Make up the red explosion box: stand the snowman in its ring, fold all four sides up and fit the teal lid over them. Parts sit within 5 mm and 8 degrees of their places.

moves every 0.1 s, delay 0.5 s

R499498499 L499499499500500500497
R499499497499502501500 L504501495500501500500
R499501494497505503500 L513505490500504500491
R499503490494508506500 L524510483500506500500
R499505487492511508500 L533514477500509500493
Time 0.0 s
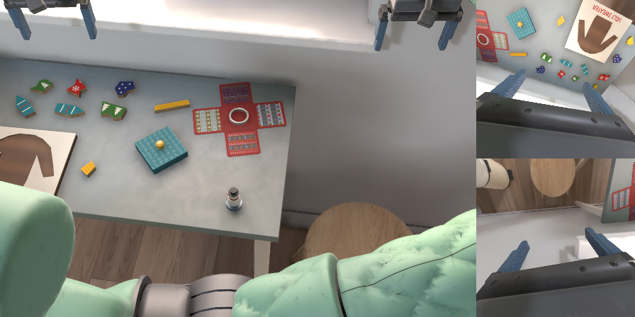C556 R574686439500600500400500501110e612611319 L413672436500600500400500501110e292636404

R498507485491513509500 L538517473500510500500
R498507485491514509500 L540517472500510499494e534504520
R497506485491514509500 L540518470500511499500e537504520
R497505484491514509500 L540517471500511500494e539507521
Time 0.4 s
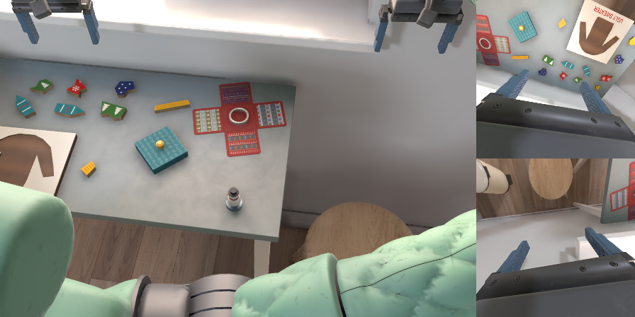C556 R574686437497600497400497506110e612612319 L416674434500600500400500505101e294636405

R497505485490514509500 L540518472500510500500
R498505486490514509500 L540518472500510499494
R498506486490514510500 L540518471500511499500
R497506485491514510500 L540518471500511500493
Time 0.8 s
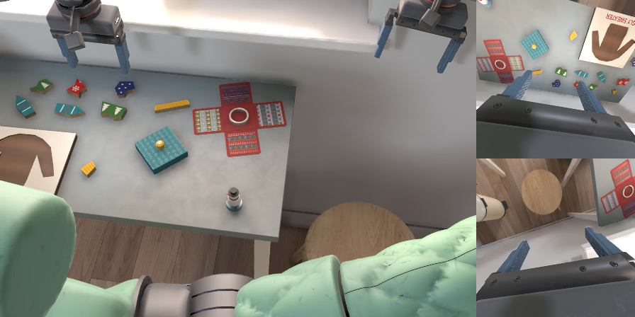C556 R574690432482597486404486526110e614615318 L433681423500600500402500519088e306638412

R497505485491514509500 L540517471500510500500
R497505486491514509500 L540517472500510499494
R498504487491514510500 L540517472500511499500e549509511
R498505486490514510500 L540518471500511500493
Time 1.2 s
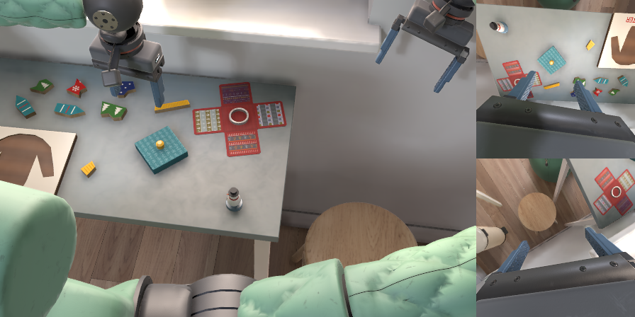C556 R573693426466591478414479547110e616621316 L450689411500600500406500534076e322640420

R498505486491514509500 L539518472500510500500
R498504486491514509500 L538520473500511499497
R498504486491513509500e504520490 L532521477500510499500
R498503488492511508500e501501492 L523521483500507499500
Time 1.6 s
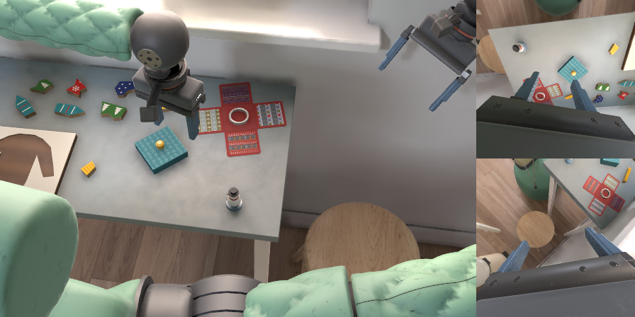C556 R572696421449582476429475566110e620630311 L467697399500600500412500548063e342644426

R498501489494510506500e499490495 L515521488500504499500
R498501491495507505500e500498496 L508519493
R499501493496505504500e501508499 L504517495
R499501496498503502500e502514501 L502509498
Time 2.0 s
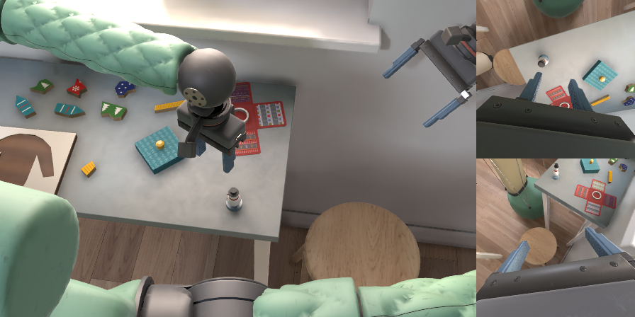C556 R571699416433571477448477582110e623645304 L484706387500600500421500561053e363647429

Re502515502 L500503499
hold
hold
hold
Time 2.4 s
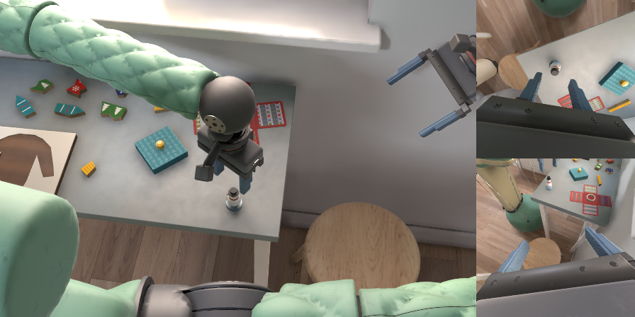C556 R571700413424562481461480590110e623641300 L490715383500600500424500565053e373653430

hold
L499498499
L499497498
hold
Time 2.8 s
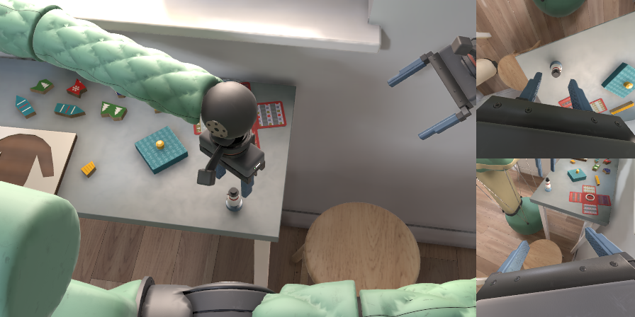C556 R571701413423561482463481591110e623641299 L490717383500600500424500565053e373655430

hold
L499501499
L498510499
L498520500500500501500
L499527500
L499528500
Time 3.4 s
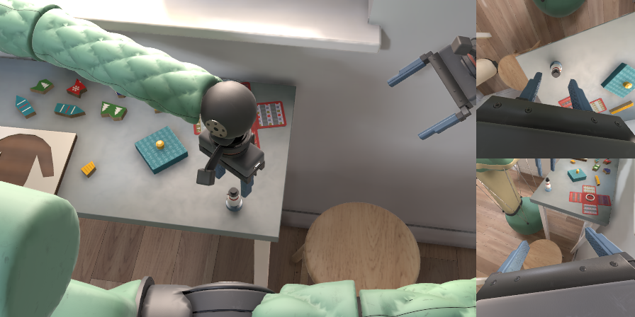C556 R571701413423561482463481591110e623641299 L490717383500600500424500565053e373654430

L499526499
L499519499
L499511499
hold
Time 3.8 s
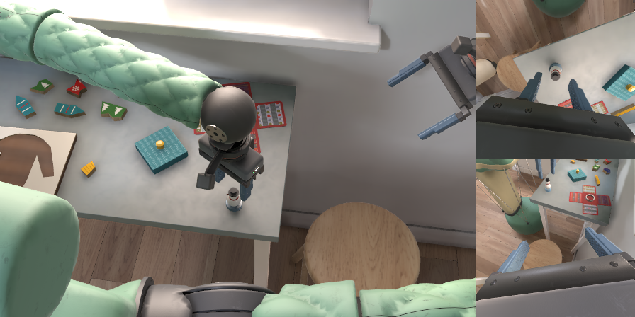C556 R571701413423561482463481591110e623641299 L490721383500600500424500565053e373657430

hold
L500498499500500499470
hold
hold
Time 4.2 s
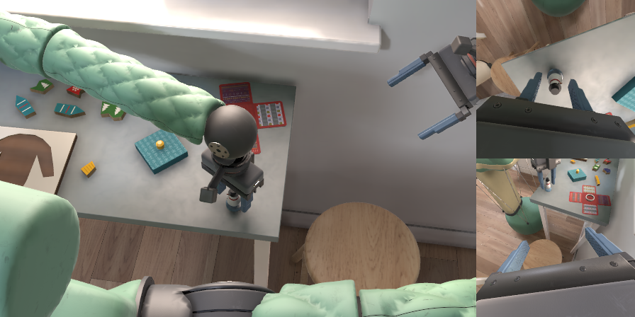C556 R571701413423561482463481591110e623641299 L490732383499600500424500565053e374663430

hold
hold
hold
hold
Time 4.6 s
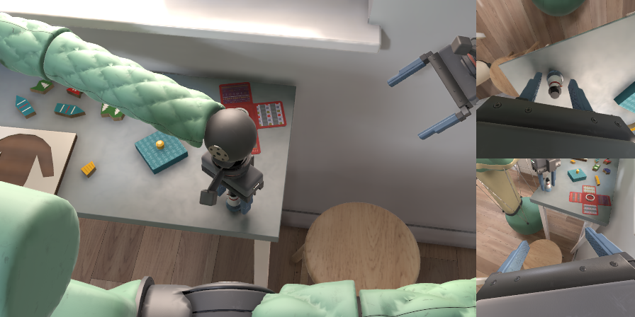C556 R571701413423561482463481591110e623641299 L490733383500600500424500565053e374664430

L499498499501500500495
hold
hold
hold
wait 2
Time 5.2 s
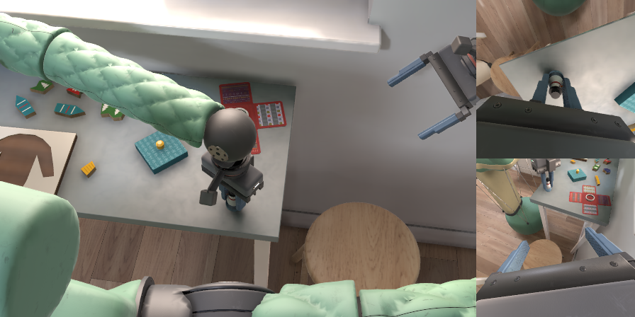C556 R571701413423561482463481591110e623641299 L490733383500600500424500565026e374665430

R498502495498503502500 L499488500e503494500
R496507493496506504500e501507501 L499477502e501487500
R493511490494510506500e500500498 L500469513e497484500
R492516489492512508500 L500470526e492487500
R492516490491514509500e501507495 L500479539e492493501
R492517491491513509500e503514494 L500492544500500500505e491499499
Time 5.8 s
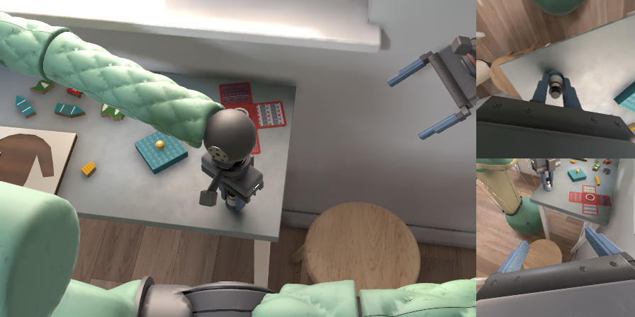C556 R571701413423561482463481591110e623641299 L490733383500600500424500565026e374664430

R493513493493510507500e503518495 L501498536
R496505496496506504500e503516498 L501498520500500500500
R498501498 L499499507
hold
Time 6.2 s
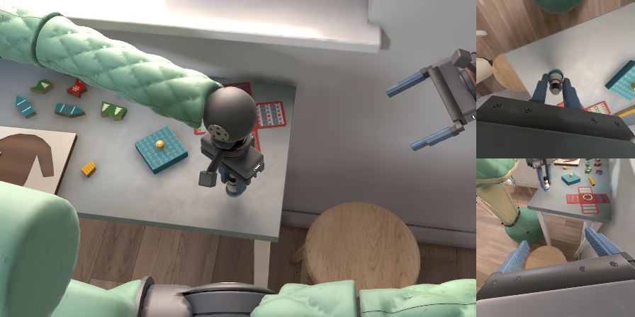C556 R569706410416553487477486596110e622636296 L490723389500600500424500565027e371657430

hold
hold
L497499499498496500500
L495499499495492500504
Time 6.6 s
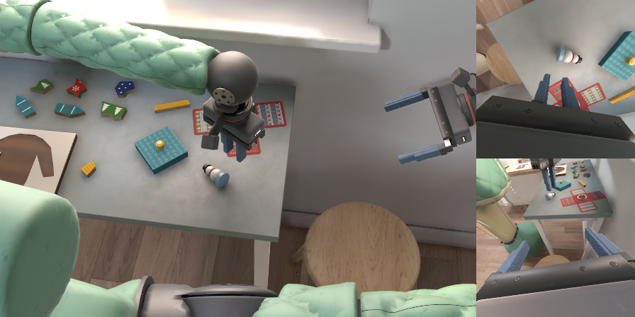C556 R567712407410543495493495600110e622638293 L491721403500600500424500565022e368657430

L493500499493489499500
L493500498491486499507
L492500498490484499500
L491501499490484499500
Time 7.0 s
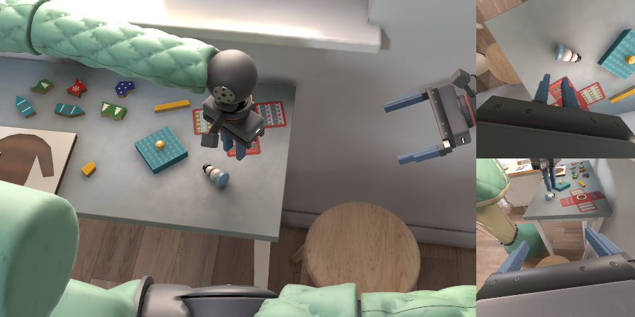C556 R566712407410543496493495600110e622638293 L491721404500600500424500565022e368657430

L491501499490484499500
L492500499489483500505
L492500499489483500500
L492500499490483499500e485516497
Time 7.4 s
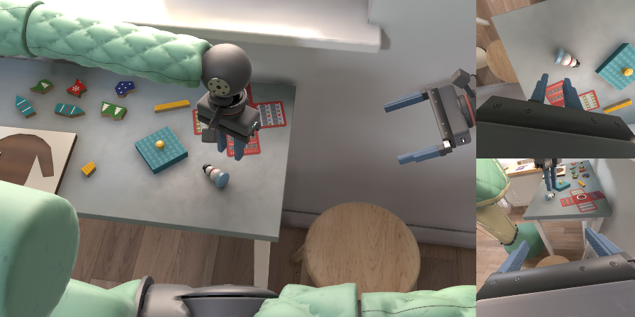C556 R566712407410543496493495600110e623638293 L488721404501599490415506552029e363661430

L492500499490484499500e484515497
L492500499490484499505e485514497
L492501499490484499500
L493498500490483499500
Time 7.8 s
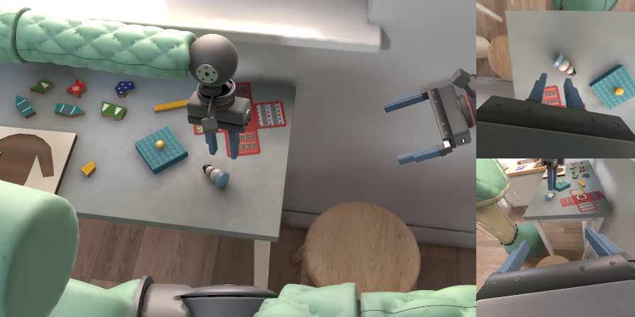C556 R567712407410543496493495600110e622638293 L485722404506597476405513529034e356668430

L492499499489483499500
L492500499489484499505
L493500500490484499500
L493499501490484499503
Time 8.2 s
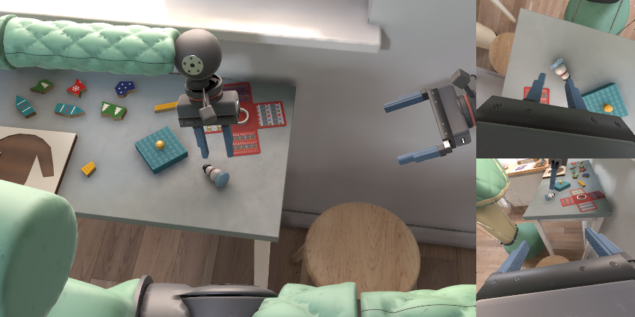C556 R566712407410543496493495600110e623638293 L482723404514592464401516503039e348673428

L493499501489483499500
L493500500489483499500
L493500501490484500500
L493499501490484500505e482511492
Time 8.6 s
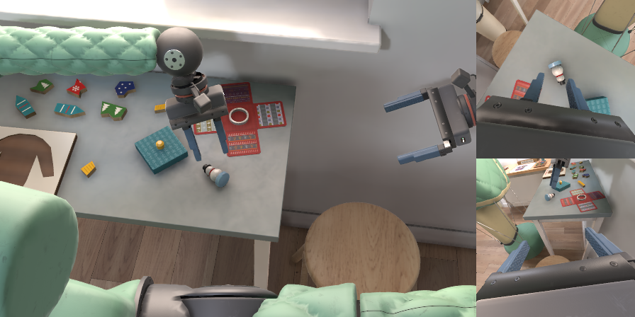C556 R567712407410543496493495600110e622638293 L479723404525586455404516477044e339680426

L493499501490484499500e483508492
L493499501491485499500e484509492
L495499500493489499500
L496499500495492499500
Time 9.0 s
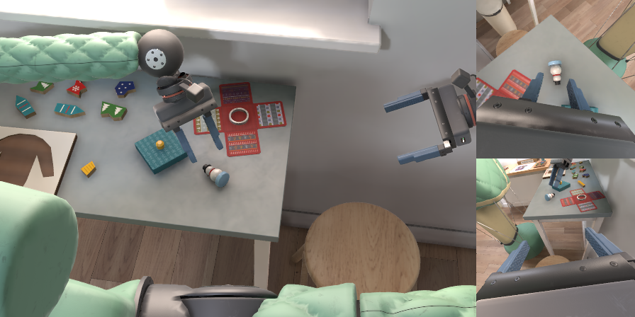C556 R567712407410543496493495600110e622638293 L477723404537578450413511452047e330686423

hold
hold
L500499499500500500500
hold
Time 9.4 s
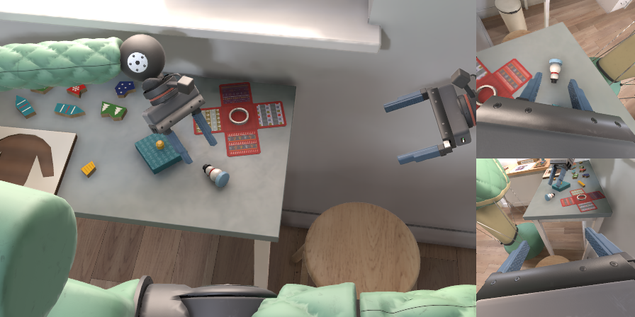C556 R567712407410543496493495600110e623638293 L474724405549571449426503433052e321689419

L500500499
L505505494500499500500
L511512489
L515516486
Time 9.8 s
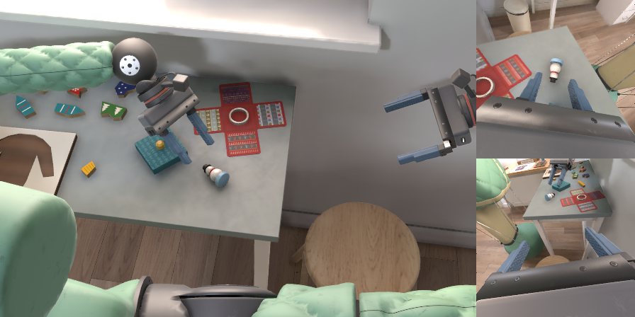C556 R567712407410543496493495600110e623638293 L473724405553568450431500427052e319691418

L515517486
L512515487500499500500
L509511489
L505506493
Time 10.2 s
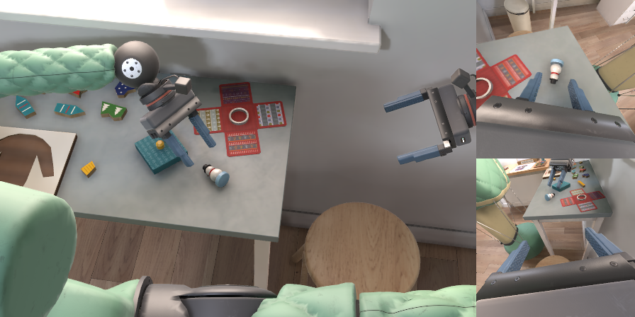C556 R566712407410543496493495600110e623638293 L475726404554568450432500427052e319691418

hold
hold
L499499500500500499469
hold
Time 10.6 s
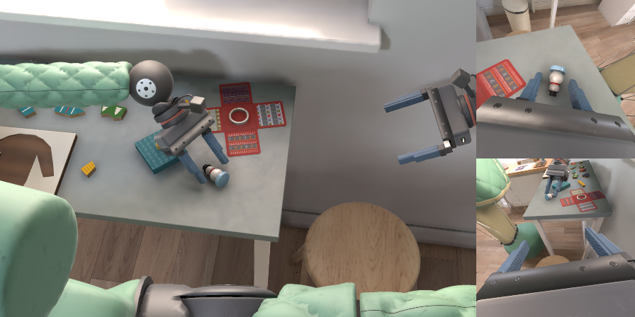C556 R567712407410543496493495600110e623638293 L481733399554568450432499426052e325695419

L499499499500500500500
hold
hold
hold
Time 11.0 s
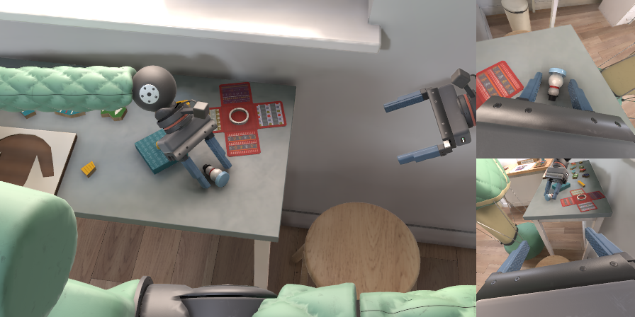C556 R567712407410543496493495600110e622638293 L482734398554568450433500426052e326696419

L499498500500500500494
hold
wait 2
R498502497499502501500e503517499 L500491499
R496506495497504503500e504524494 L500484500
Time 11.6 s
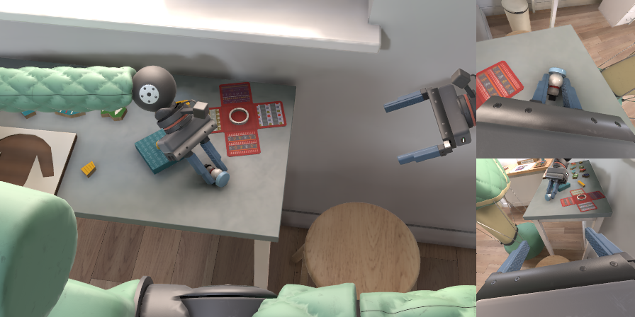C556 R567712407410543496493495600110e622638293 L482734398554568450433500426026e326697419

R495510494497505504500e504526494 L500479501501500500500
R490520494497504503500e503525500 L501479505504502501500
R484531495498504502500e503526505 L502479509508504502500
R483532496 L502485511512506503500
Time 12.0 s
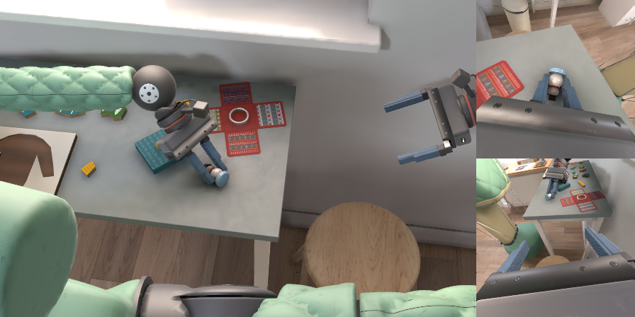C556 R567712407410542496493495600110e623638293 L482734398554568450433499426026e326697419

R488520498 L502492510515507504500
R493512498499500500500 L500497509517508505500
L500497509517508505500e518470509
L501498509517507505500
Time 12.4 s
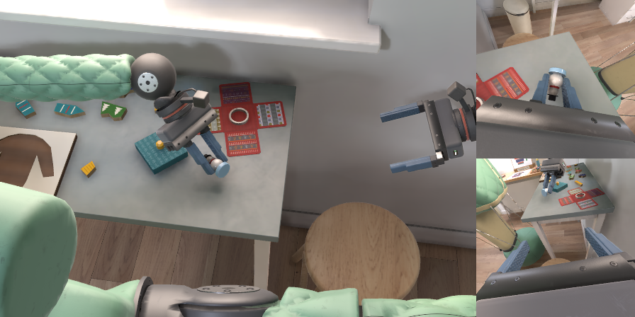C556 R563720405408538500500499600110e623645290 L482726400552570452431502427026e327692420

L501498511517507505500
L501499512517508505500
L502499513517508504500
L502500513517508505500
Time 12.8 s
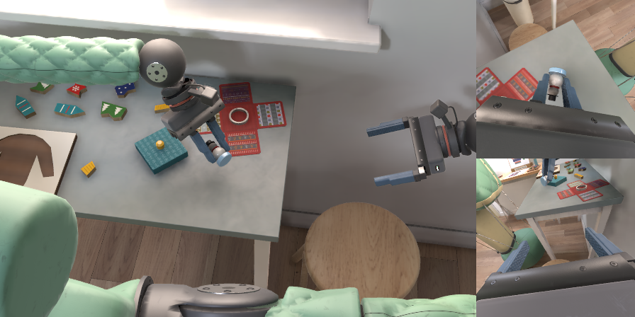C556 R559728405407537501501501600110e624650291 L483723404543582464424512437026e332680424

L503499513517508505500
R499498499 L503498514517508505500e520476504
Re501507504 L502499513517508504500e518477502
L502498513517508504500
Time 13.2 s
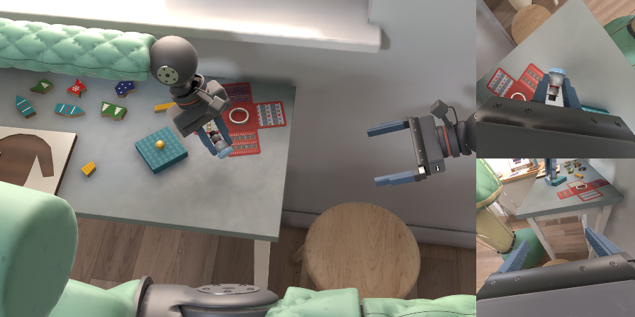C556 R559728405407537501501501600110e624650291 L484723409534592480416521450026e339668427

L502500513517507505500
L503495514517507505500
L503497513517508505500
L503498513517508505500
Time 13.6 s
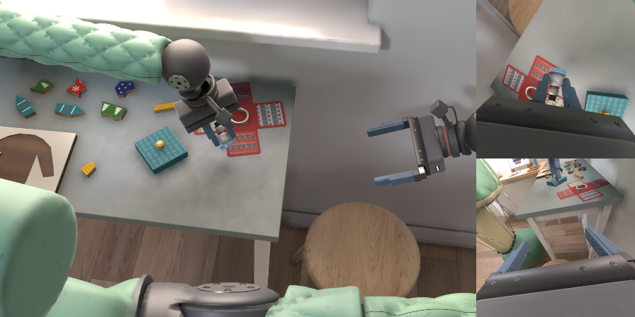C556 R559728405407537501501501600110e624650292 L486723415527596500409525466026e345658428

L503497513517508504500e520483499
L503497513517508504500
L503496513517508505500
L503497512517507505500
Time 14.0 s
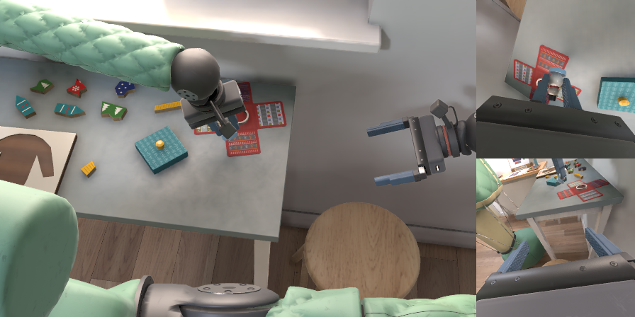C556 R559728405407537501501501600110e624650291 L487724421522595521405525483026e352649429

L503497512517507505500
L503498510517508505500e520488499
L503497510517508505500e520486498
L503497509517508504500e519490498
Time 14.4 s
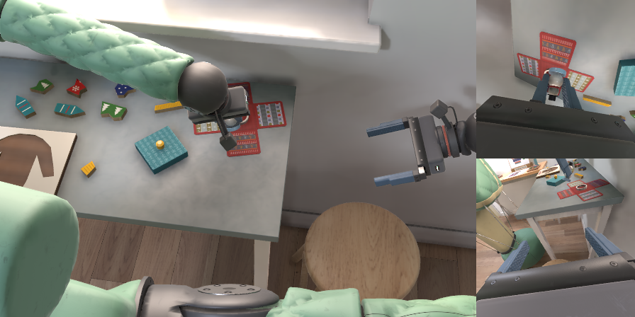C556 R559728405407537501501501600110e624651291 L489723427519589542402521500026e358641428

L502498509517508504500e518493498
L502500509514506504500e517496499
L503504508511505503500e516501500
L502509507e513508501
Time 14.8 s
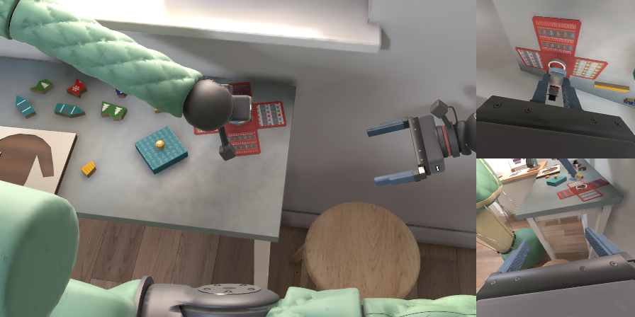C556 R559728405407537501501501600110e624651291 L491723432519578560402512515026e365635427

L501513505502501500500
L500509502
L500503500
hold
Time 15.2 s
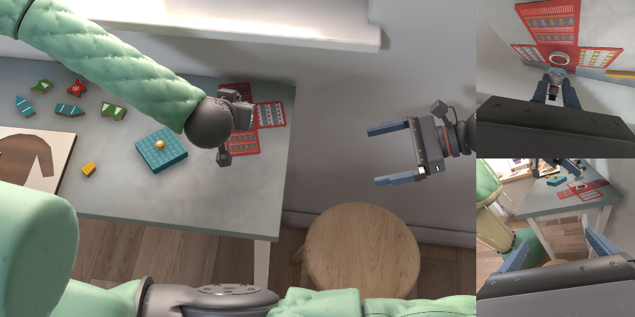C556 R559728405407537501501501600110e624650291 L492723436522564574404502527026e371630426

hold
hold
hold
R499497499
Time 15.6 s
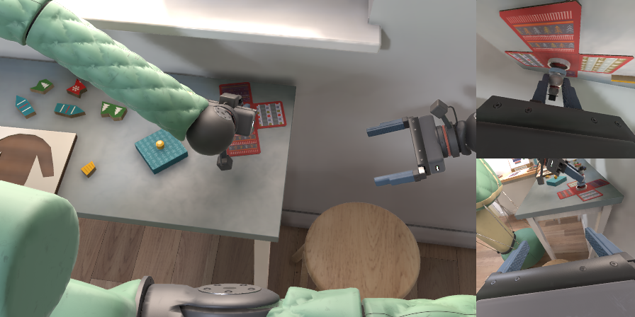C556 R559728405407537501501501600110e624651291 L493728439523562576404500528026e374633427

hold
hold
R499498499
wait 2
R499498499 L499500500
L499502500498500500500
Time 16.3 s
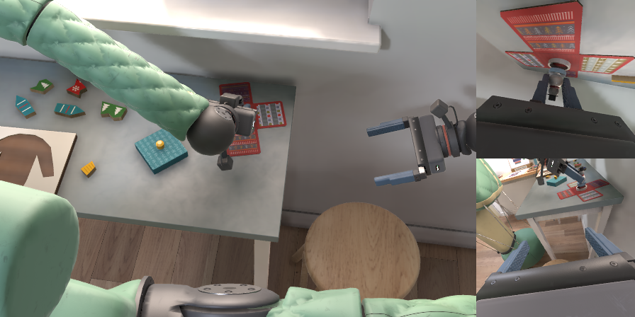C556 R559728405407537501501501600110e624650291 L493728439523562575404500528026e374633427

L499504500497500500500
R499498499 L499504499
L499504499
L499503499
L499503499
L499503499
L499502499
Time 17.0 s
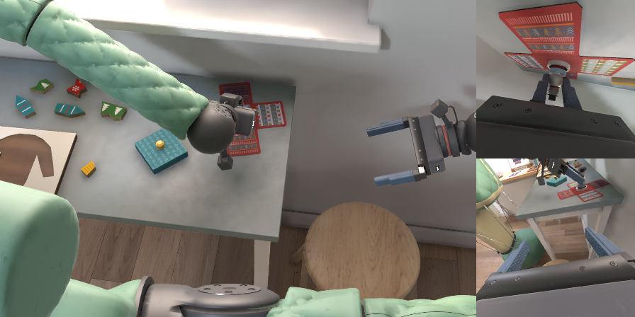C556 R559728405407537501501501600110e624650291 L493729439522563574404501528026e373634427

L499498499
hold
hold
hold
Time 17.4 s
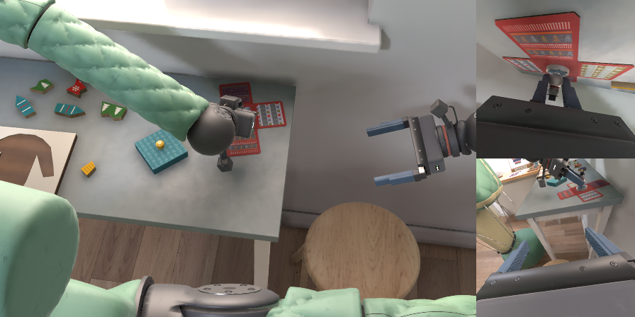C556 R559728405407537501501501600110e624650291 L493731439522564574404501528026e373636427

hold
hold
L499499499500500500530
hold
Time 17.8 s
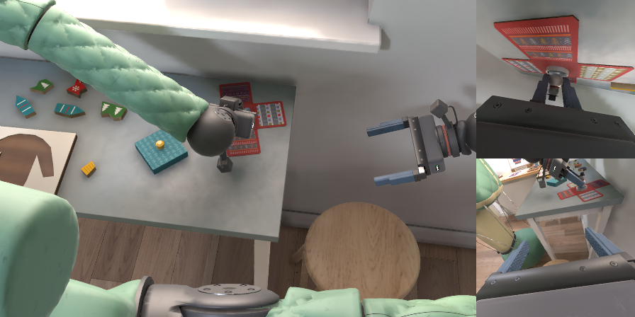C556 R559728405407537501501501600110e624650291 L493731439523564574404501528026e373636428

hold
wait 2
L500498499497502501500
L500499499493503503500
L500500499490505505500
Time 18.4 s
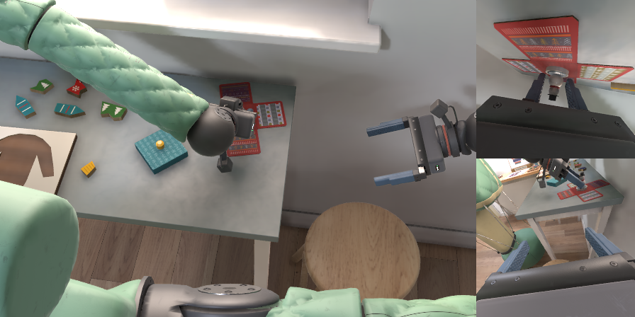C556 R559728405407537501501501600110e624650291 L493732439522564574404501528051e373636428

L500501499487507507500
L499500499485508508500e497491498
L499499499484508509500
L500499498484508508500
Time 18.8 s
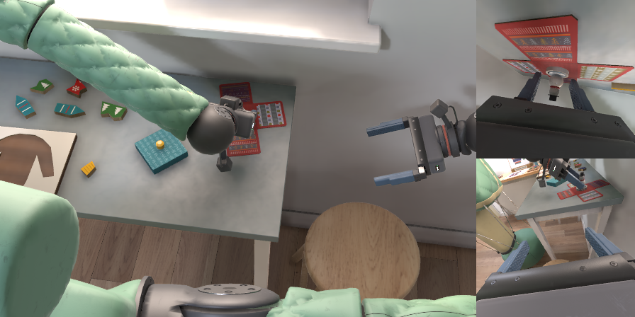C556 R559728405407537501501501600110e624650291 L493732439523566571405501530056e373636427

L500500498484508508500
L499500498484509509500
L499500498484509509500
L498500497484508509500
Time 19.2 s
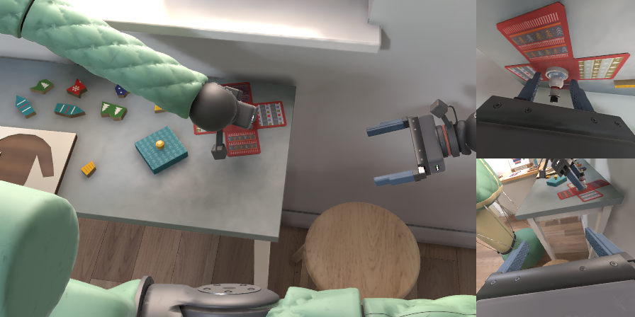C556 R559728405407537501501501600110e624650291 L493733439521581555408497539056e370633427

L498499498484508509500
L498498498484508508500e511515503
L498499497485508507500
L498500498489506506500
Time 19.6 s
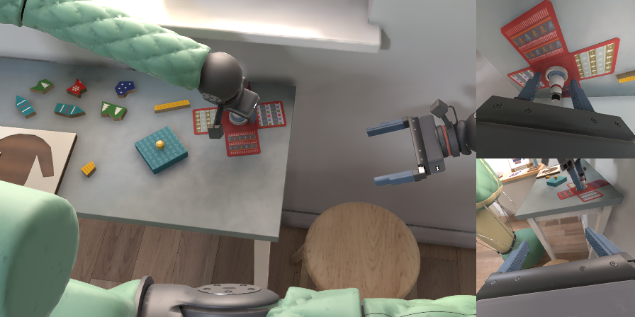C556 R559728405407537501501501600110e624650291 L493733438515593533414496551056e369631426

L499501499493503504500
L499504499497502502500
L499507499499501501500
L499506499
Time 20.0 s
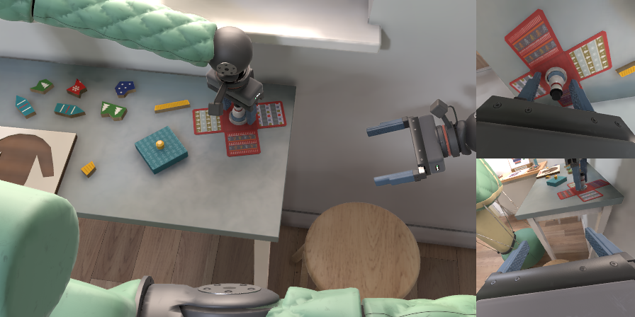C556 R559728405407537501501501600110e624650291 L493733438505599509421499562056e370635427

hold
L499500499500500500480
hold
hold
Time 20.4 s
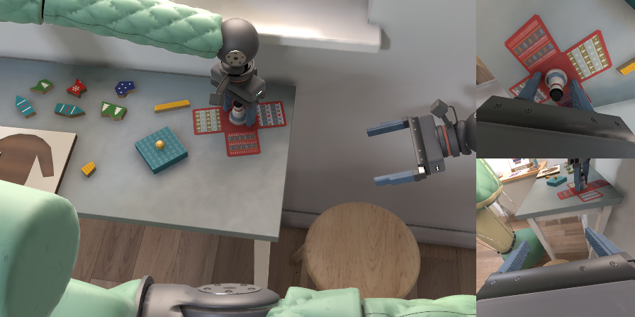C556 R559728405407537501501501600110e624650291 L493735437500600499425501566056e372639428

hold
hold
hold
hold
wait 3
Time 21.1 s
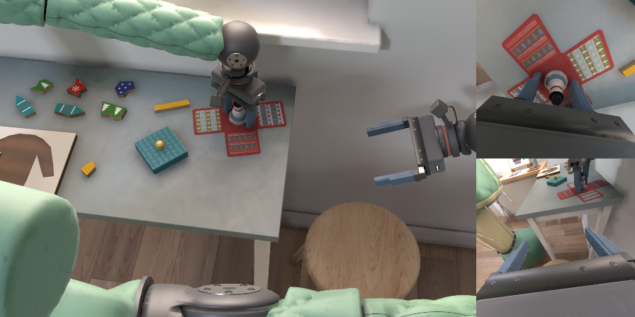C556 R559728405407537501501501600110e624650291 L493736437500600499425500566056e373640428

L500489499500500499490
L500477498e502490498
L500465492
L501460483500501500500
L503466473500503500500
L504475466500504500500
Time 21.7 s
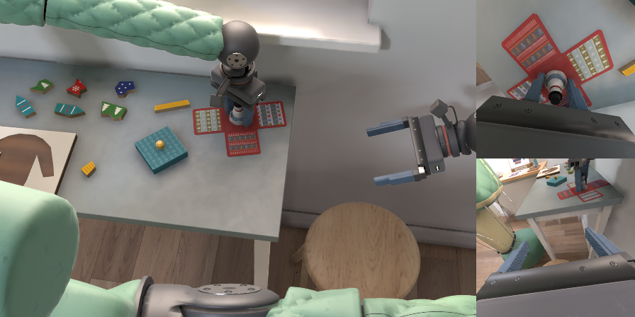C556 R559728405407537501501501600110e624650291 L492736438500600499424500566042e373640428

L505480461500504501500e512488497
L505482460500504500500e513486496
L506483460500504500500
L505485461500504500500
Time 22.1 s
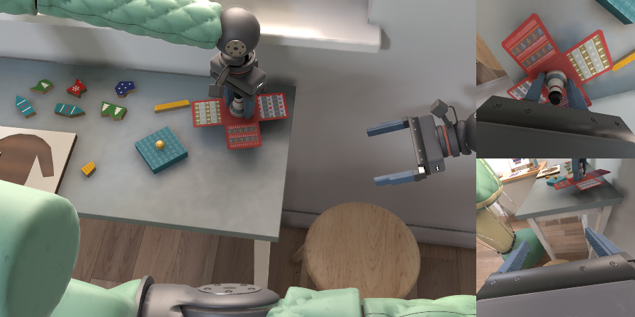C556 R559728405407537501501501600110e624650291 L493724434501600499425501566042e371633427

L504487470500503500500
L502490479500502500500
L500494489499501500500
L500497496
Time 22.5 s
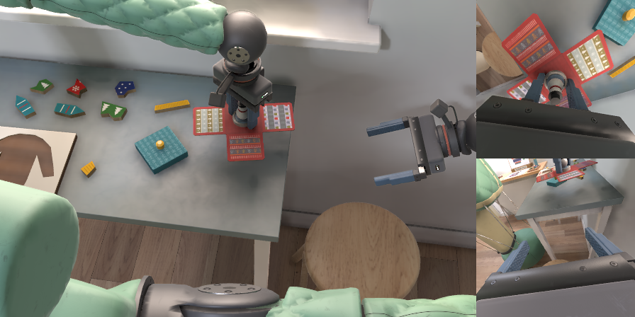C556 R559728405407537501501501600110e624650291 L495715419500600500429500570042e373625425

hold
hold
R487498499
R474498499
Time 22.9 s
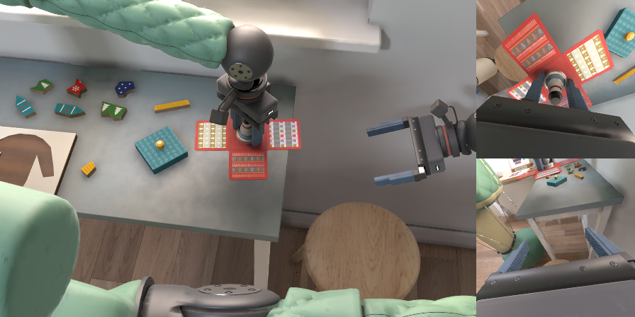C556 R559728405407537501501501600110e624650291 L497710406500600500432500573042e376622424

R463499499
R460499499
R457499499
R458499499
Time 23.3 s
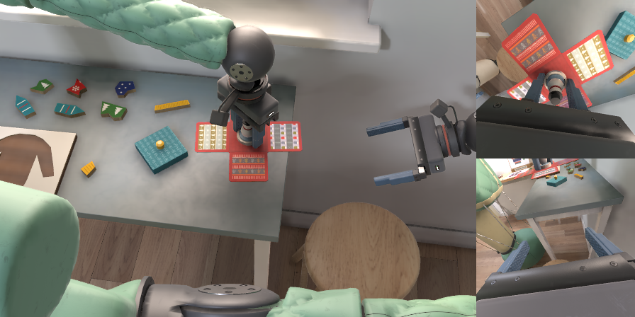C556 R559728405407537501501501600110e624650291 L497710406500600499432501574042e376622424

R458499499
R457498500
R457499500
R458499499
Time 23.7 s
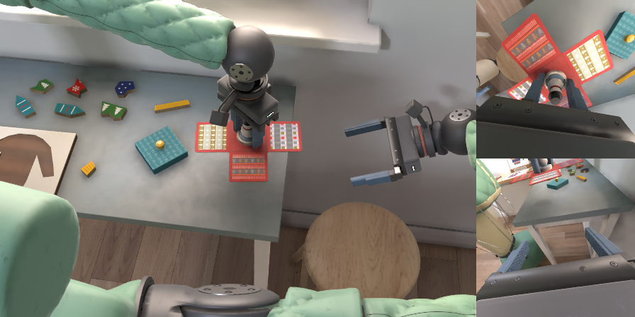C556 R546728405407537501501501600110e624653293 L497710406500600499432501574042e376622424

R457498499
R457498499501500500500
R457498499
R459496499
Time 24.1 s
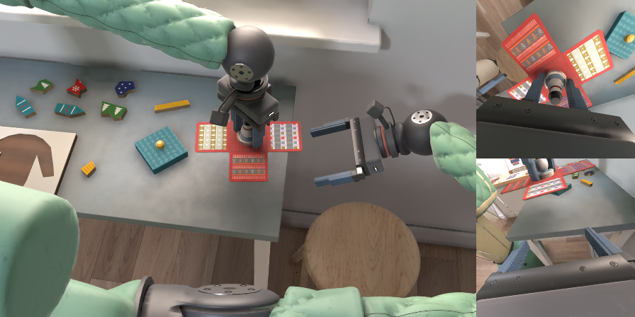C556 R528728405407537501501501600110e625659297 L497710406500600499432501574042e376622424

R469486500500500503500
R480476499500500506500
R488469499500500508500
R491468499500500509488
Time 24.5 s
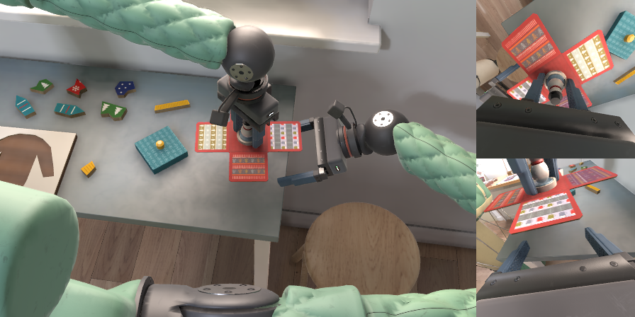C556 R510728405407537501501500600110e624669302 L497710406500600499432501574042e376622424

R491469499500500510500
R490473499500500511487
R487478499500500510500 L499500499
R485485499500500507492
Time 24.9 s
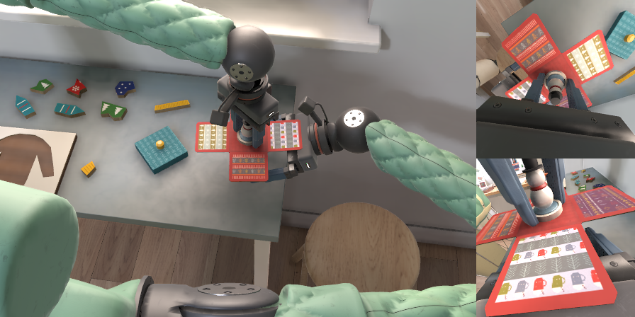C556 R497723406406533501501500600110e623676307 L497710406500600499432501574042e376622424

R485489499501500505500
R486492499501500504497
R490495499500500502500
R495498499
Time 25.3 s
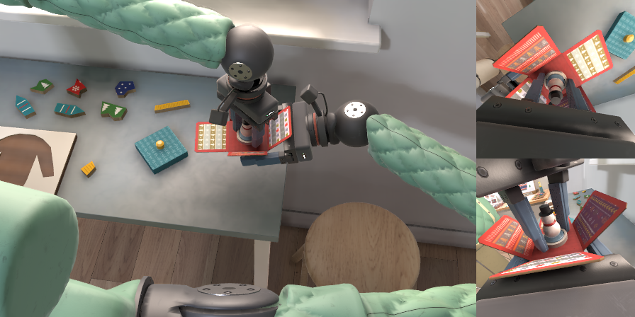C556 R494711405402520501501500600090e623676307 L497710406500600499432501574042e376622424

hold
hold
hold
R499499499500500500503
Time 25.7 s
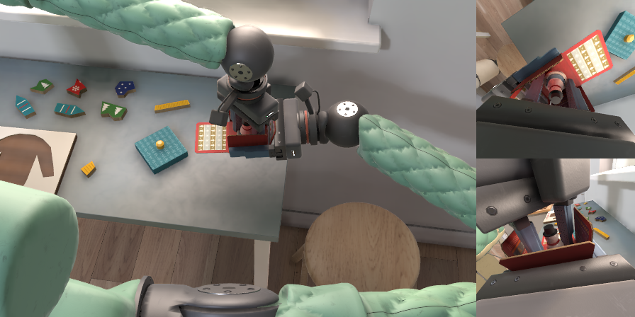C556 R488707406401511501501500600079e623680310 L497710406500600499432501574042e376622424

R498499499
R496499500
R495499500
R495499499
R496498499500500499497
R496498499e499501505
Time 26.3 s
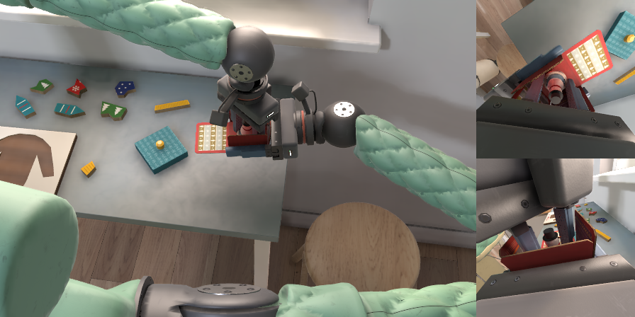C556 R487707406401510501501500600079e622681310 L497710406500600499432501574042e376622424

R496498499
R499499499e499506501
R500499499
hold
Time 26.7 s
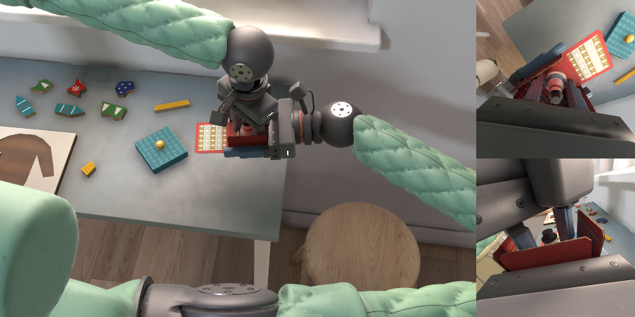C556 R486707406401510501501500600083e622683311 L497710406500600499432501574042e376622424

hold
hold
hold
R499498499500500500490
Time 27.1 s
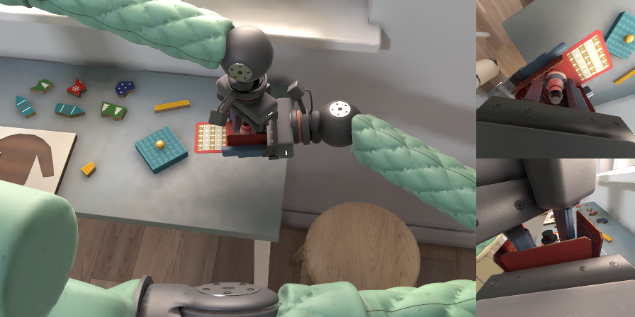C556 R485707406401511501501500600080e622682312 L497710406500600499432501574042e376622424

R499498499500500500490
R499499499500500500490
R499499499
hold
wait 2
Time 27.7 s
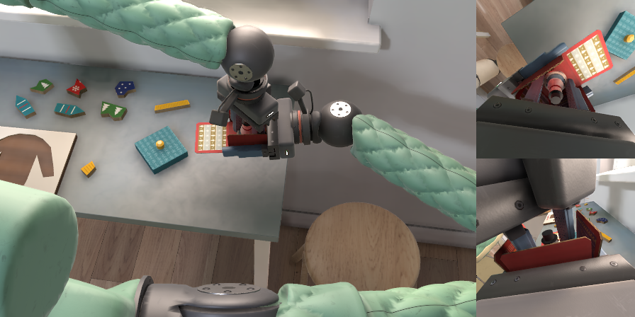C556 R486707406401511501501500600080e622683311 L497710406500600499432501574042e376622424

hold
L499498499500500500510
L499498499500500500504
L499494499
L499484499
L499474499
L499468499
L498464500e498486495
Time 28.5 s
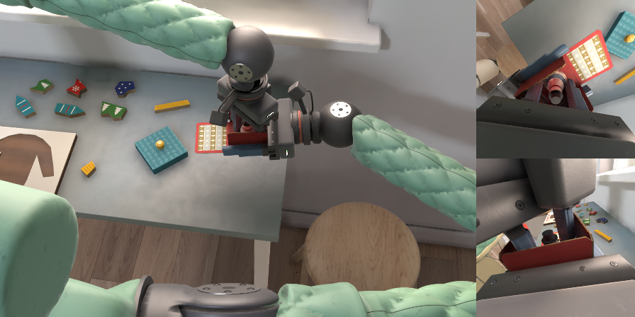C556 R486707406401511501501500600075e622683311 L497710406500600499432501574042e376622424

L494461501e494484494
L483464502
L465479505
L451494509e455503500
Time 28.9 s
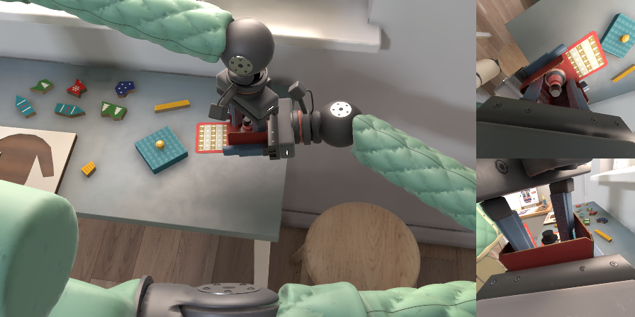C556 R486707406401511501501500600075e622683311 L497705405500600499432501574046e375620423

L446505510500501500500e451507499
L449512509500504500497e455512499
L452520508500506500500e458518500
L453525508501508501500
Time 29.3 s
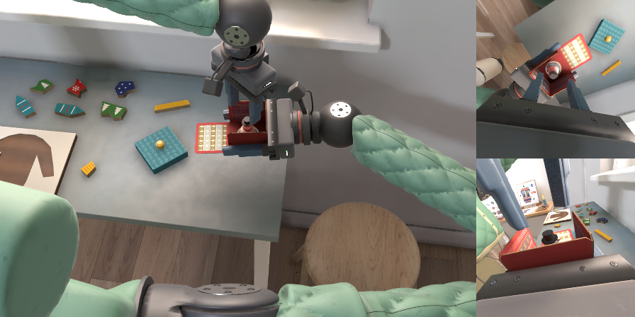C556 R486707406401511501501500600075e622683311 L494690406500600499432501574046e370612420

L456529508501508501500
L463531507501507500500
L473533504500505500500e480521501
L483531502
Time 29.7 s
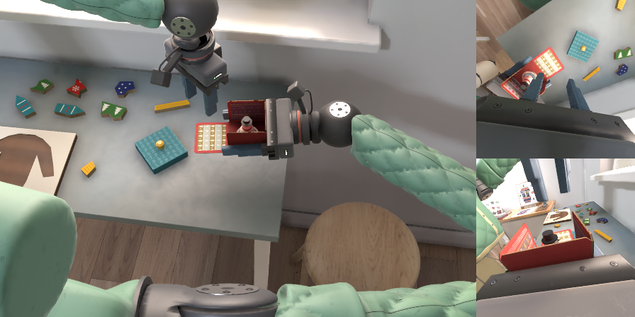C556 R485707406401511501501500600075e622683311 L474691410501600499434501575046e349614420

L492526501
L497517500
L499508499
hold
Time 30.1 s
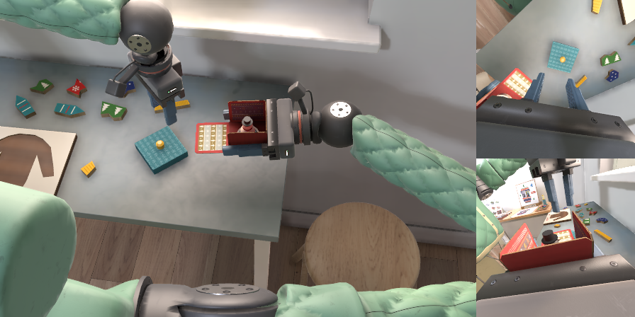C556 R485707406401511501501500600075e622683311 L456704414500600500443500582043e332622419

L499499499
L499499499
L499503499
L499513499
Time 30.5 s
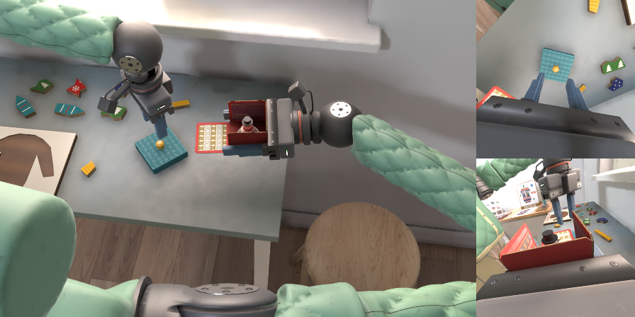C556 R486707406401511501501500600075e622683311 L451715415500600500445500583043e329628420

L500522499
L500526500
L500525500501501499500e506515505
L499522499
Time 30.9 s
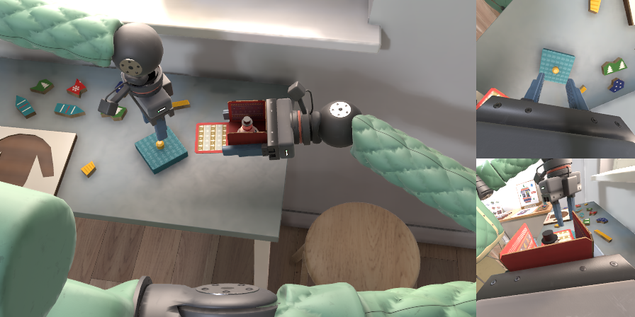C556 R485707406401511501501500600075e622683311 L451716415500600500444500583043e329628420

L499515499
L499507498
hold
hold
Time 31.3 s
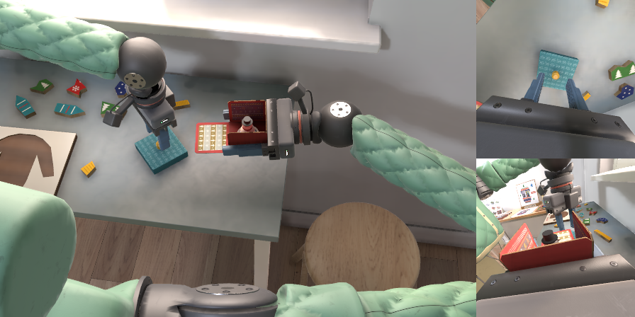C556 R486707406401511501501500600075e622683311 L452726415500600500444500583043e331634422

L499499500500500500467
hold
hold
L500498499
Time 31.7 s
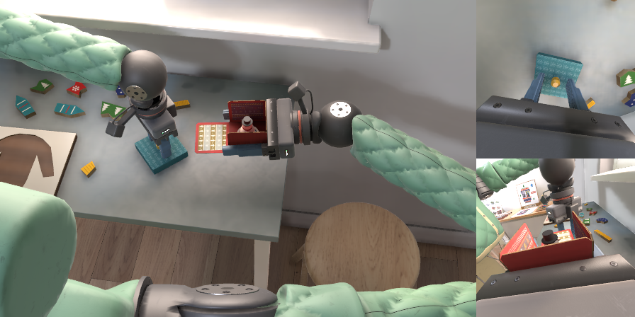C556 R485707406401511501501500600075e622683311 L451731415501600501445500584043e331637423

hold
hold
hold
hold
R499498499500500501500 L499487499500500500494
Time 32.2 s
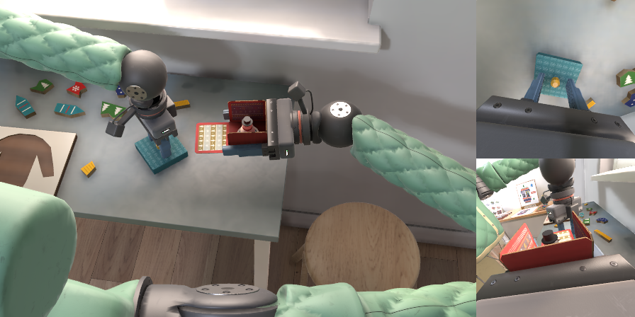C556 R486707406401511501501500600075e622683311 L451731415500600500445500584042e331637423

R498497499500500502500 L499474499
R498497498499500502500 L499461499
L499453498e496478494
R499498498499500501500 L501454496501501498500e494478493
R499499499 L502462494501503494500e491486493
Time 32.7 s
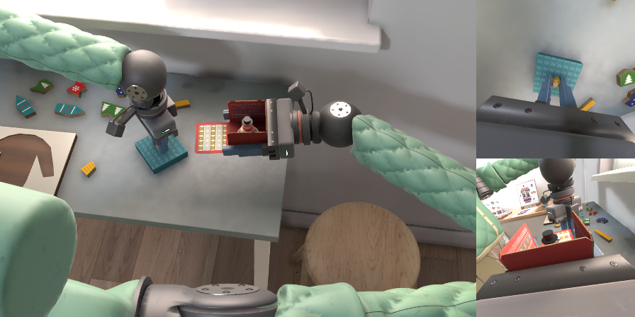C556 R485707406401511501501500600075e622683311 L452731415500600500445500584015e332637423

L503477495503506490500e483503495
L504487497504509486500e478512495
L504494496504510485500
L505495496505510484500
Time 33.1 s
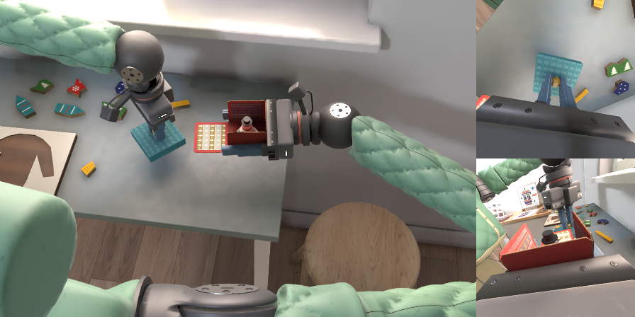C556 R485706405400508501501501600075e622683311 L451717415500600501445500584015e329630420

L505496495505509484500
L505496495505509484500
L505497494505510484500
L505497493505510484500
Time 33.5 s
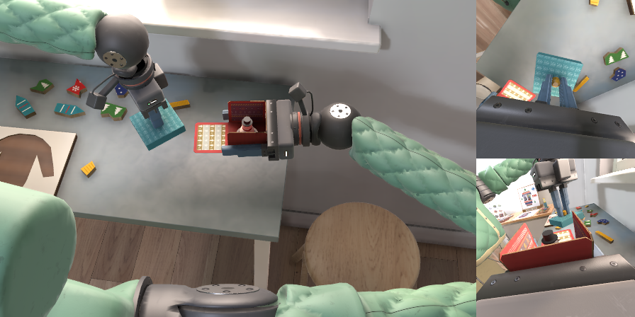C556 R485707405400507501501502600075e622684311 L453707414513599504452503588015e322627417

L505498494504509484500
L506498494504509484500e482529494
Re499506502 L506497494505509484500e482527493
L506497494505509484500
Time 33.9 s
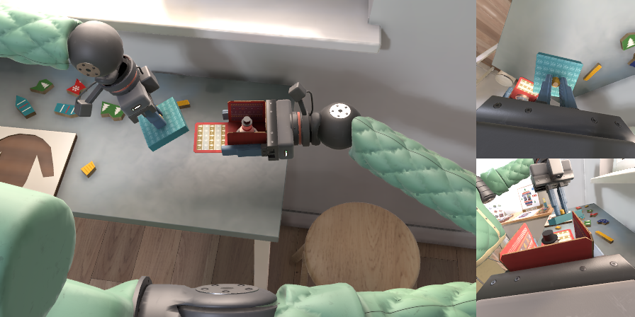C556 R485707405400507501501502600075e622684311 L455705412536593507466506594015e311636415

L506498494505510485500
L507496495505509485500
L509497494504508487500
L512497494502506490500
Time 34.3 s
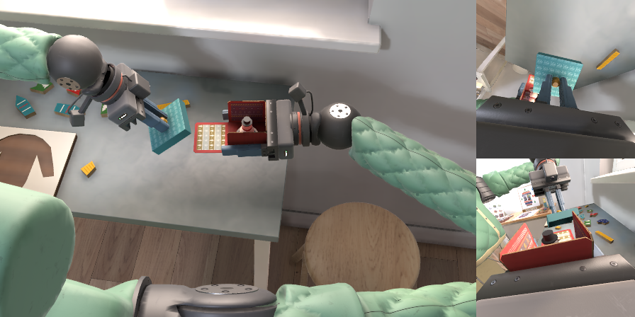C556 R485707406400507501501502600075e622683311 L458705410557582506481506598015e302647412

L516498495501503495500
L518499496501501498500
L512499497
hold
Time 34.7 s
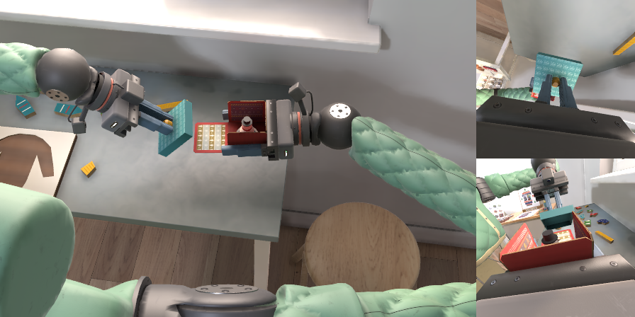C556 R485707405400508501501502600075e622684311 L461704408574567502496502600015e295658409

hold
hold
hold
L509499499e512498507
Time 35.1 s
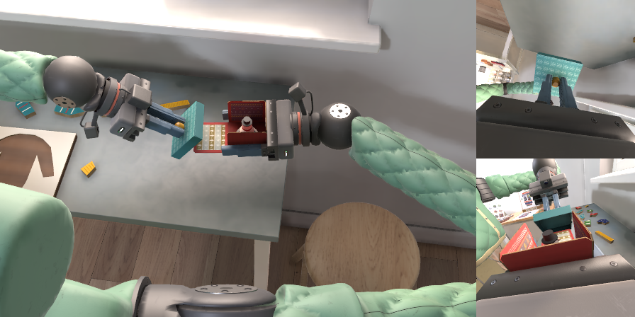C556 R485707406400507501501502600075e622684311 L468704406580560499501500600015e298664411

L516498499
L517494499
L510488500
L506481499500500502500
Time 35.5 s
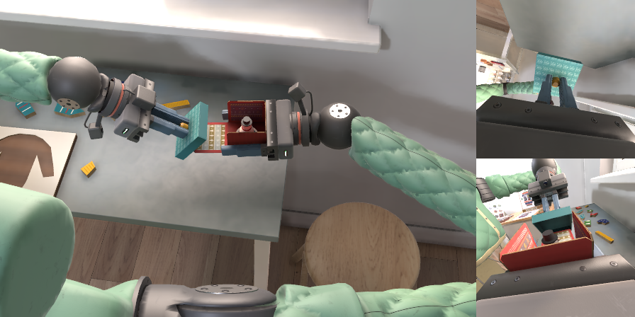C556 R485707405400508501501502600075e622684311 L468704406580560499501499600015e299664411

L505477499500500505500
L509477499500500510500
L513480498500500515500
L516484498500500518500e544455514
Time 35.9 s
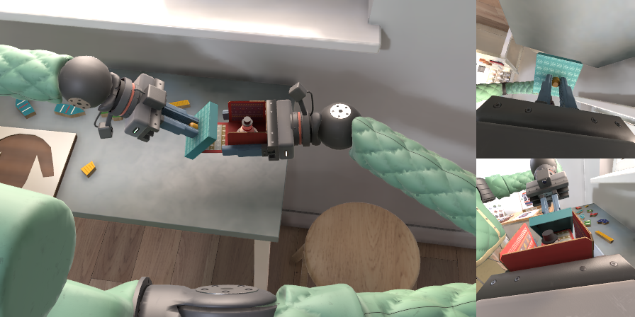C556 R485707406400507501501502600075e622684311 L474703406580560499501500600015e304663414

L517487498500500519500e549455512
L517490499500500519500e551459510
L517493499500500519500
L518493500501500518500
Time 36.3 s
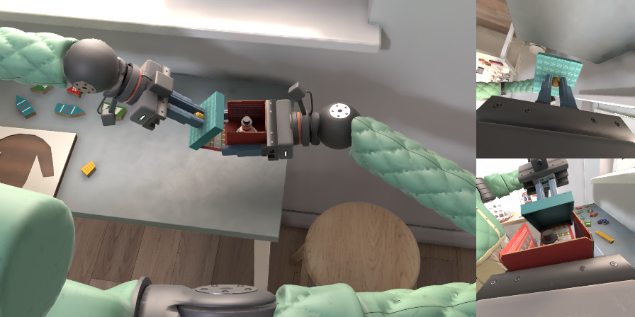C556 R485706405400507501501502600075e622684311 L477695406575566499501500600015e310653417

R499498499 L519495500501500517500
L517497499500500515500
L515499498500500513500
L511500499501500511500
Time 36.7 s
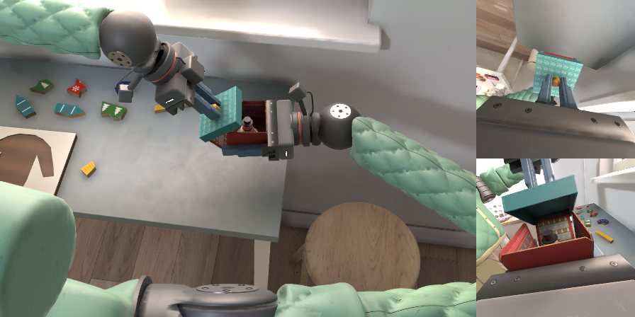C556 R485707405400507501501502600075e622684311 L484690405555584499502500600015e329634421

L508501499501500511500e533489499
L504503499500500511500e532490498
L503504499500500512500
L501506499500500511500
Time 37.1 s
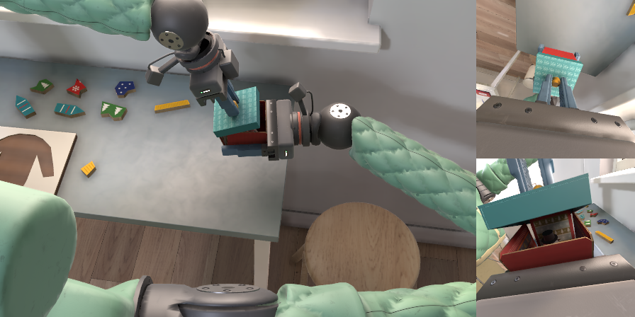C556 R485707405400507501501502600075e622684311 L492689406532595499502500600015e350622423

L500506499500500509500
L499503500
L499500499
hold
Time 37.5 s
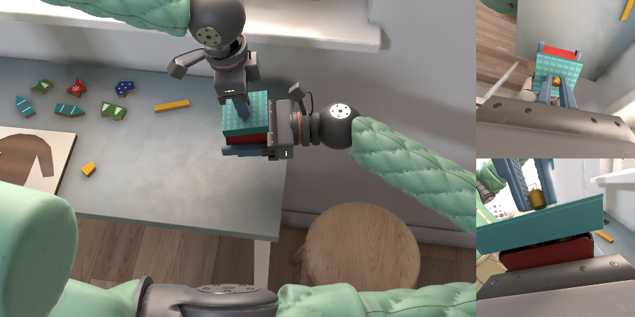C556 R485707405400507501501502600075e622684311 L496690405516599500502500600015e363616422

hold
R498505499501500497500 L497505499500500498500
R496513499501500495500 L494512499500500495500
R494522499500500492500 L489520499500500491500
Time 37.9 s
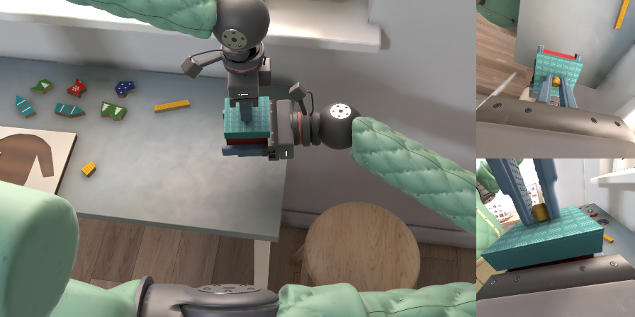C556 R485707406400507501501502600075e622684311 L497692406503600500502500600015e371614421

R493528499500500489500 L487525499500500489500e474526508
R493532499500500488500 L486529499500500488500e472528507
R494532499500500488500 L487529499500500488500
R495529499500500489500 L488527498500500489500
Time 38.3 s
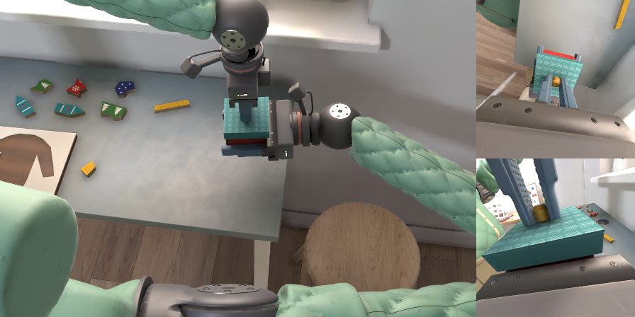C556 R485707405400509501501502600075e622684311 L496693405504600500502500600015e371615421

R495524500500500490500 L490523499500500491500
R497517499500500493500 L493516499500500494500
R498512499500500496500 L495513499500500496500
R499509499 L498510499
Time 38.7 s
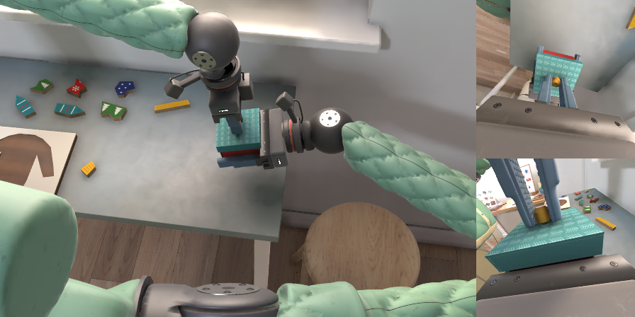C556 R483719405402522501501501600075e621687314 L492704406519598500502500600015e359623424

R499507499 L499509499
hold
R499499499 L499501499
hold
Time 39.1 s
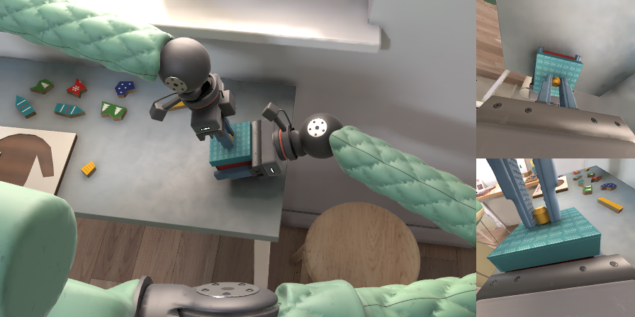C556 R481730406406535501501502600075e620690317 L488714406531595499502500600015e350634426

hold
R499499499500500500516
hold
hold
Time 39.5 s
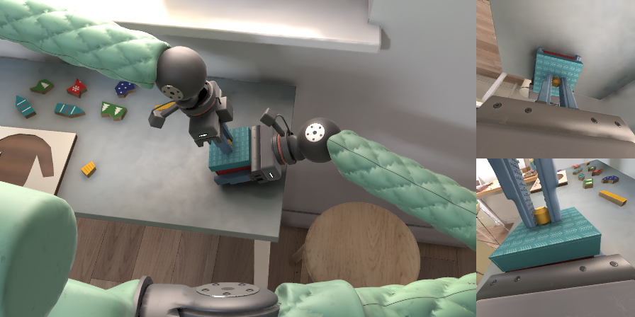C556 R481733405407536501501502600075e619691317 L488718406533595499501500600015e349637426

hold
hold
hold
R502498499
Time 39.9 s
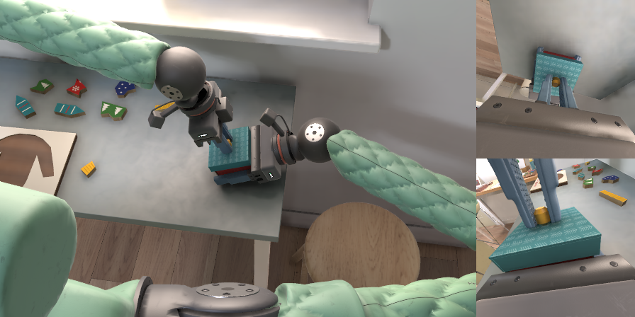C556 R481733405407536501501502600075e619691317 L487718406533594499501500600015e348637426

R508498499
R515497500 L501500499500500503500e511496501
R521496500 L503501499500500506500
R528491499 L506502499500500510500
R535484499 L508502499500500513500
R538477499 L509502499501500514500
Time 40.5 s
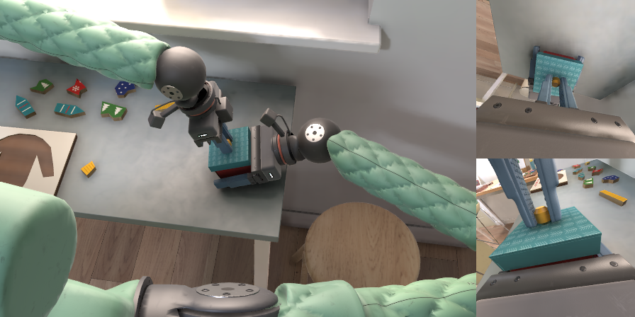C556 R481733405407536501501502600091e620691317 L487718406533594499501500600015e348637426

R536476499 L508502499501500513500
R530478499 L507501499501500512500
R521483499 L506500499500500510500
R511489499 L504499499500500506500
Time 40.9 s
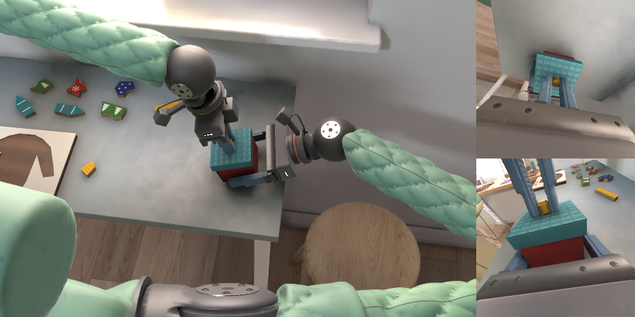C556 R490732405407536501501502600091e622685312 L489718406525597499501500600015e355633426

R504494500
hold
hold
R499499499
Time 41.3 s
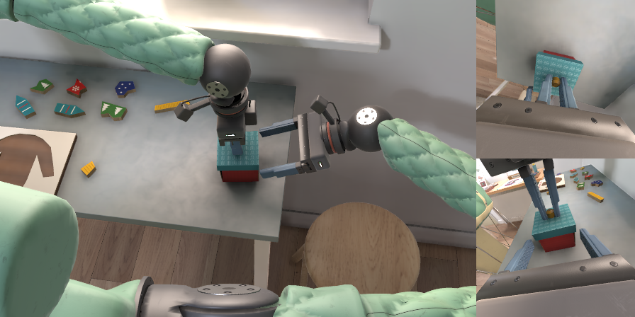C556 R505723405407536501501502600091e624670304 L493719406506600500501500600015e370628426

hold
L501500499
L501502499
L500504499
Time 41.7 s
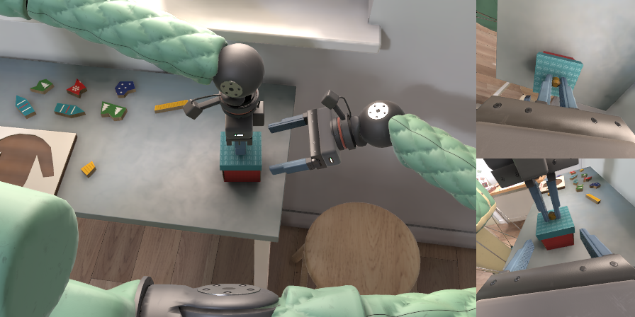C556 R508721405407536501501502600091e624667302 L494719405500600500501500600015e374627425

L499499499
hold
hold
hold
hold
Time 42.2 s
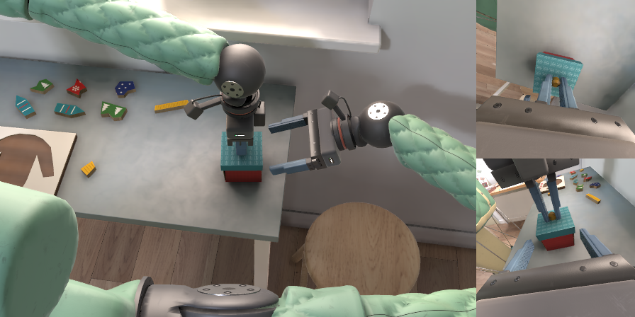C556 R508721405407536501501502600091e624667302 L494719405500600500502500600015e375627425

hold
R501498499500500500507 L500499499500500500527
R508494499
R517490499500500500514 L500497499
R522488499 L499488499
R523488499500500500505 L498476499
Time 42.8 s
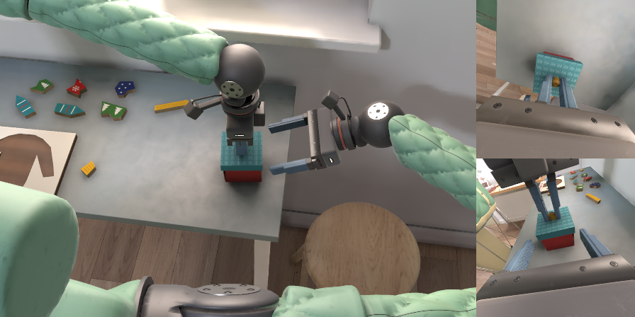C556 R508721405407536501501502600091e624667302 L494719405501600500501500600015e374628425

R521488499 L493463499
R517490499 L487457500e488480494
R510494499 L478458500
R503497499 L472464499
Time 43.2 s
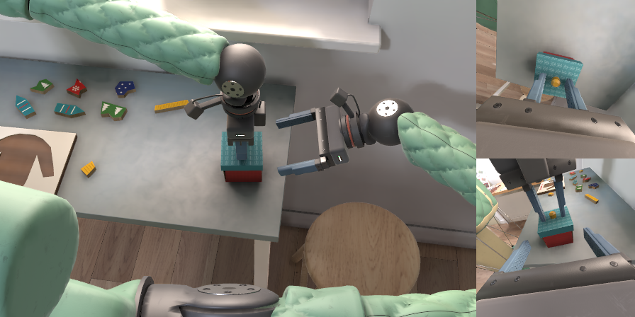C556 R513719405407536501501502600105e625664300 L494719405500600500502500600042e375627425

L475474499
L482483499
L491491499
hold
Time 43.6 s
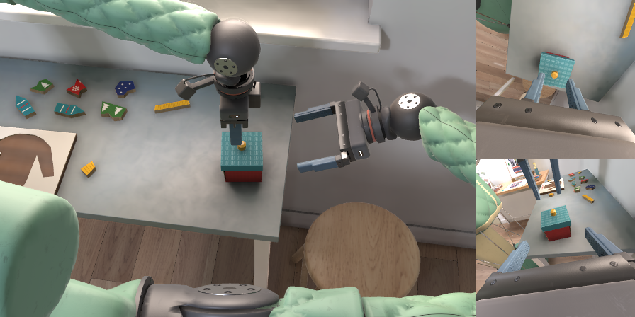C556 R522715405407536501501502600110e625657296 L491704406501600500501500600042e370621424

hold
hold
hold
R499498499
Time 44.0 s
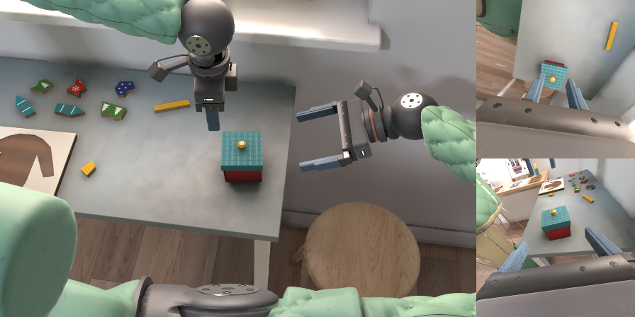C556 R522715405407536501501502600110e625656296 L482694406501600500501500600042e359615421

hold
hold
hold
hold
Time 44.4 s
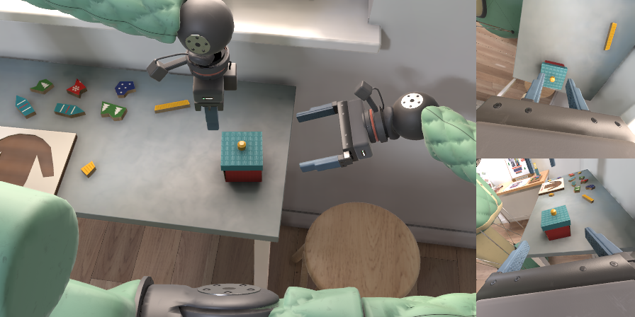C556 R522715405407536501501502600110e625656296 L482694406500600500501500600042e358615421

hold
hold
hold
hold
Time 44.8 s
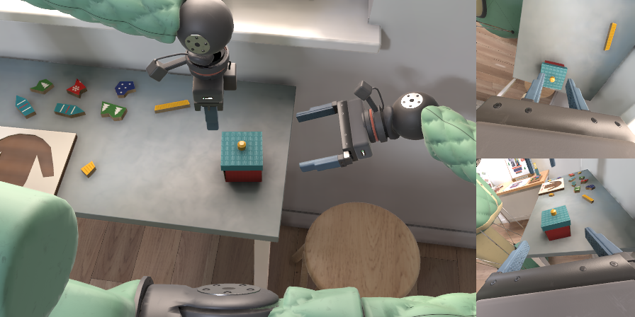C556 R522715405407536501501502600110e625656296 L482694406500600500501500600042e358615421

hold
hold
hold
hold
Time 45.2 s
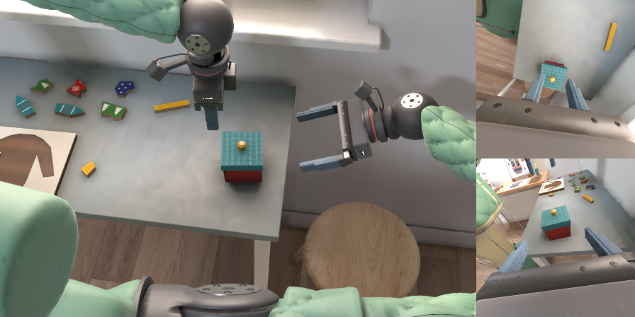C556 R522715405407536501501502600110e625656296 L482694406500600500501500600042e358615421

done
